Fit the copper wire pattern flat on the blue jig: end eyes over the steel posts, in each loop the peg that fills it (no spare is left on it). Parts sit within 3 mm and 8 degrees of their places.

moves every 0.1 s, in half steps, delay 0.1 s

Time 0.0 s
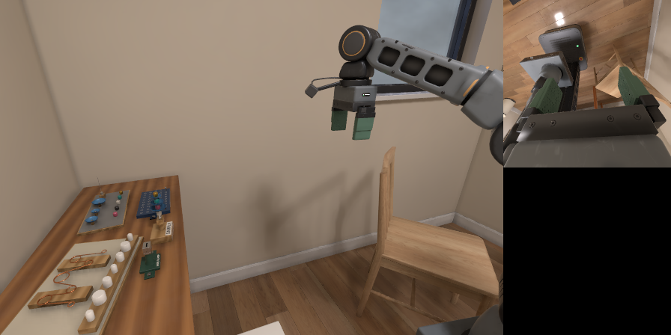C521 R560536396500600500485500599094e614526344

hold
B500500498
B500500492
B500500483
B500500473
B501500464
R502500501 B501500457
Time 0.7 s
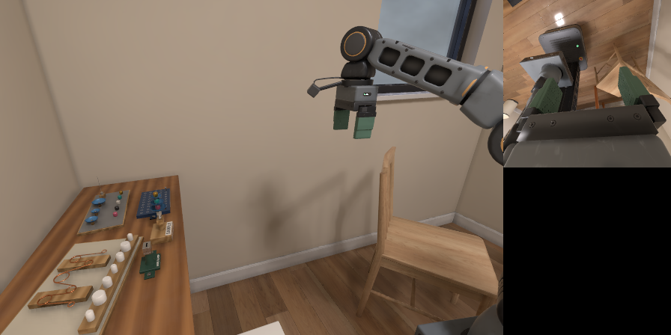C521 R563536399500600500489500599094e614526345

B501500450
B500500443
B500500436
B501500431
B501500427
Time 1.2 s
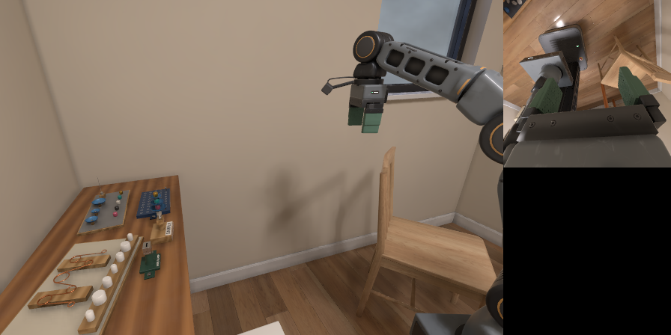C521 R577536413500600500508500600094e617526350

R499500502 B501500422
R502500501 B501500417
R502500501 B501500414
B501500414
B501500413
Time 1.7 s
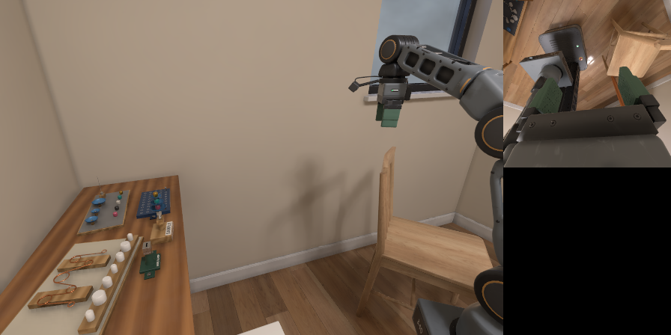C521 R603536429500600500536500593094e624526358

B501500412
B501500413
B501500415
B501500418
B501500421
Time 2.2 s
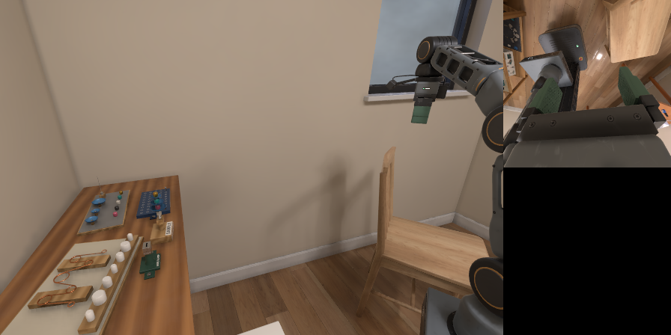C521 R635536437500600500563500578094e633526363

B501500426
B501500431
B501500437
B500500444
B500500452
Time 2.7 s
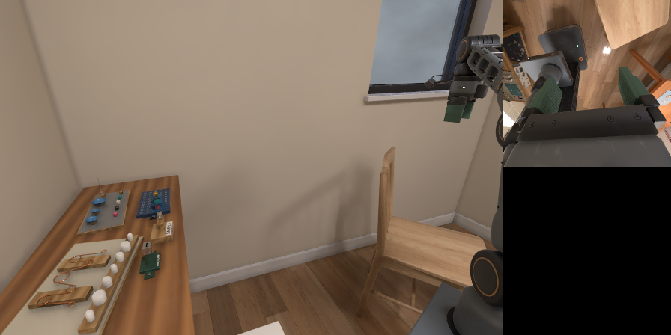C521 R663536436500600500581500559094e641526365

R498500499 B500500459
R497500501 B501500466
B501500475
B500500484
R497500501
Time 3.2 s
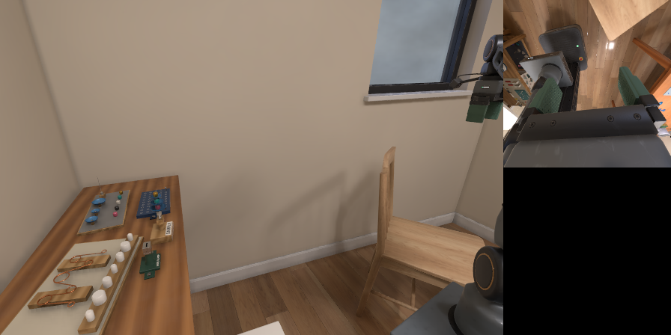C521 R678536433500600500588500547094e646526365

B503500501
B510500508
B518500516
B526500523
B534501530
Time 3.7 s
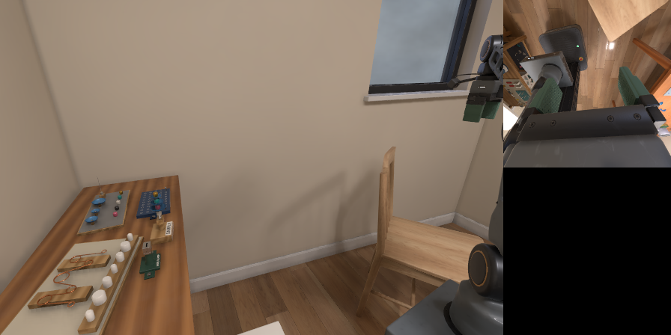C521 R675536436500600500588500548094e644526368

R498500503 B540501535
B547502541
B554502545
B560503550
B564503553
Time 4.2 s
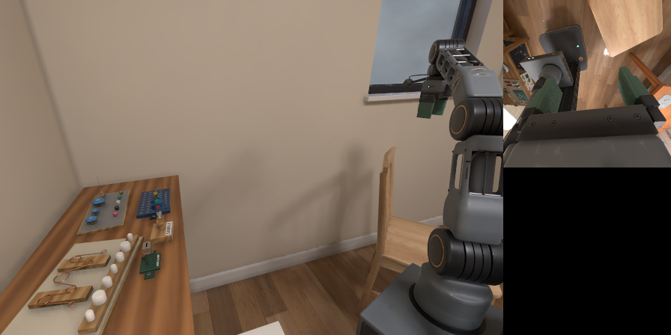C521 R649536458500600500581500559094e628526387

B568504557
B570504559
B573504561
B574504561
R498500499 B574504562
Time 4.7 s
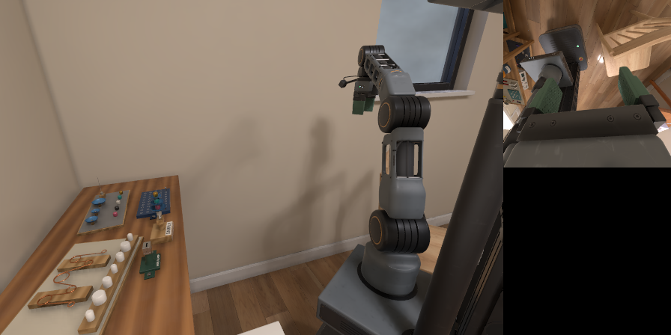C521 R602536486500600500567500574094e596526412

B575505563
B572505561
B571504558
B567504554
B564504552
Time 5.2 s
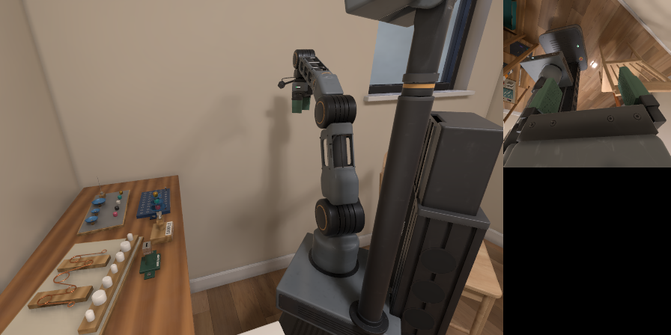C521 R547536504500600500548500588094e558526431

B558503549
B552503541
B546502537
R500500500 B539502532
B532501525
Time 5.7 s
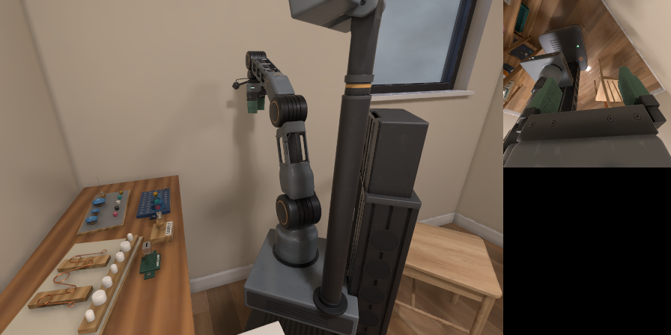C521 R502536510501600500532500595094e526526439

R502500501 B525501520
B516501512
R504498500 B508501507
hold
hold
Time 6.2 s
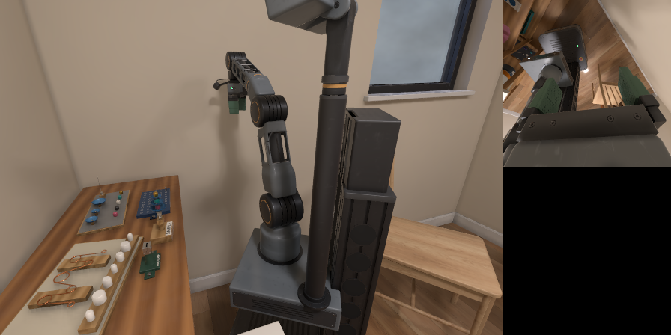C521 R485536510501600500527500596094e513526441

hold
hold
hold
hold
hold
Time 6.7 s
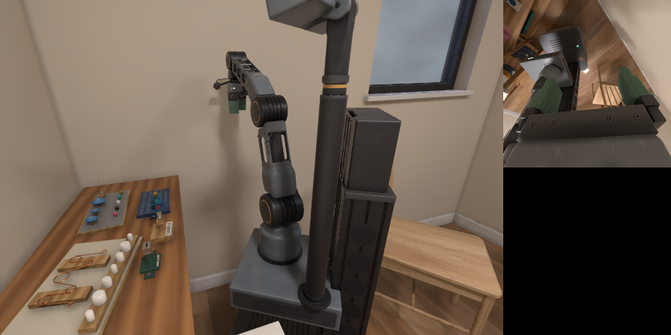C521 R486536510500600500527500596094e513526441

hold
R488502492500500500460 B500500500
R475506484500498500460
R456510472500496500460
R444514462500496500500
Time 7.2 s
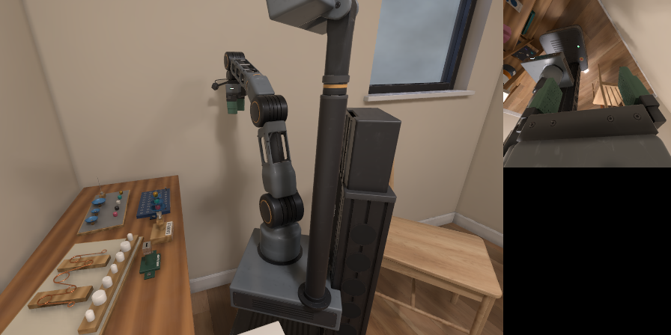C521 R483537509500600500526500597094e513526440

R428518449500494500460
R418520438500492500460
R413524432499492502460
R415526429499494502460
R417528426499494502464
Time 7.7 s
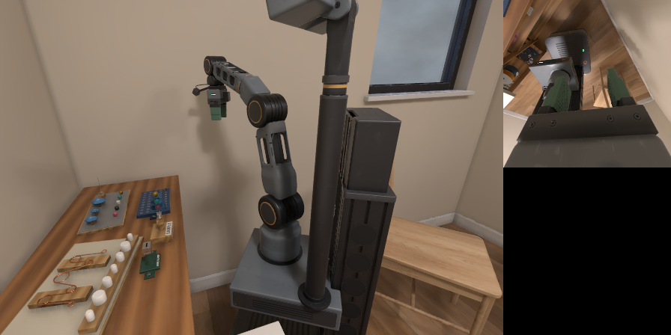C521 R464541495501600500520500598056e512525433

R419530422500492500500
R425530421500492500500
R427532418499492502500
R431534415499492502500
R433534412499494502500
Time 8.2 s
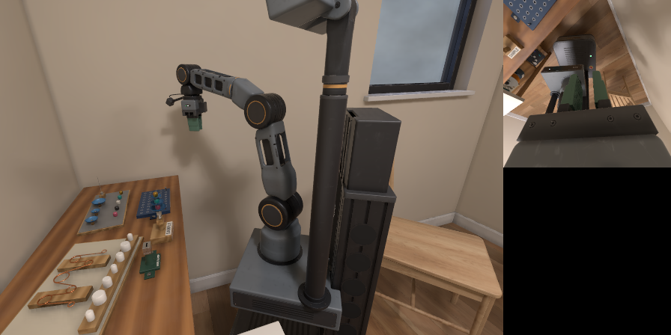C521 R444549475501600501514499599020e510524428

R439534409499494502500
R442536408497492501500
R447538405498492499500
R450538404500492500500
R456538401499492502500
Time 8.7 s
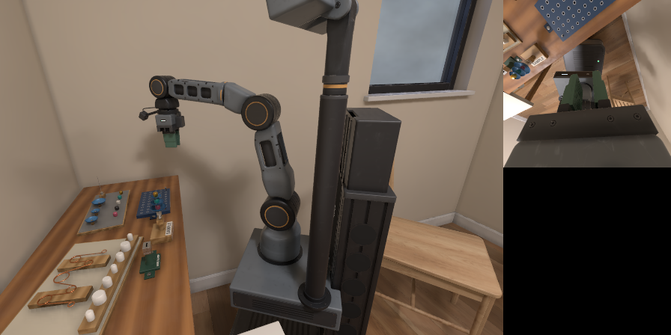C521 R428559452501600500508500600020e507524424

R460538399499494502500
R466540397497494501500
R469540397498492499500
R474538396500492500500
R479538392499492502500
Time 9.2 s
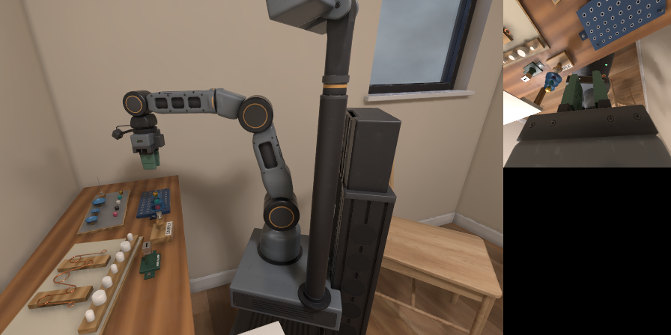C521 R418568425500600500501500600020e503525420

R485536393499494502500
R486536392497494501500
R491536392498492499500
R495534392500492500500
R499534390500492500500
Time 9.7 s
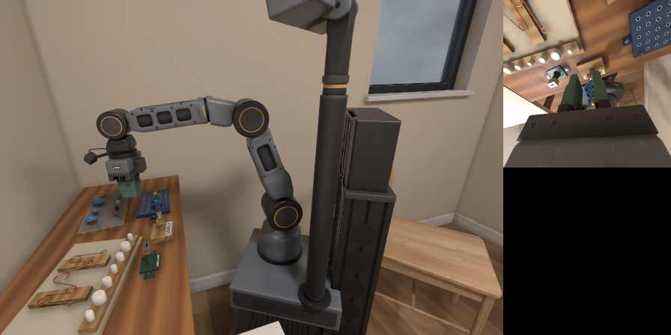C521 R414578397500600500495500600020e497527414

R503532391497492501500
R507536393497494501500
R510540399499494502500
R508548420500494500500
R506552442498494499500
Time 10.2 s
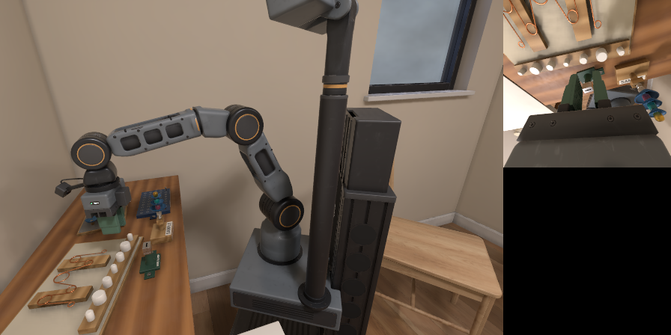C521 R415588369500600500488500599020e492530405

R503548469
R501536487
R501520498
hold
hold
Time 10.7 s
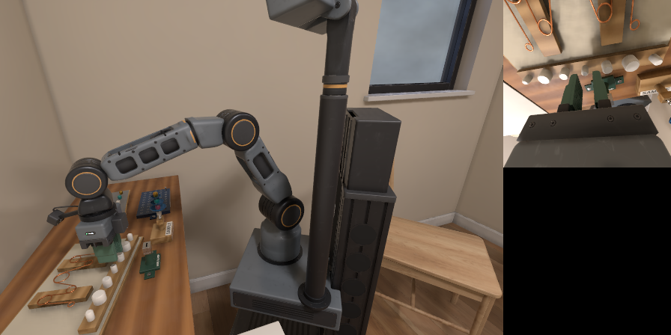C521 R416598361500600500486500599020e489532401

hold
hold
R500508496
R502516494
R502522494
R501522498
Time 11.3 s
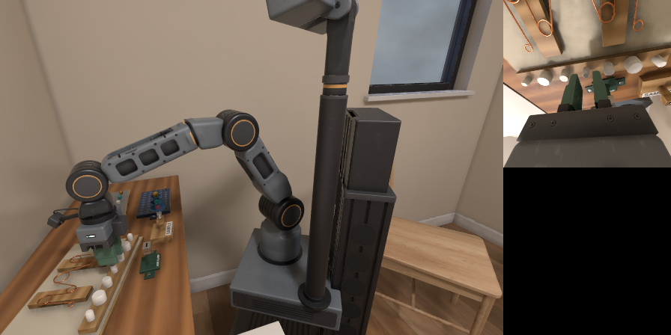C521 R417600360500600500486500599020e489532401

R500524500
R500526500
R500520500
R500512500
hold
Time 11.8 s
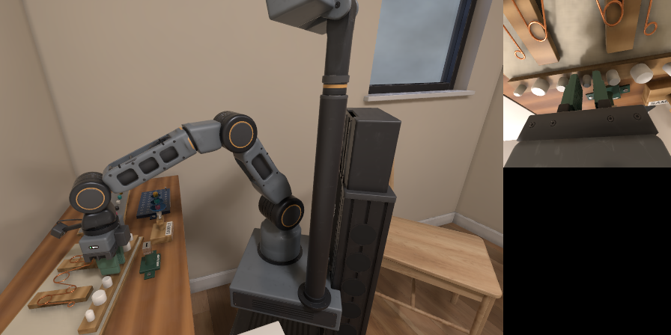C521 R417606360501600500486500599020e488533400

hold
R500500500500498500479
hold
hold
hold
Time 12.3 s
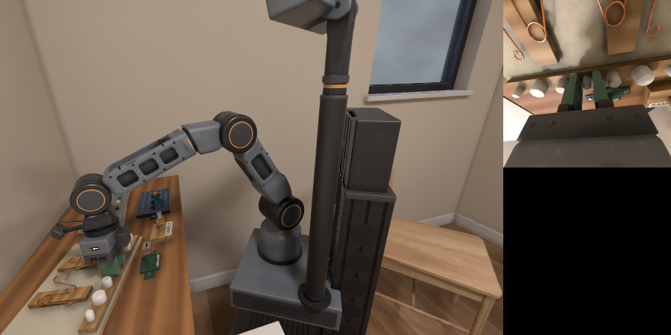C521 R417606360500600500485500599020e488533400

hold
hold
R499496502
R499484502
R499470502
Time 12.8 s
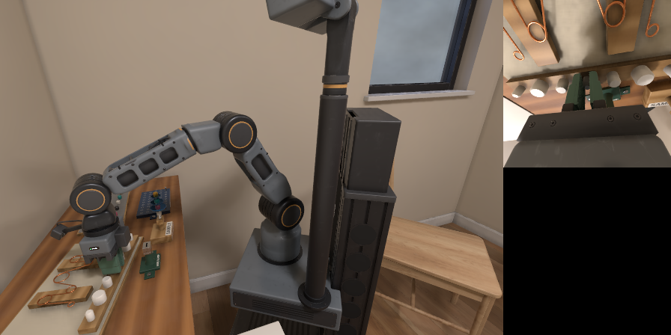C521 R417606360501600500485500599011e488533400

R500452512
R498444529
R495450563
R491468592
R489484610
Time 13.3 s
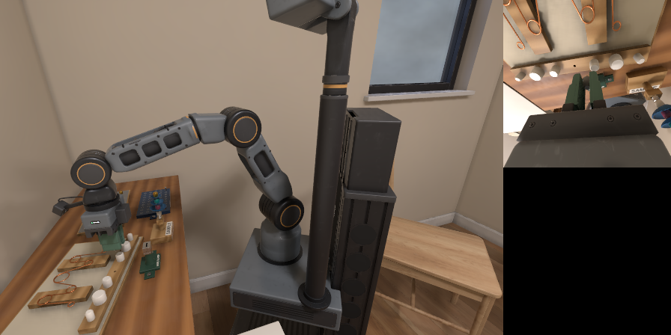C521 R416594369500600499485501599011e491531404

R488496611502500501500
R489500614
R489500614
R488500616
R489500614
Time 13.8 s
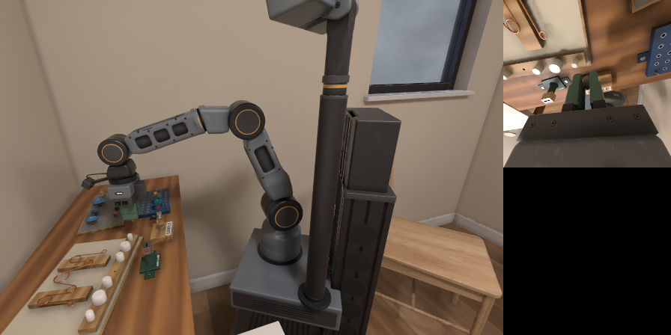C521 R413593399500600499485501599011e495528413

R488502616
R490500617
R489500614
R489500614
R486500615
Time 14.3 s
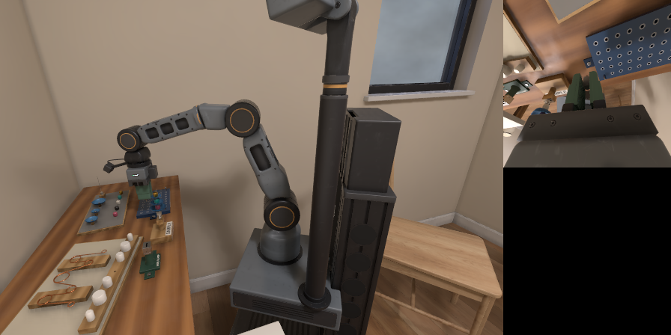C521 R410593428500600499485501599011e494528421

R488502616
R487504613
R489510607
R490524591
R493538567
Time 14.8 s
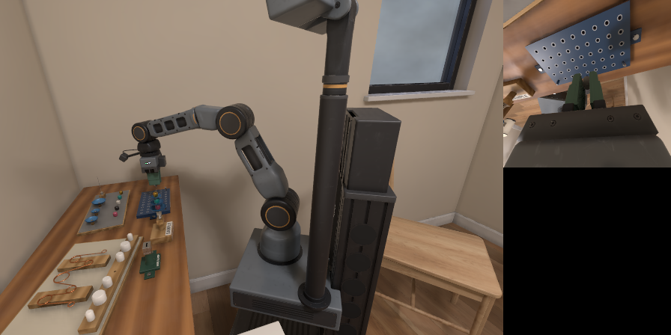C521 R408594457500600499485501599011e488531430

R495540535
R499536513
R499522502
hold
hold
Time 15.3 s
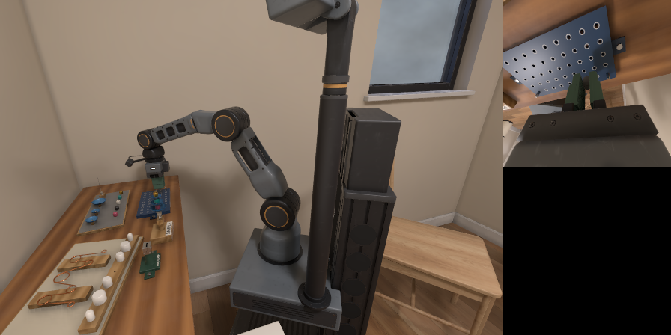C521 R407603464500600500485500599011e484534434

hold
R502506494
R502510489
R501512491
R499510497
R500512500
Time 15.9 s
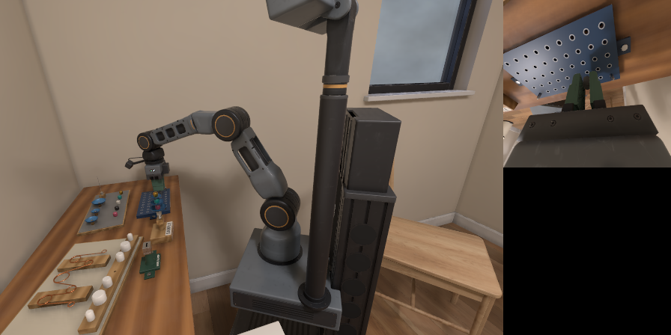C521 R407604463500600500485500599011e484534433

R500512500
R500512500
R500512500
R500512500
R500512500
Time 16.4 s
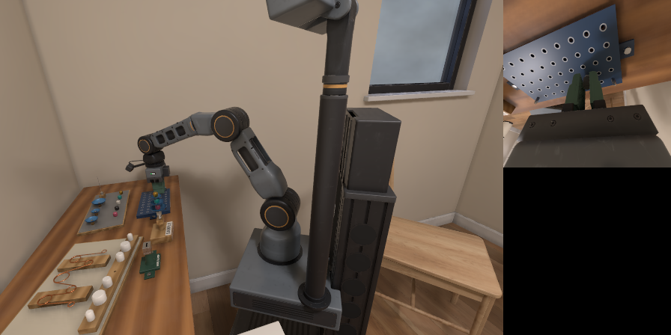C521 R407607463500600500485500599011e484535434

R500508500
hold
hold
R500500500500500500510
hold
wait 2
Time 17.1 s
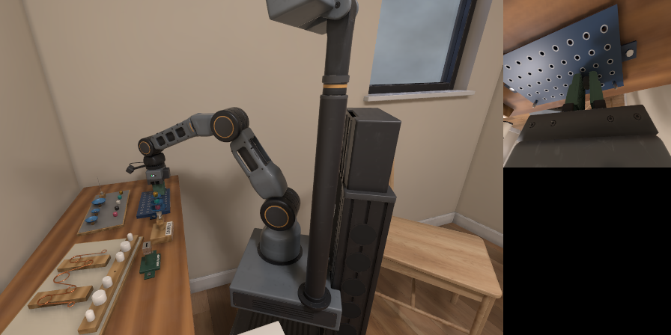C521 R407609463500600500485500599011e483535434

hold
hold
R500498500
R500488500
R501472498
R501454491
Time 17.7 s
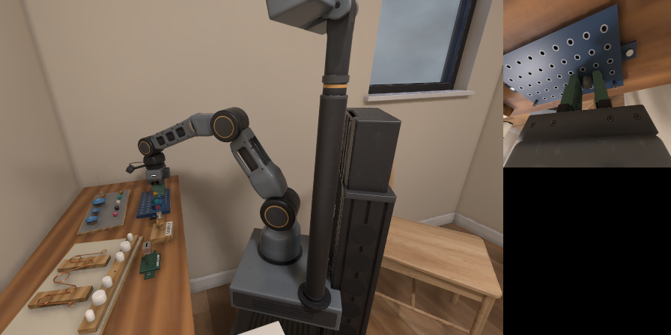C521 R407608463500600500485500599021e483535434

R501442479
R503440454
R506446428
R506462404
R507482396
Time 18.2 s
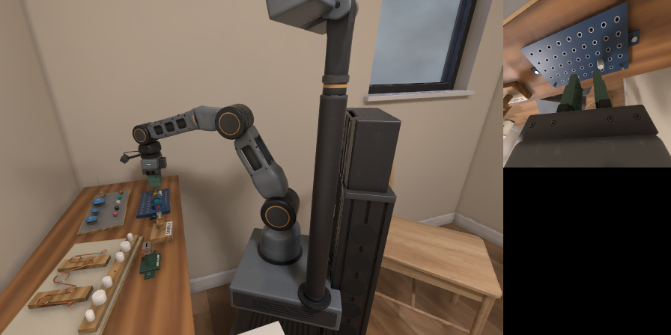C521 R408595454500600500485500599021e488531429

R510494392
R510498392
R509500389
R508500391
R508500391
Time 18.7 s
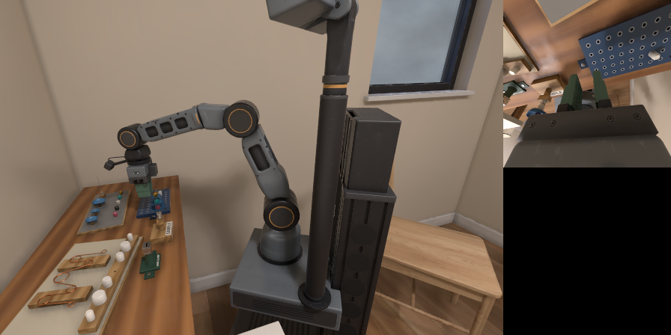C521 R410592426500600500485500599021e493528421

R507502393
R507504396
R507510400
R505522418
R504536438
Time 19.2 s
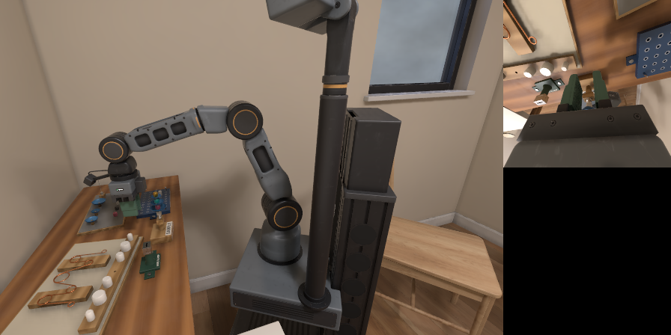C521 R412593398500600500485500599021e494528414

R503538466
R501532487
R501518498
hold
R500500500
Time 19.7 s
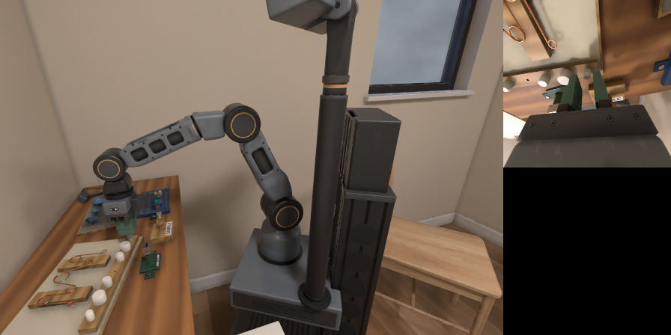C521 R412601390500600500485500599021e492529411

hold
R499502502
R499508502
R500514500
R500520500
R500522500
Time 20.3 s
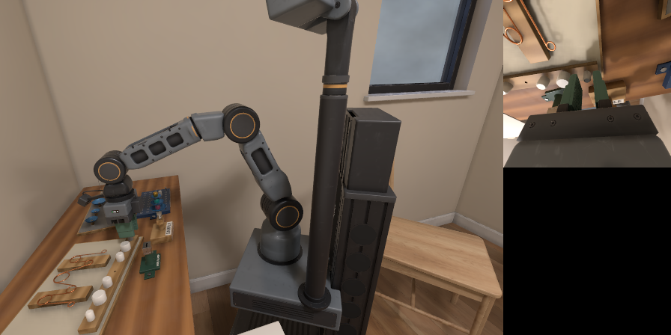C521 R412603390500600500485500599021e491530411

R500516500
R500510500
R500504500
hold
R500500500500500500478
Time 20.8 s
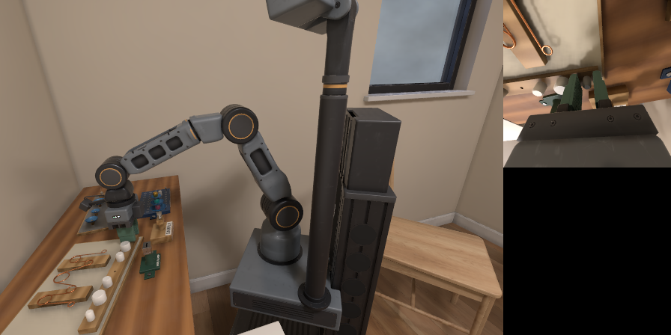C521 R412606390500600500485500599021e490530410

hold
hold
hold
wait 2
R500498500
R500484500
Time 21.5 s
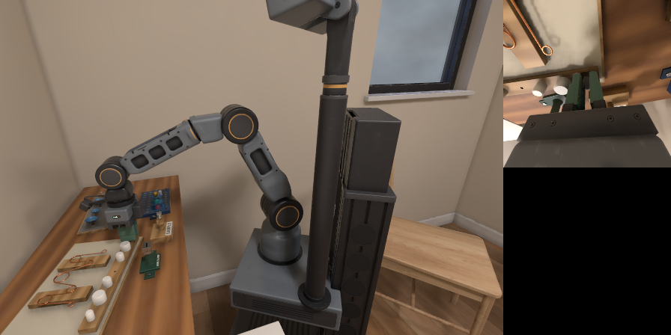C521 R412606390500600500485500599011e490530410

R501468503
R500448512
R500438526
R501442558
R502454587
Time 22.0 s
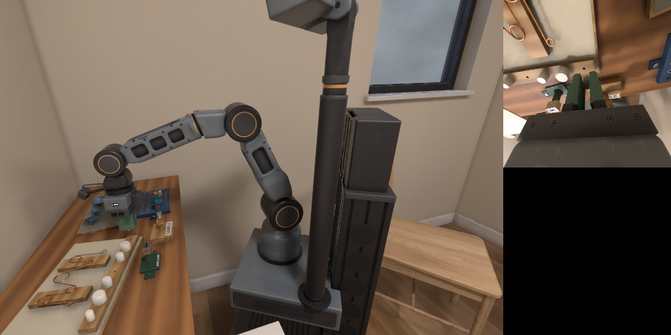C521 R412597392500600500485500599011e493529412

R502474608
R501490614
R501500617
R501502617
R502512615
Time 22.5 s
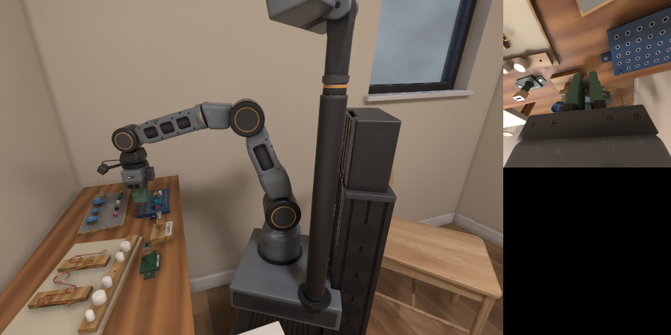C521 R413590418500600499485501599011e497527419

R500526607
R499542583
R499554557
R501552529
R501540510
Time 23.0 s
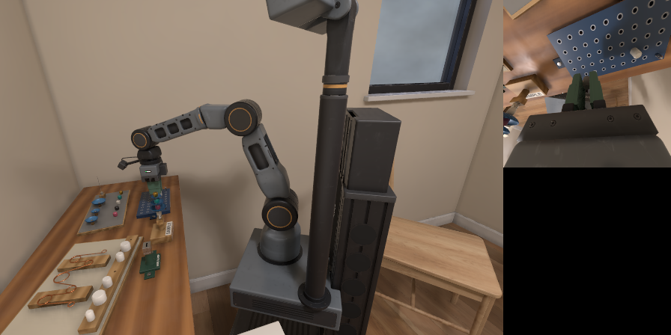C521 R413598442500600500485500599011e494528425

R500522500
hold
R500500500
hold
hold
hold
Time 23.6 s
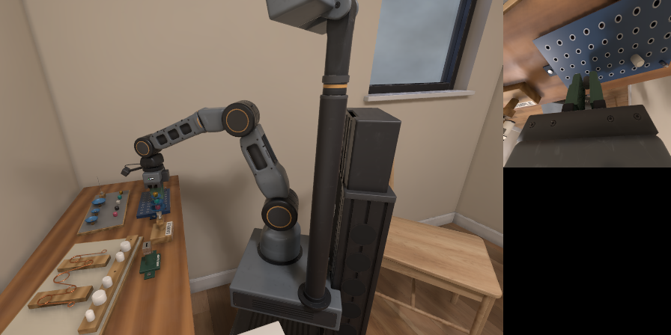C521 R413604444500600500485500599011e492529426

R500506500
R500510500
R500512500
R500512500
R500512500
R500514500
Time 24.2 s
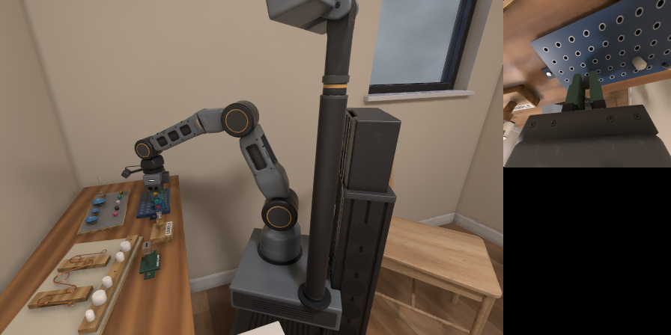C521 R413605444500600500485500599011e492529426

R500514500
R500514500
hold
hold
hold
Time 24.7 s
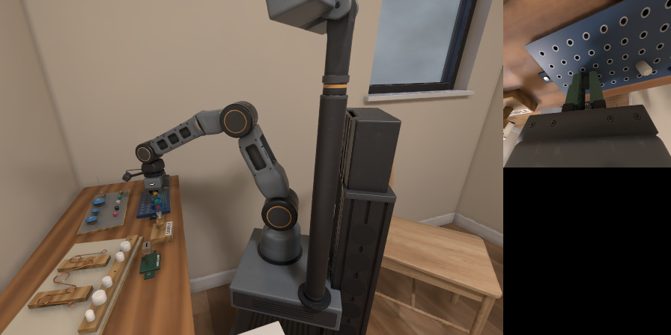C521 R413609444500600500485500599011e491530426

R500502500500500500510
hold
hold
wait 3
R499492502
R500480500
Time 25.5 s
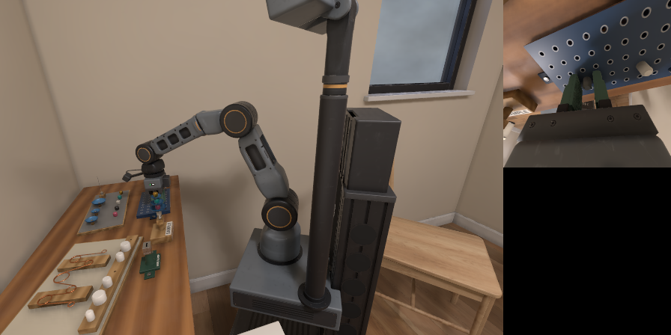C521 R413609444500600500485500599021e491530426

R500462496
R500448488
R498442470
R494442442
R494454416500500500504
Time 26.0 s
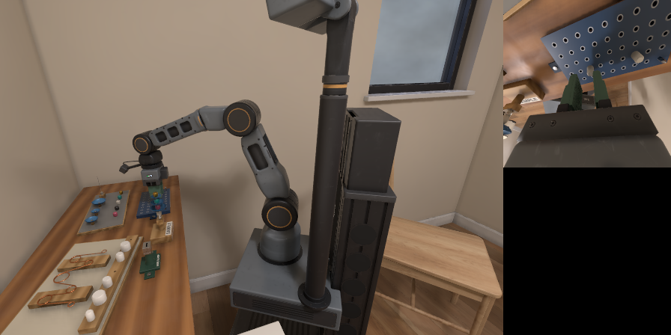C521 R413599441500600500485500599021e494528425

R494472401
R496488395
R498498392
R500500393
R502500392
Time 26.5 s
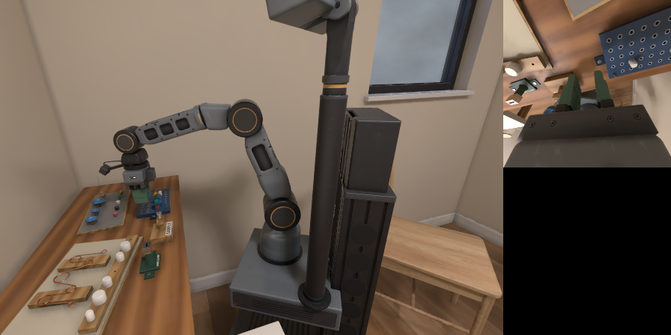C521 R412592419500600500485500599025e495527418

R504502393
R506500394
R507500393
R508500394498500499500
R510500395
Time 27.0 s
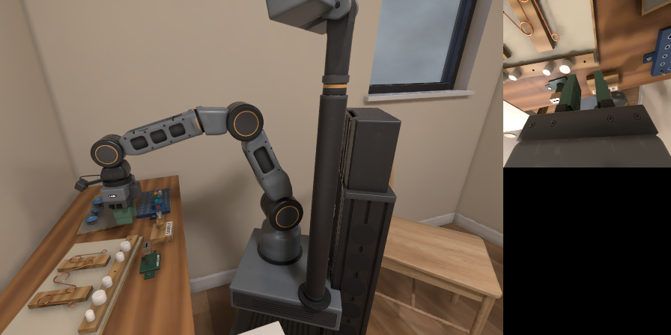C521 R413592388500600501485499599025e493529411

R515500395
R517504395
R517508399
R515516410
R514528430
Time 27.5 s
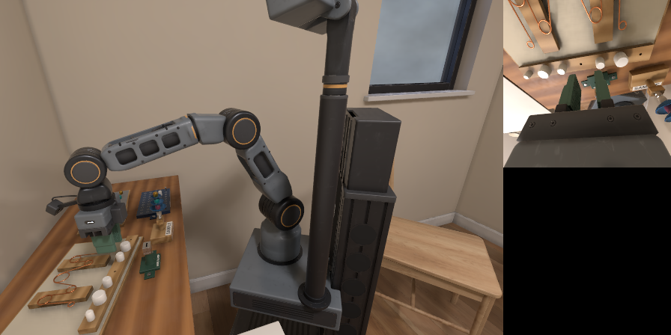C521 R416593361500600500485500599025e490532401

R508536458
R504536479
R502526494
hold
hold
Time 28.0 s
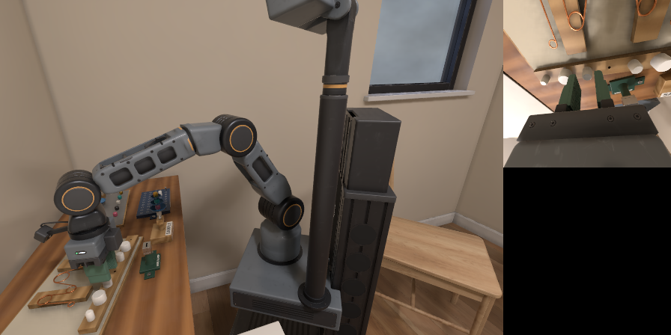C521 R418601350500600500485500599025e488535396

R499500502
hold
hold
R500508500
R500516500
R500522500
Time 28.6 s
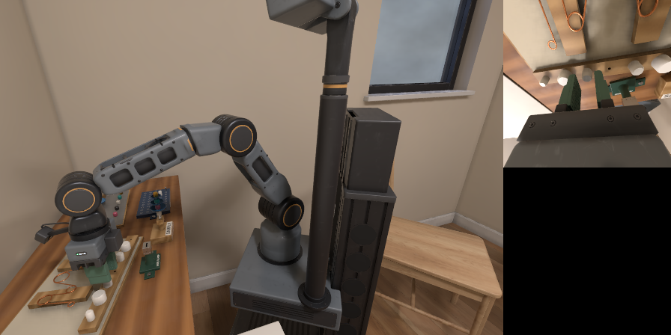C521 R418601350500600500485500599025e488535396

R500522500
R500516500
R500510500
R500504500
R500502500
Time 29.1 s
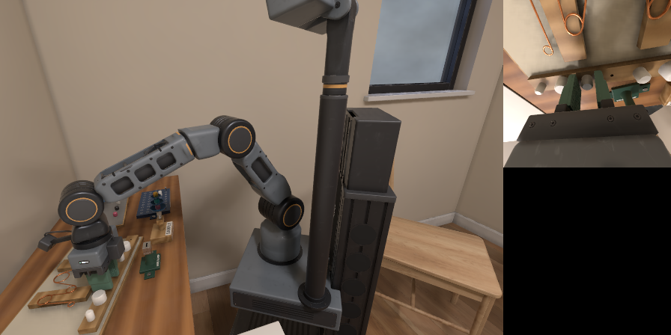C521 R418606350500600500485500599025e487535395

R500500500500500500474
hold
hold
hold
hold
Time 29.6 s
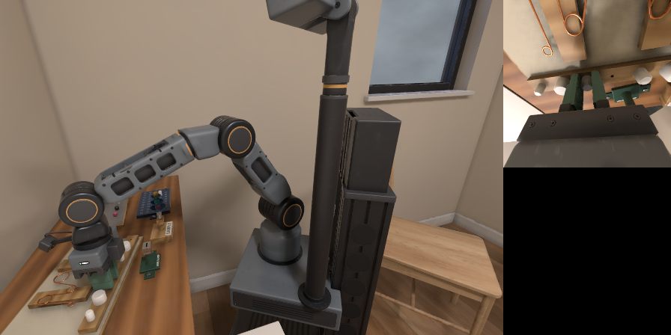C521 R418606350500600500485500599017e487535395

hold
R500498500
R500486500
R501472503
R500454512
R497444524
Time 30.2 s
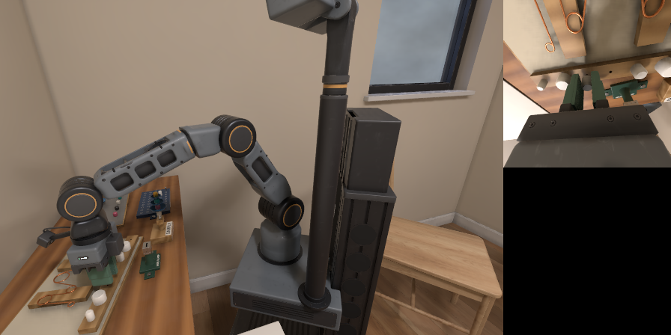C521 R418603350500600500485500599016e487535396

R492448554
R487466584
R484484604
R483494608
R484500611
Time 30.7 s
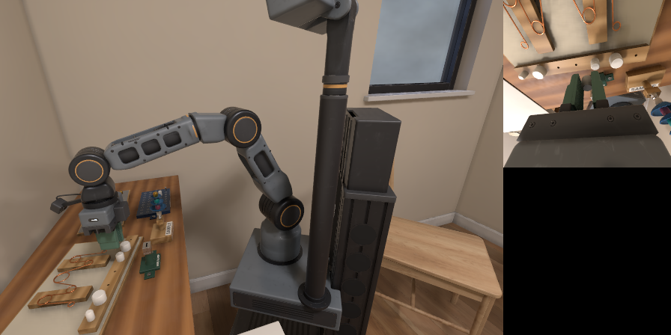C521 R415593369500600499485501599016e491531403

R484500611
R482500610
R481500611
R481500611
R482500610
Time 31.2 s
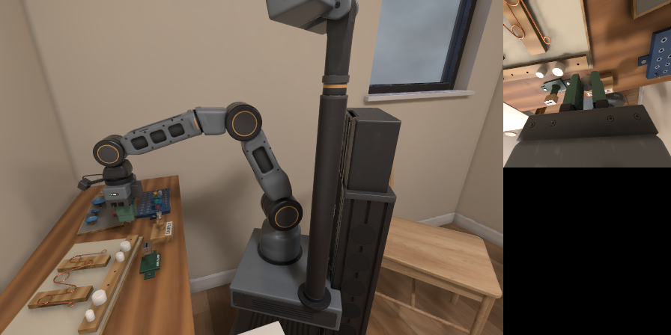C521 R411593398500600499485501599016e493529413

R483500608
R482500610
R483506608
R486514600
R488530582
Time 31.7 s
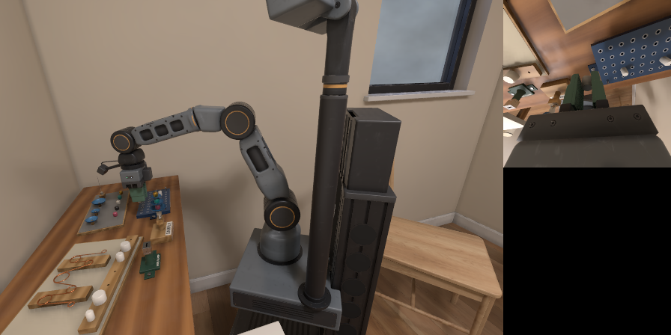C521 R407593423500600499485501599016e491529420

R491540556
R494542527
R498536511
R500520500
hold
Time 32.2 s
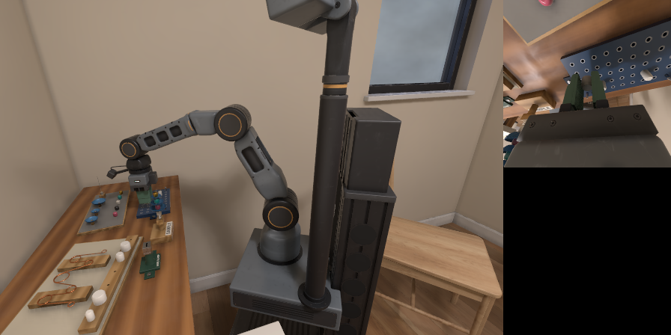C521 R405603436500600500485500599016e487532424

hold
R500500500
hold
R500506500
R499510497
R499512497
R500512500
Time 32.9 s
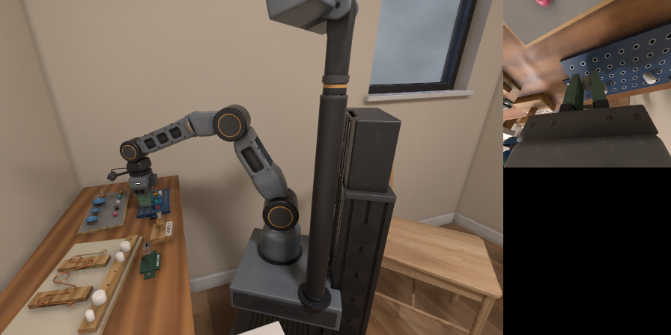C521 R405605436500600500485500599016e486532424

R500512500
R500512500
R500512500
R500514500
hold
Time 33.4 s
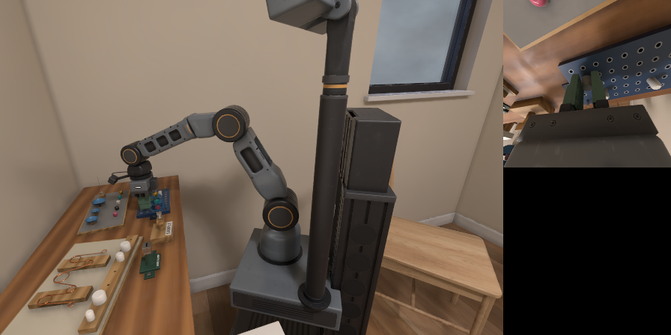C521 R405608436500600500485500599016e485532424

hold
hold
R500500500500500500510
hold
hold
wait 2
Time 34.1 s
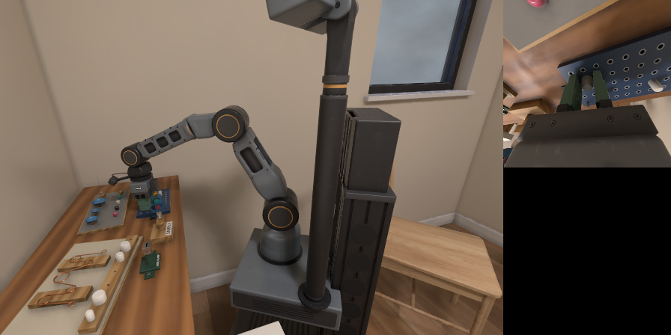C521 R405609436500600500485500599026e485532424

hold
R500492500
R500480500
R500462496
R503446488
R507440467
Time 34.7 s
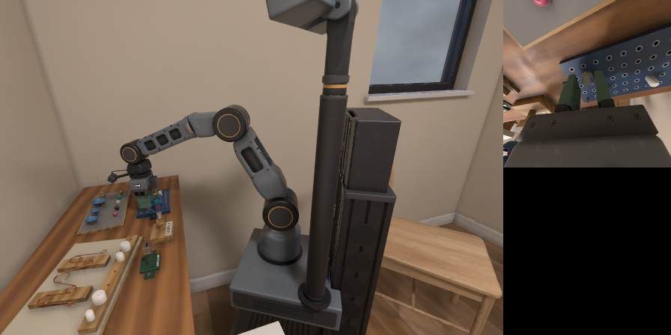C521 R405605435500600500485500599026e486532424

R510444440
R513456413500500500505
R516476401
R516490394
R517498392
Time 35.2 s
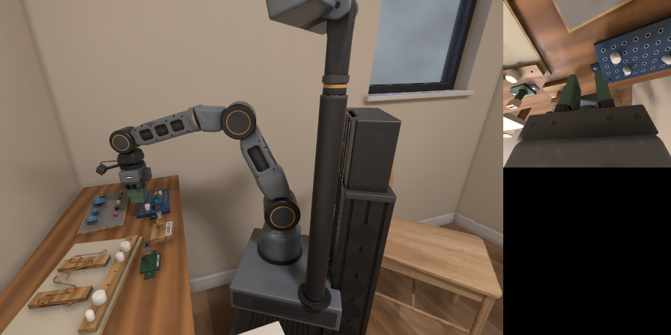C521 R408593419500600500485500599026e492529419

R517500392
R518500390
R517500392
R516500394
R516500394
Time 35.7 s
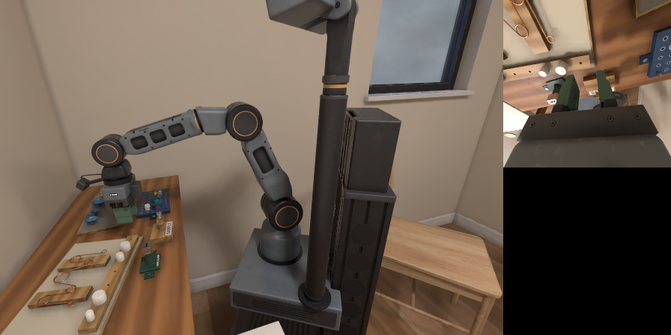C521 R412592390500600500485500599031e493529411

R517500392
R518500390
R517500392
R516504394
R516506396
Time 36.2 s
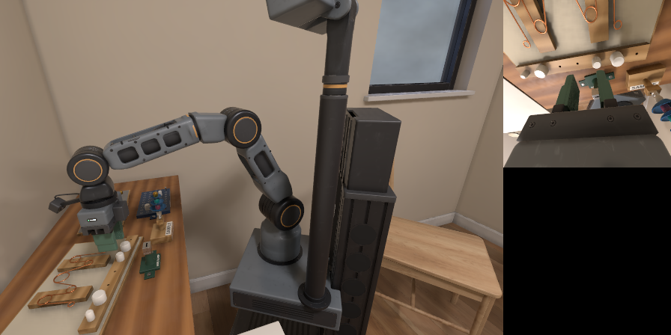C521 R416592362500600500485500599031e491531402

R514516407
R510530428
R507538452
R502534478
R502524494
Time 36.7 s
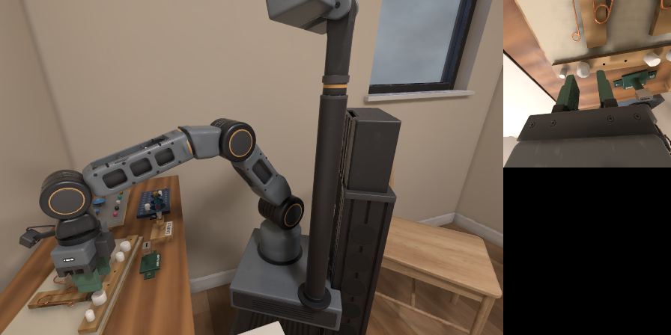C521 R419598341500600500485500599031e487537392

R500512500
hold
hold
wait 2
R500508500
R500516500
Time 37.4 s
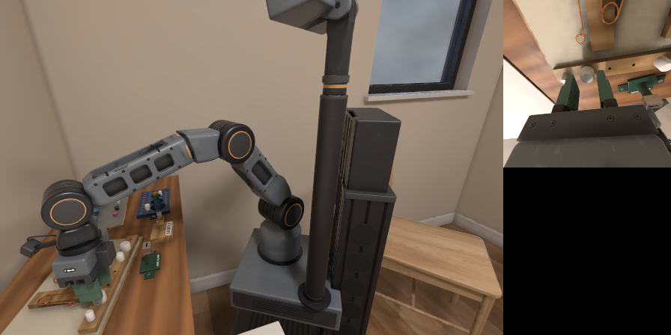C521 R419601340500600500485500599031e486537391

R500520500
R500520500
R500516500
R500512500
hold
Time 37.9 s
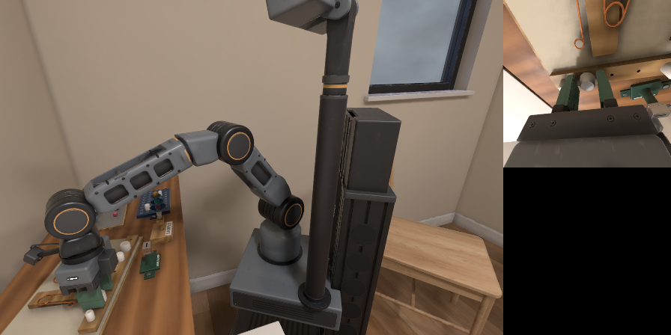C521 R419606340500600500485500599031e486538391

hold
hold
R500500500500500500468
hold
hold
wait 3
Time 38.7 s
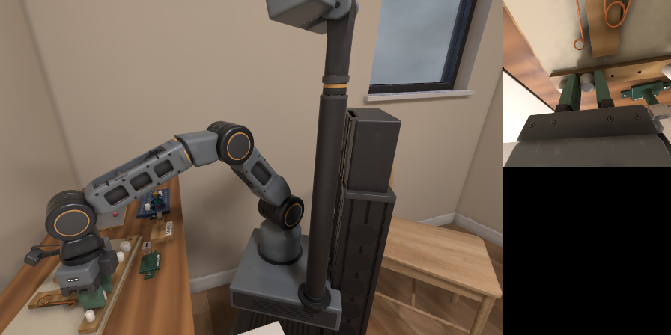C521 R420606340500600500485500599023e486538391

hold
hold
R500492500
R500478500
R498462506
R496446517
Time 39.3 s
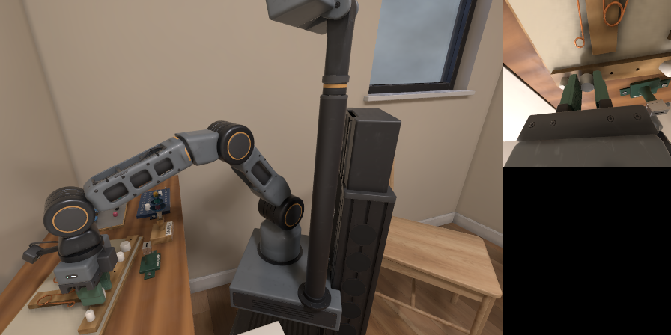C521 R420604340500600500485500599022e486538391

R493444541
R490456572
R484476596
R482490607
R479498610
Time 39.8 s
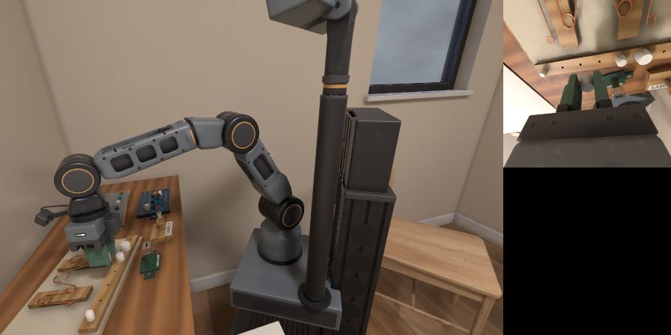C521 R417593357500600499485501599022e489533398

R479500610
R481500611
R482500610
R481500611
R479500610
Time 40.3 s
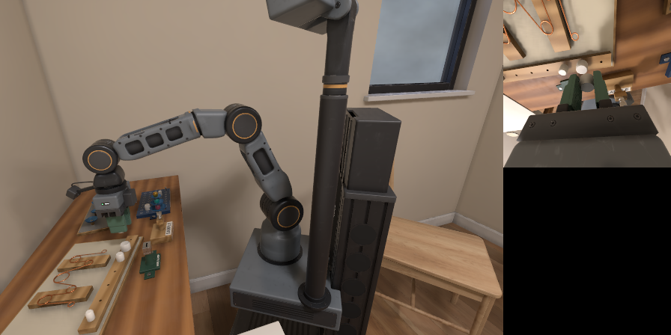C521 R412593385500600499485501599022e492529409

R479500610
R480500609
R480500609
R479500610
R479500610
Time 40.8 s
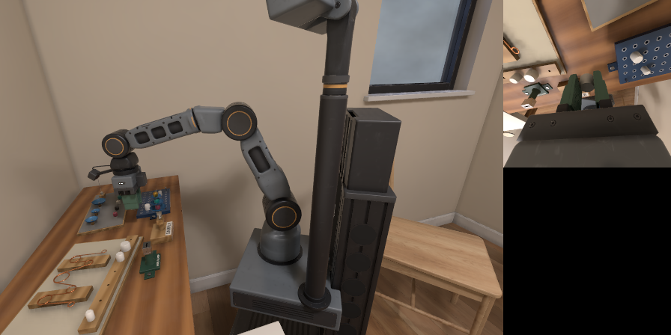C521 R407593414500600499485501599022e491529417

R479500610
R482502607
R483508605
R483520594
R485538571
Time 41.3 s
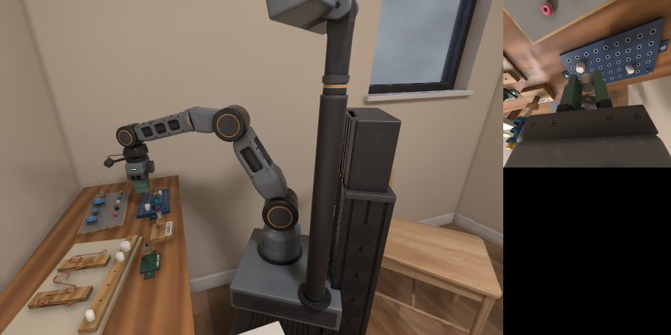C521 R402594442500600499485501599022e485532425

R492544542
R497542519
R500526504
R500514500
hold
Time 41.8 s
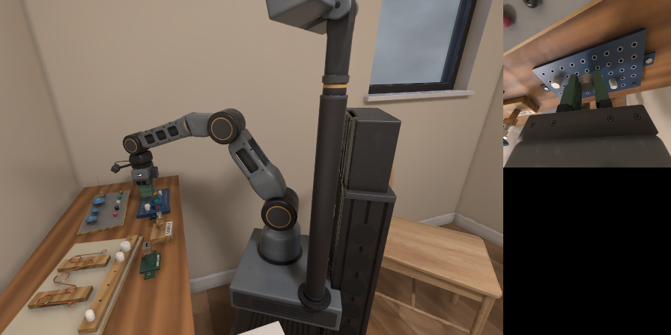C521 R401603450500600500485500599022e481535430

hold
hold
R498504499
R498510499
R498514499
R500512500
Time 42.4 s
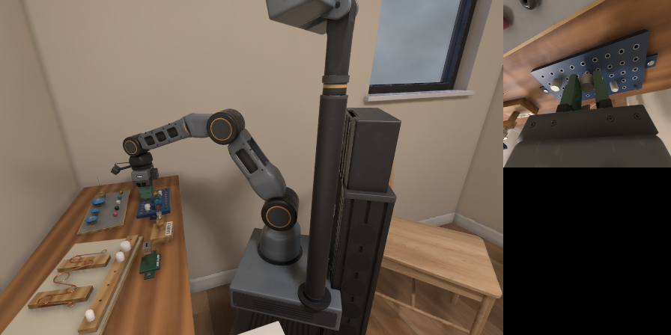C521 R401605450500600500485500599022e481535430

R500512500
R500512500
R500514500
R500512500
hold
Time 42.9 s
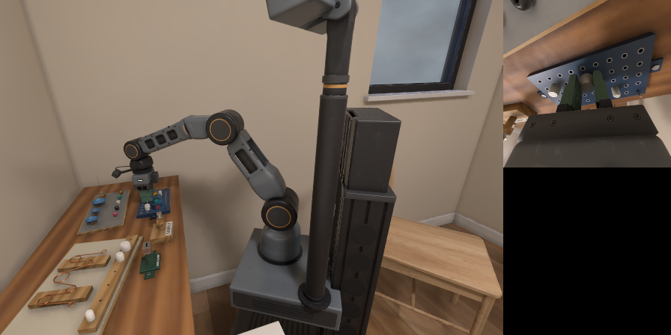C521 R401608450500600500485500599022e480536430

R500502500
hold
hold
R500500500500500500510
hold
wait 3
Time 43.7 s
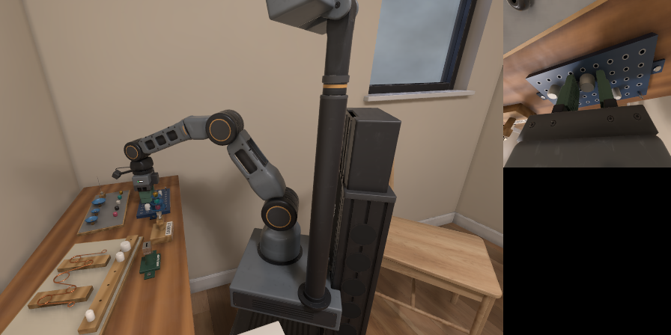C521 R401609450500600500485500599031e480536430

hold
R500494500
R500482500
R499464497
R502448489
R507440471
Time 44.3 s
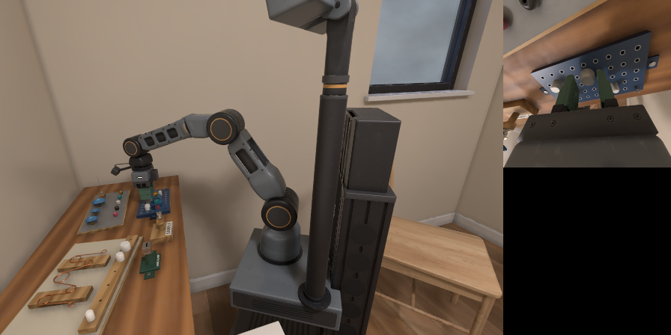C521 R401604450500600500485500599032e481536430

R512442444
R516454420500500500493
R518474405
R520490399
R520496394
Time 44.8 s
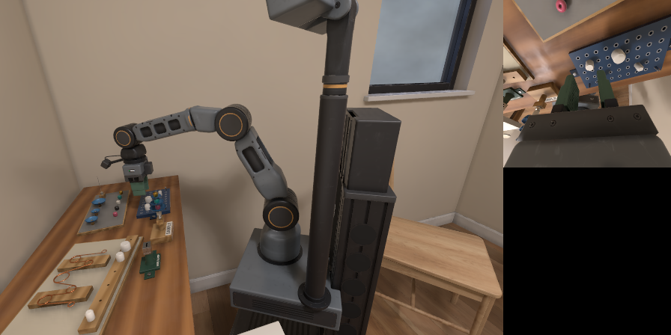C521 R404593432500600500485500599032e487531423

R519498396
R519500396
R521500397
R519500396
R519500396
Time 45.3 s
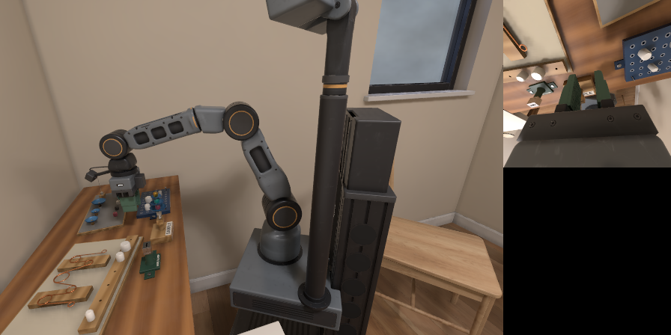C521 R409592404500600500485500599025e492529416

R519500396
R521502397
R519508400
R514518414
R513530432
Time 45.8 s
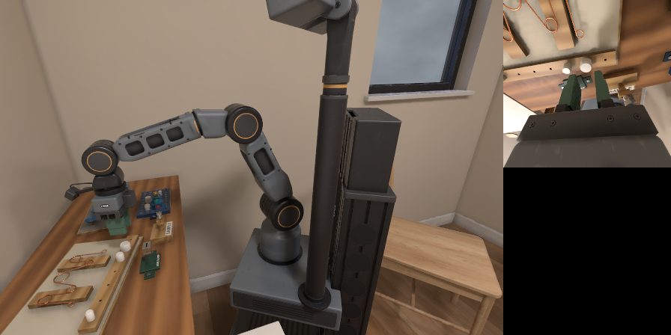C521 R414593378500600500485500599025e492529408

R509536456
R504534479
R500526493
R500512500
hold
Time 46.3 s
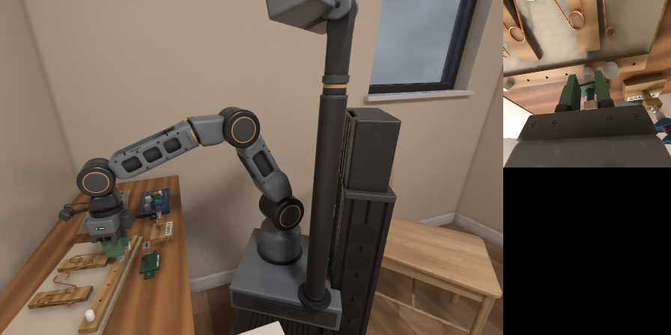C521 R415601370500600500485500599025e490531404

hold
hold
R500508500
R500516500
R500520500
R500520500
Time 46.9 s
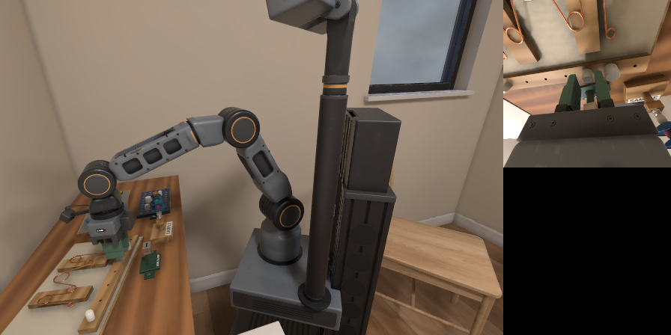C521 R415603370500600500485500599025e490531404

R500516500
R500512500
hold
hold
R499500502500500500474
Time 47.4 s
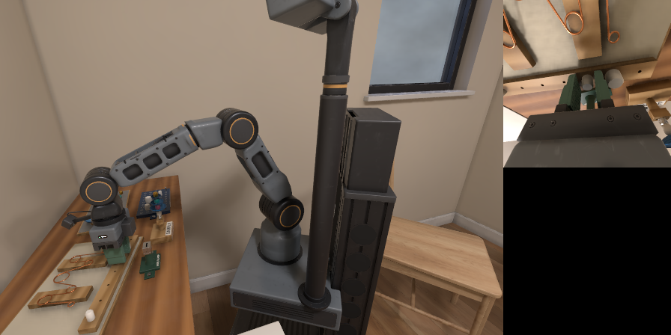C521 R415606370500600500485500599025e489532404

hold
hold
hold
hold
hold
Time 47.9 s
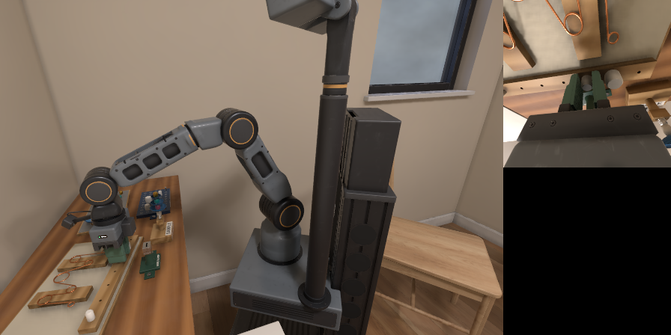C521 R415606370500600500485500599017e489532404

R500496500
R500486500
R500472500
R499454509
R495444523
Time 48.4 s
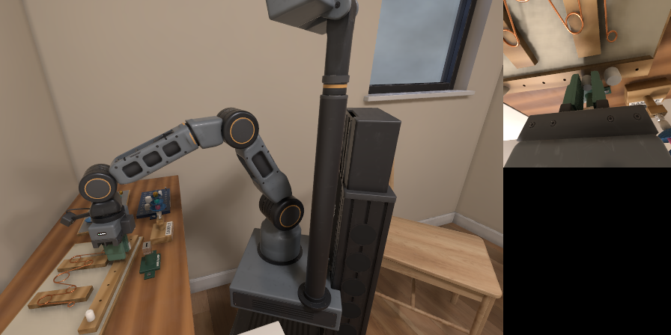C521 R415603370500600500485500599016e490531404

R490450553
R484466580
R479482600
R478494605
R479500607
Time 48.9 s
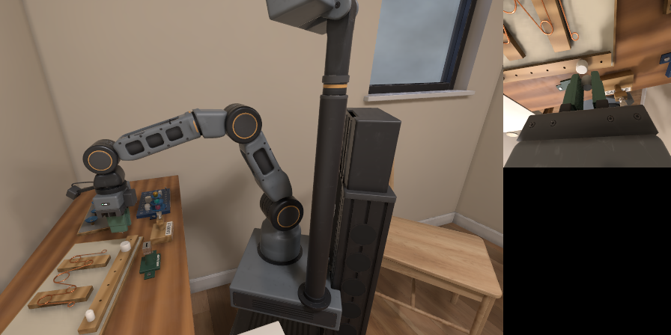C521 R412593385500600499485500599016e492529410

R479500607
R478500609
R476500608
R477500606
R477500606
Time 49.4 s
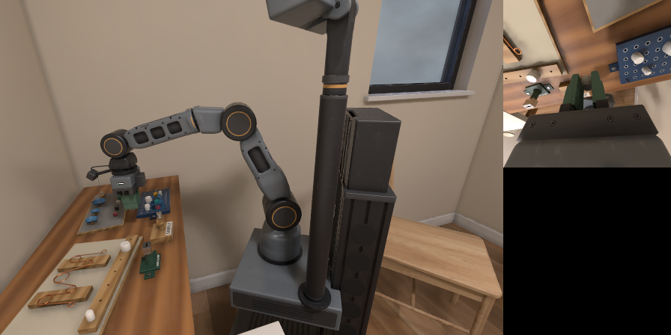C521 R406593413500600499485501599016e490530417

R479500607
R477502606
R477500606
R477502606
R478506605
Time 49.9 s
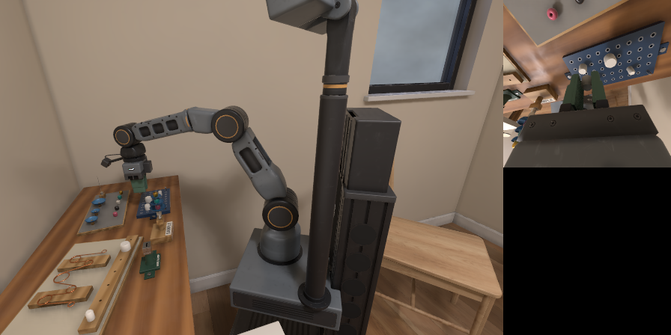C521 R401593441500600499485501599016e484533426

R481516597
R485530579
R489544555
R493544526
R497536508
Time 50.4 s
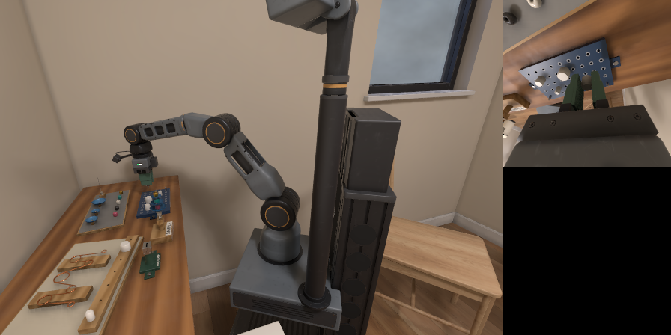C521 R396599463500600500485500599016e476540435

R500518500
R501506498
R500500500
hold
R500500500
R500506500
R498512499
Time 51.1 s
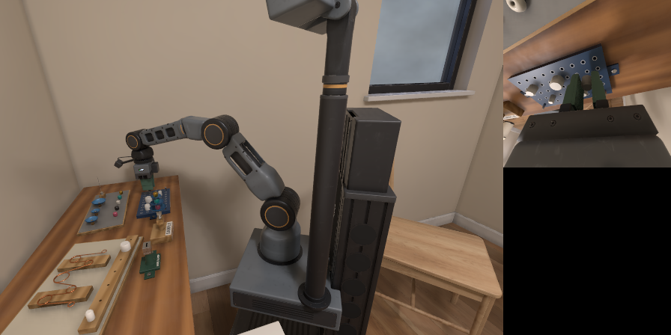C521 R396604464500600500485500599016e475541436

R498514499
R500512500
R500512500
R500512500
R500512500
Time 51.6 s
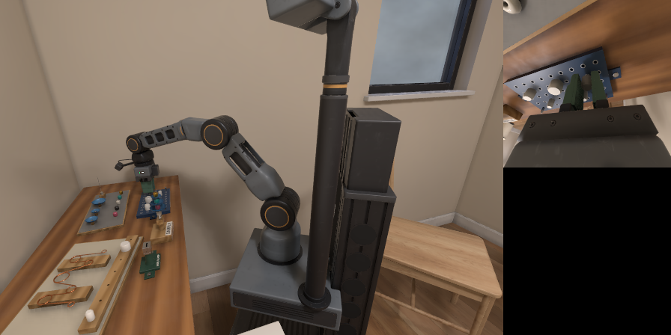C521 R396606464500600500485500599016e474541436

R500512500
R500508500
hold
hold
R500500500500500500510
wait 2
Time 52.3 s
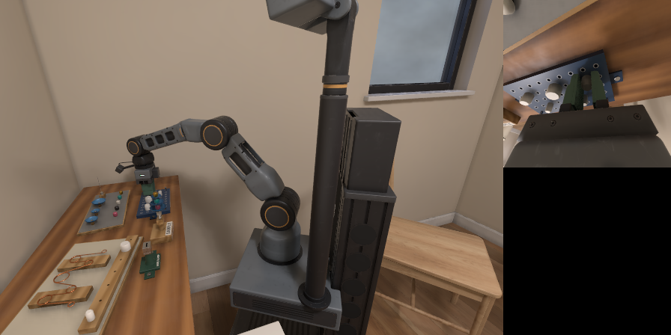C521 R396609464500600500485500599016e474542436

hold
hold
hold
R500494500
R500480500
R500464493500496500500
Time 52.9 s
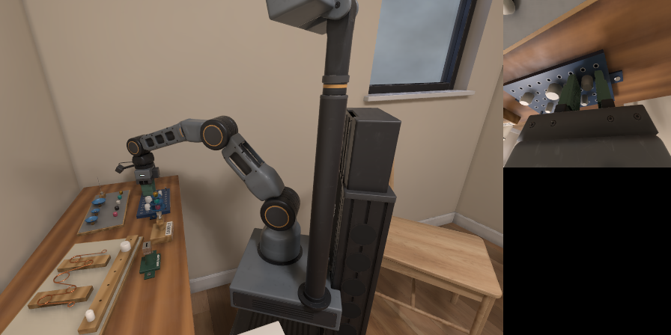C521 R396609464500600500485500599026e474542436

R500454478500488500500
R497458456500480500500
R495468430500470500500
R494482413500464500514
R494494409500462500500
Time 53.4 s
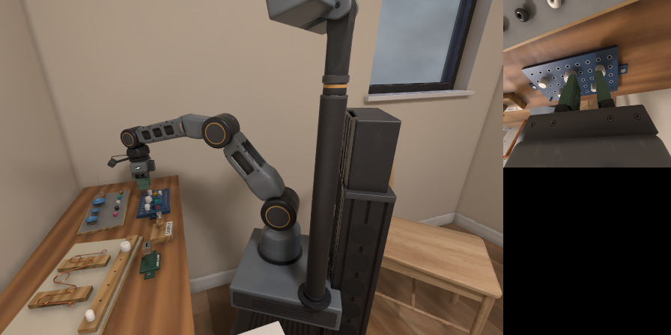C521 R395599456500600500472500596026e476539432

R494498409500462500500
R494500406498462499500
R494500406498462499500
R494500409500464500500
R494500409500462500500
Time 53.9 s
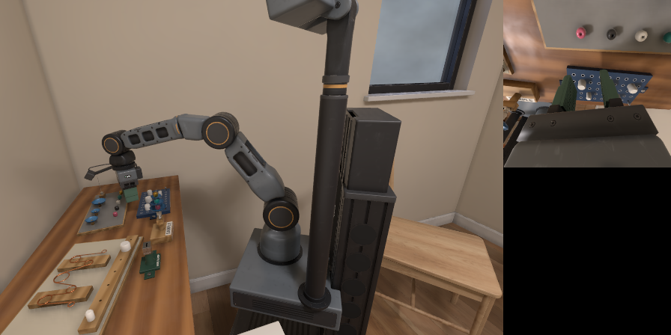C521 R394598434500600500444500583040e477537423

R494500406500462500500
R493500407500462500500
R494500409499464502500
R494500409497462501500
R494500409498462499500
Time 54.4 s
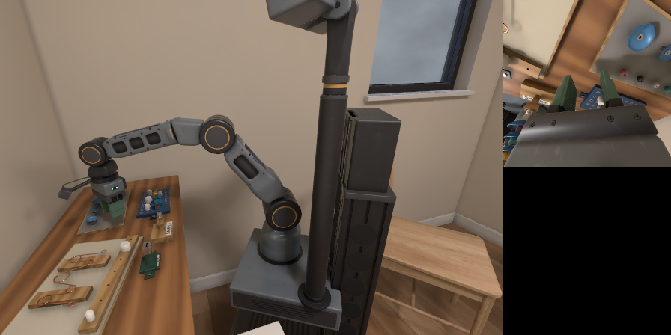C521 R392598407500600501417500556040e476538415

R494500406500462500500
R494500409500464500500
R494500409500462500500
R493502407500462500500
R494500409498462499500
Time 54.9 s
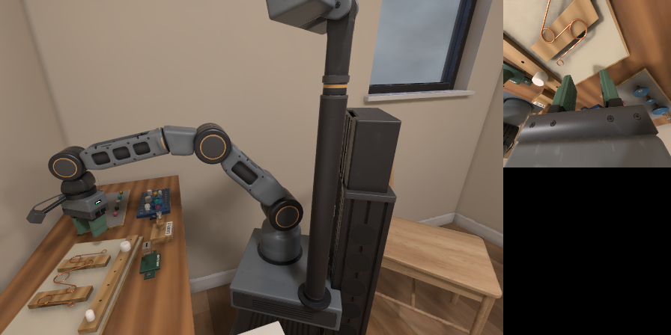C521 R390598383500600500403500525040e472543405

R494500409497464501500
R494504413499464502500
R496508421500468500500
R495514440500476500500
R498520466500486500500
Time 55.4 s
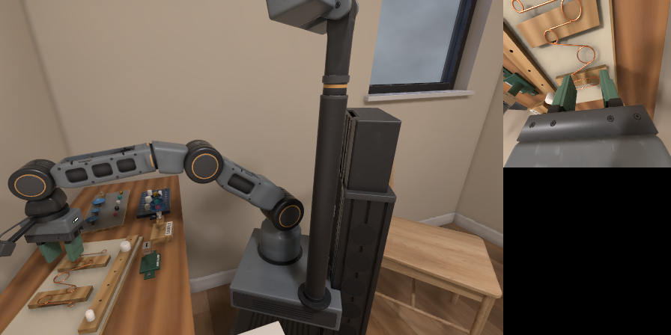C521 R389599360500600500400500493040e466552394

R499518487500492500500
R499510497
hold
hold
hold
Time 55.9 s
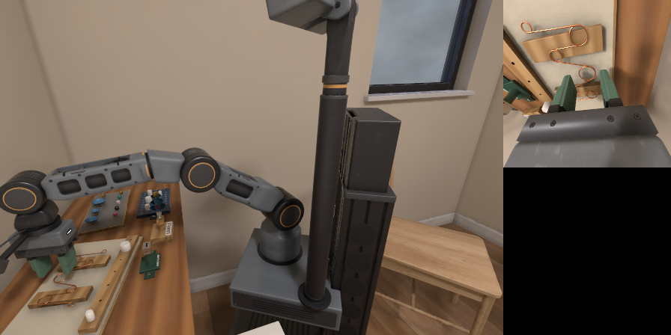C521 R388602356500600501401500485040e465555392

hold
R498508499
R499518497
R501526498
R502526501
R499520502
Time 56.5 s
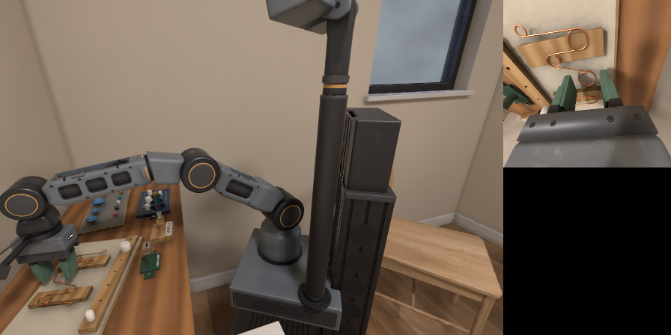C521 R388606355500600500401500485040e465556391

R500512500
hold
R500502500
hold
R500500500500500500494
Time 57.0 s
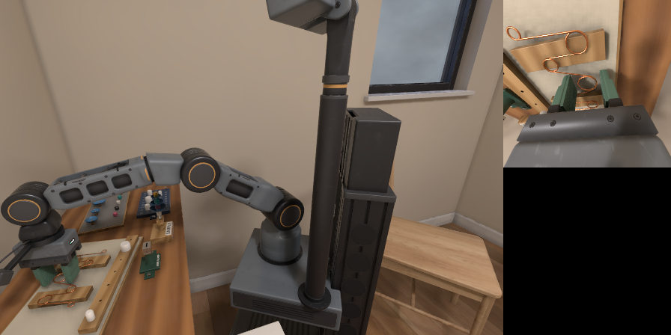C521 R388608355500600500401500485040e465555391

hold
hold
R500500500500500500494
hold
R499500502500500500494
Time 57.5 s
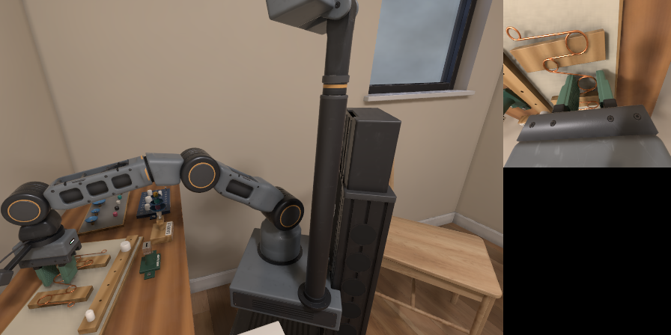C521 R388608355500600500401500485030e465556391

hold
R500500500500500500494
R500492500
R500480500
R501466513
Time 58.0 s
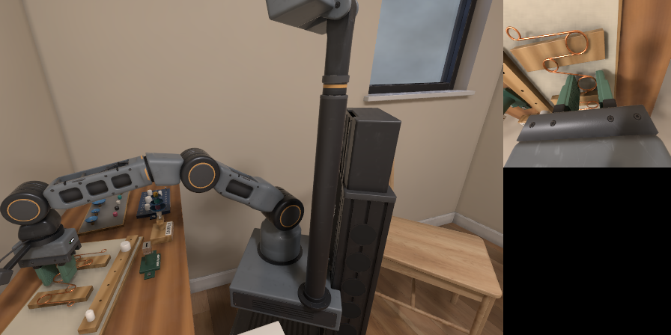C521 R388607355500600501401500485030e465556391

R506460532500498500500
R509462560
R512476586500496500500
R513490603500494500500
R513496610500494500500
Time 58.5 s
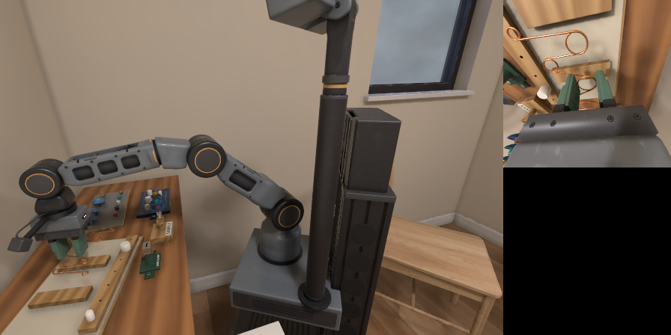C521 R390600370500600500401500483030e469548398

R514498611500496500500
R513500613500496500500
R513500613500494500500
R513500610501494498500
R516498612501494498500
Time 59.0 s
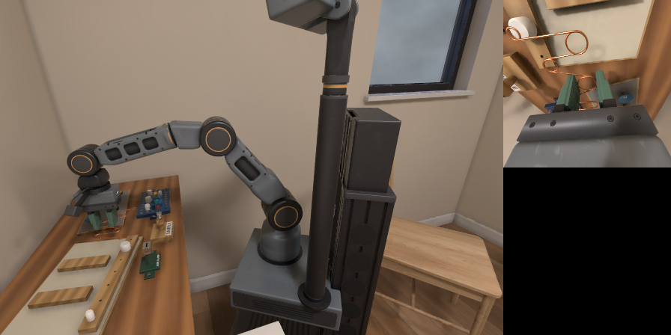C521 R394600399500600499402500478030e476538411

R514498611502494501500
R513500613502496501500
R514500611500496500500
R514500608500494500500
R513500610502494501500
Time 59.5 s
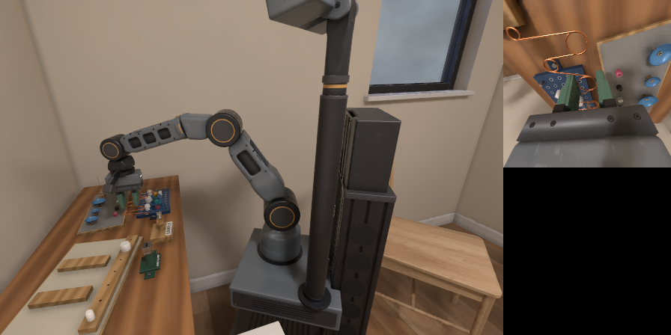C521 R398599427500600499404500474030e481535421

R512504600503496499500
R510512585501496498500
R508518562
R505524534
R501522513
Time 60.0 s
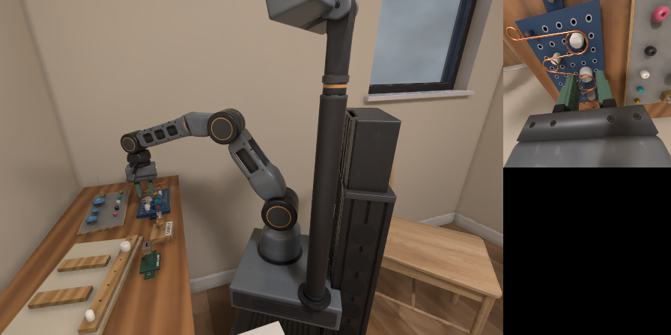C521 R400602449500600500405500470030e481535429

hold
hold
hold
R501502498
R503506499500498500500
R501508498
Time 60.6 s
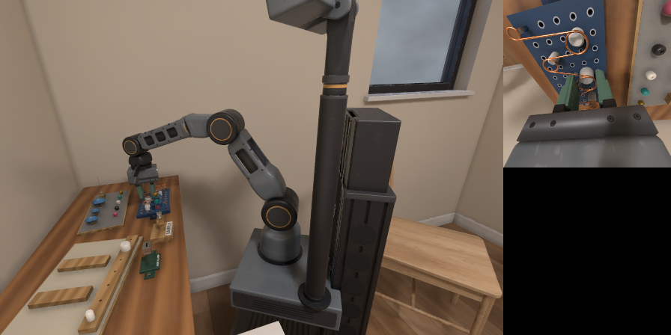C521 R401604450501600500405501470030e481536429

R500508500
R500510500
R500512500
R500514500
R500514500
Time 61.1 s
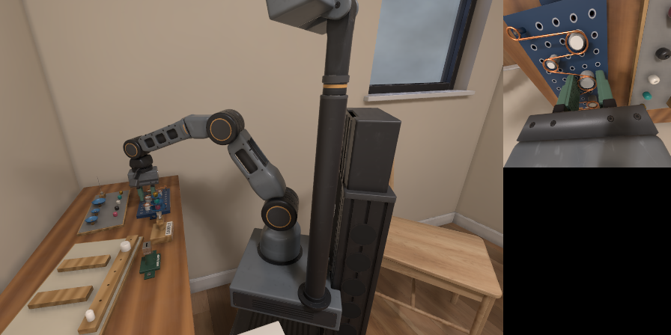C521 R401607450500600500405500469030e480536430

R500512500
R500510500
R500508500
R500506500
hold
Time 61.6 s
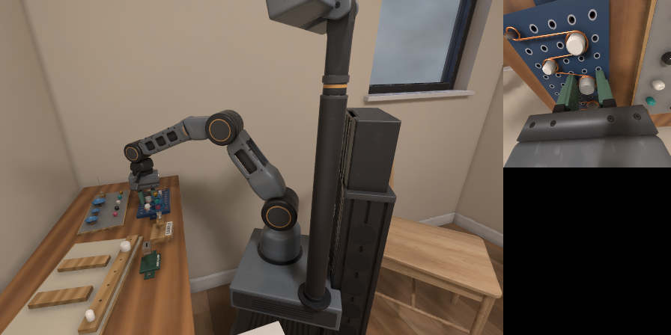C521 R401610450500600500405500469030e480536430

hold
hold
R500500500500500500510
hold
hold
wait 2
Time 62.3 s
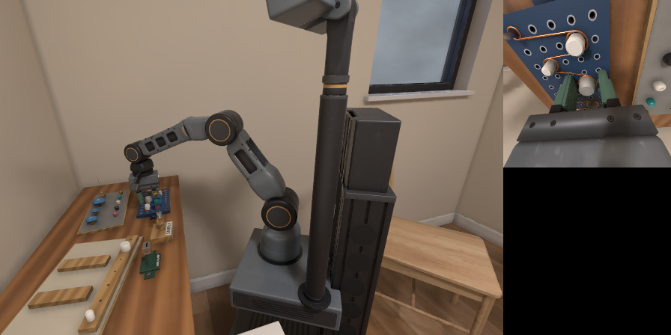C521 R401610450500600500405500469040e479536430

hold
R500496500
R500488500
R500474500
R500460500
R500442500
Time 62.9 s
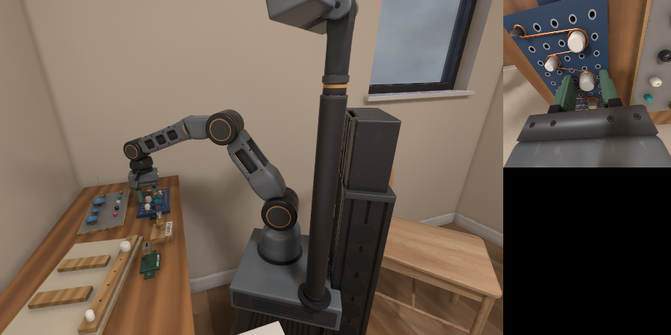C521 R401607450500600500405500469040e480536430

R502424501
R502414501
R500412500
R500426500
R500444500
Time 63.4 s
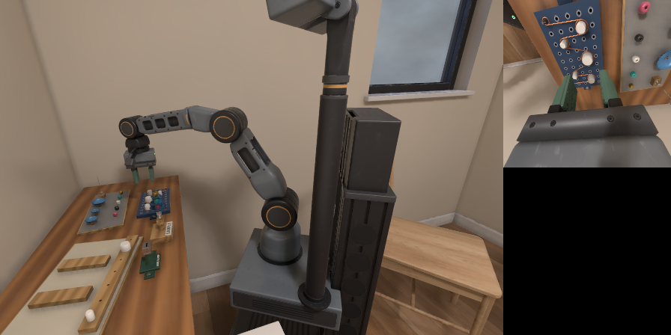C521 R401587450500600500405500469040e483534429

R500464500
R500484500
hold
hold
hold
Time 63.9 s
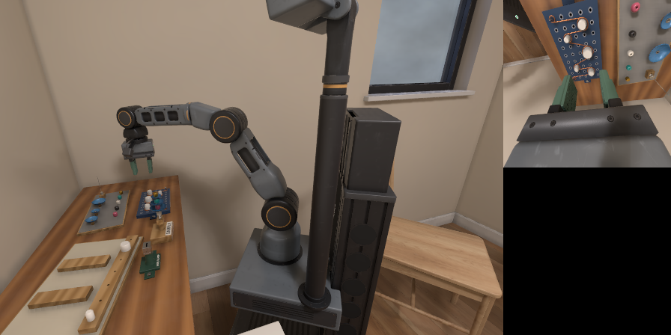C521 R401580450500600500405500469040e483534429

hold
hold
hold
hold
hold
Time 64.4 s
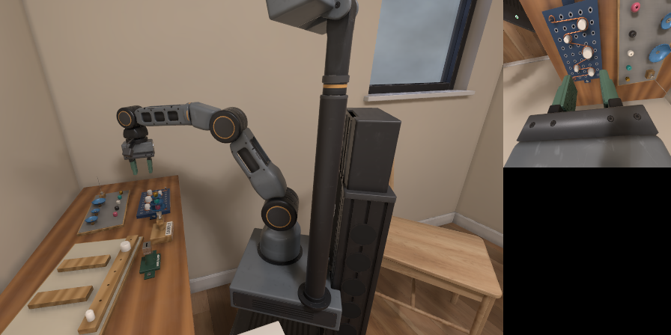C521 R401581450500600500405501469040e483534429

done
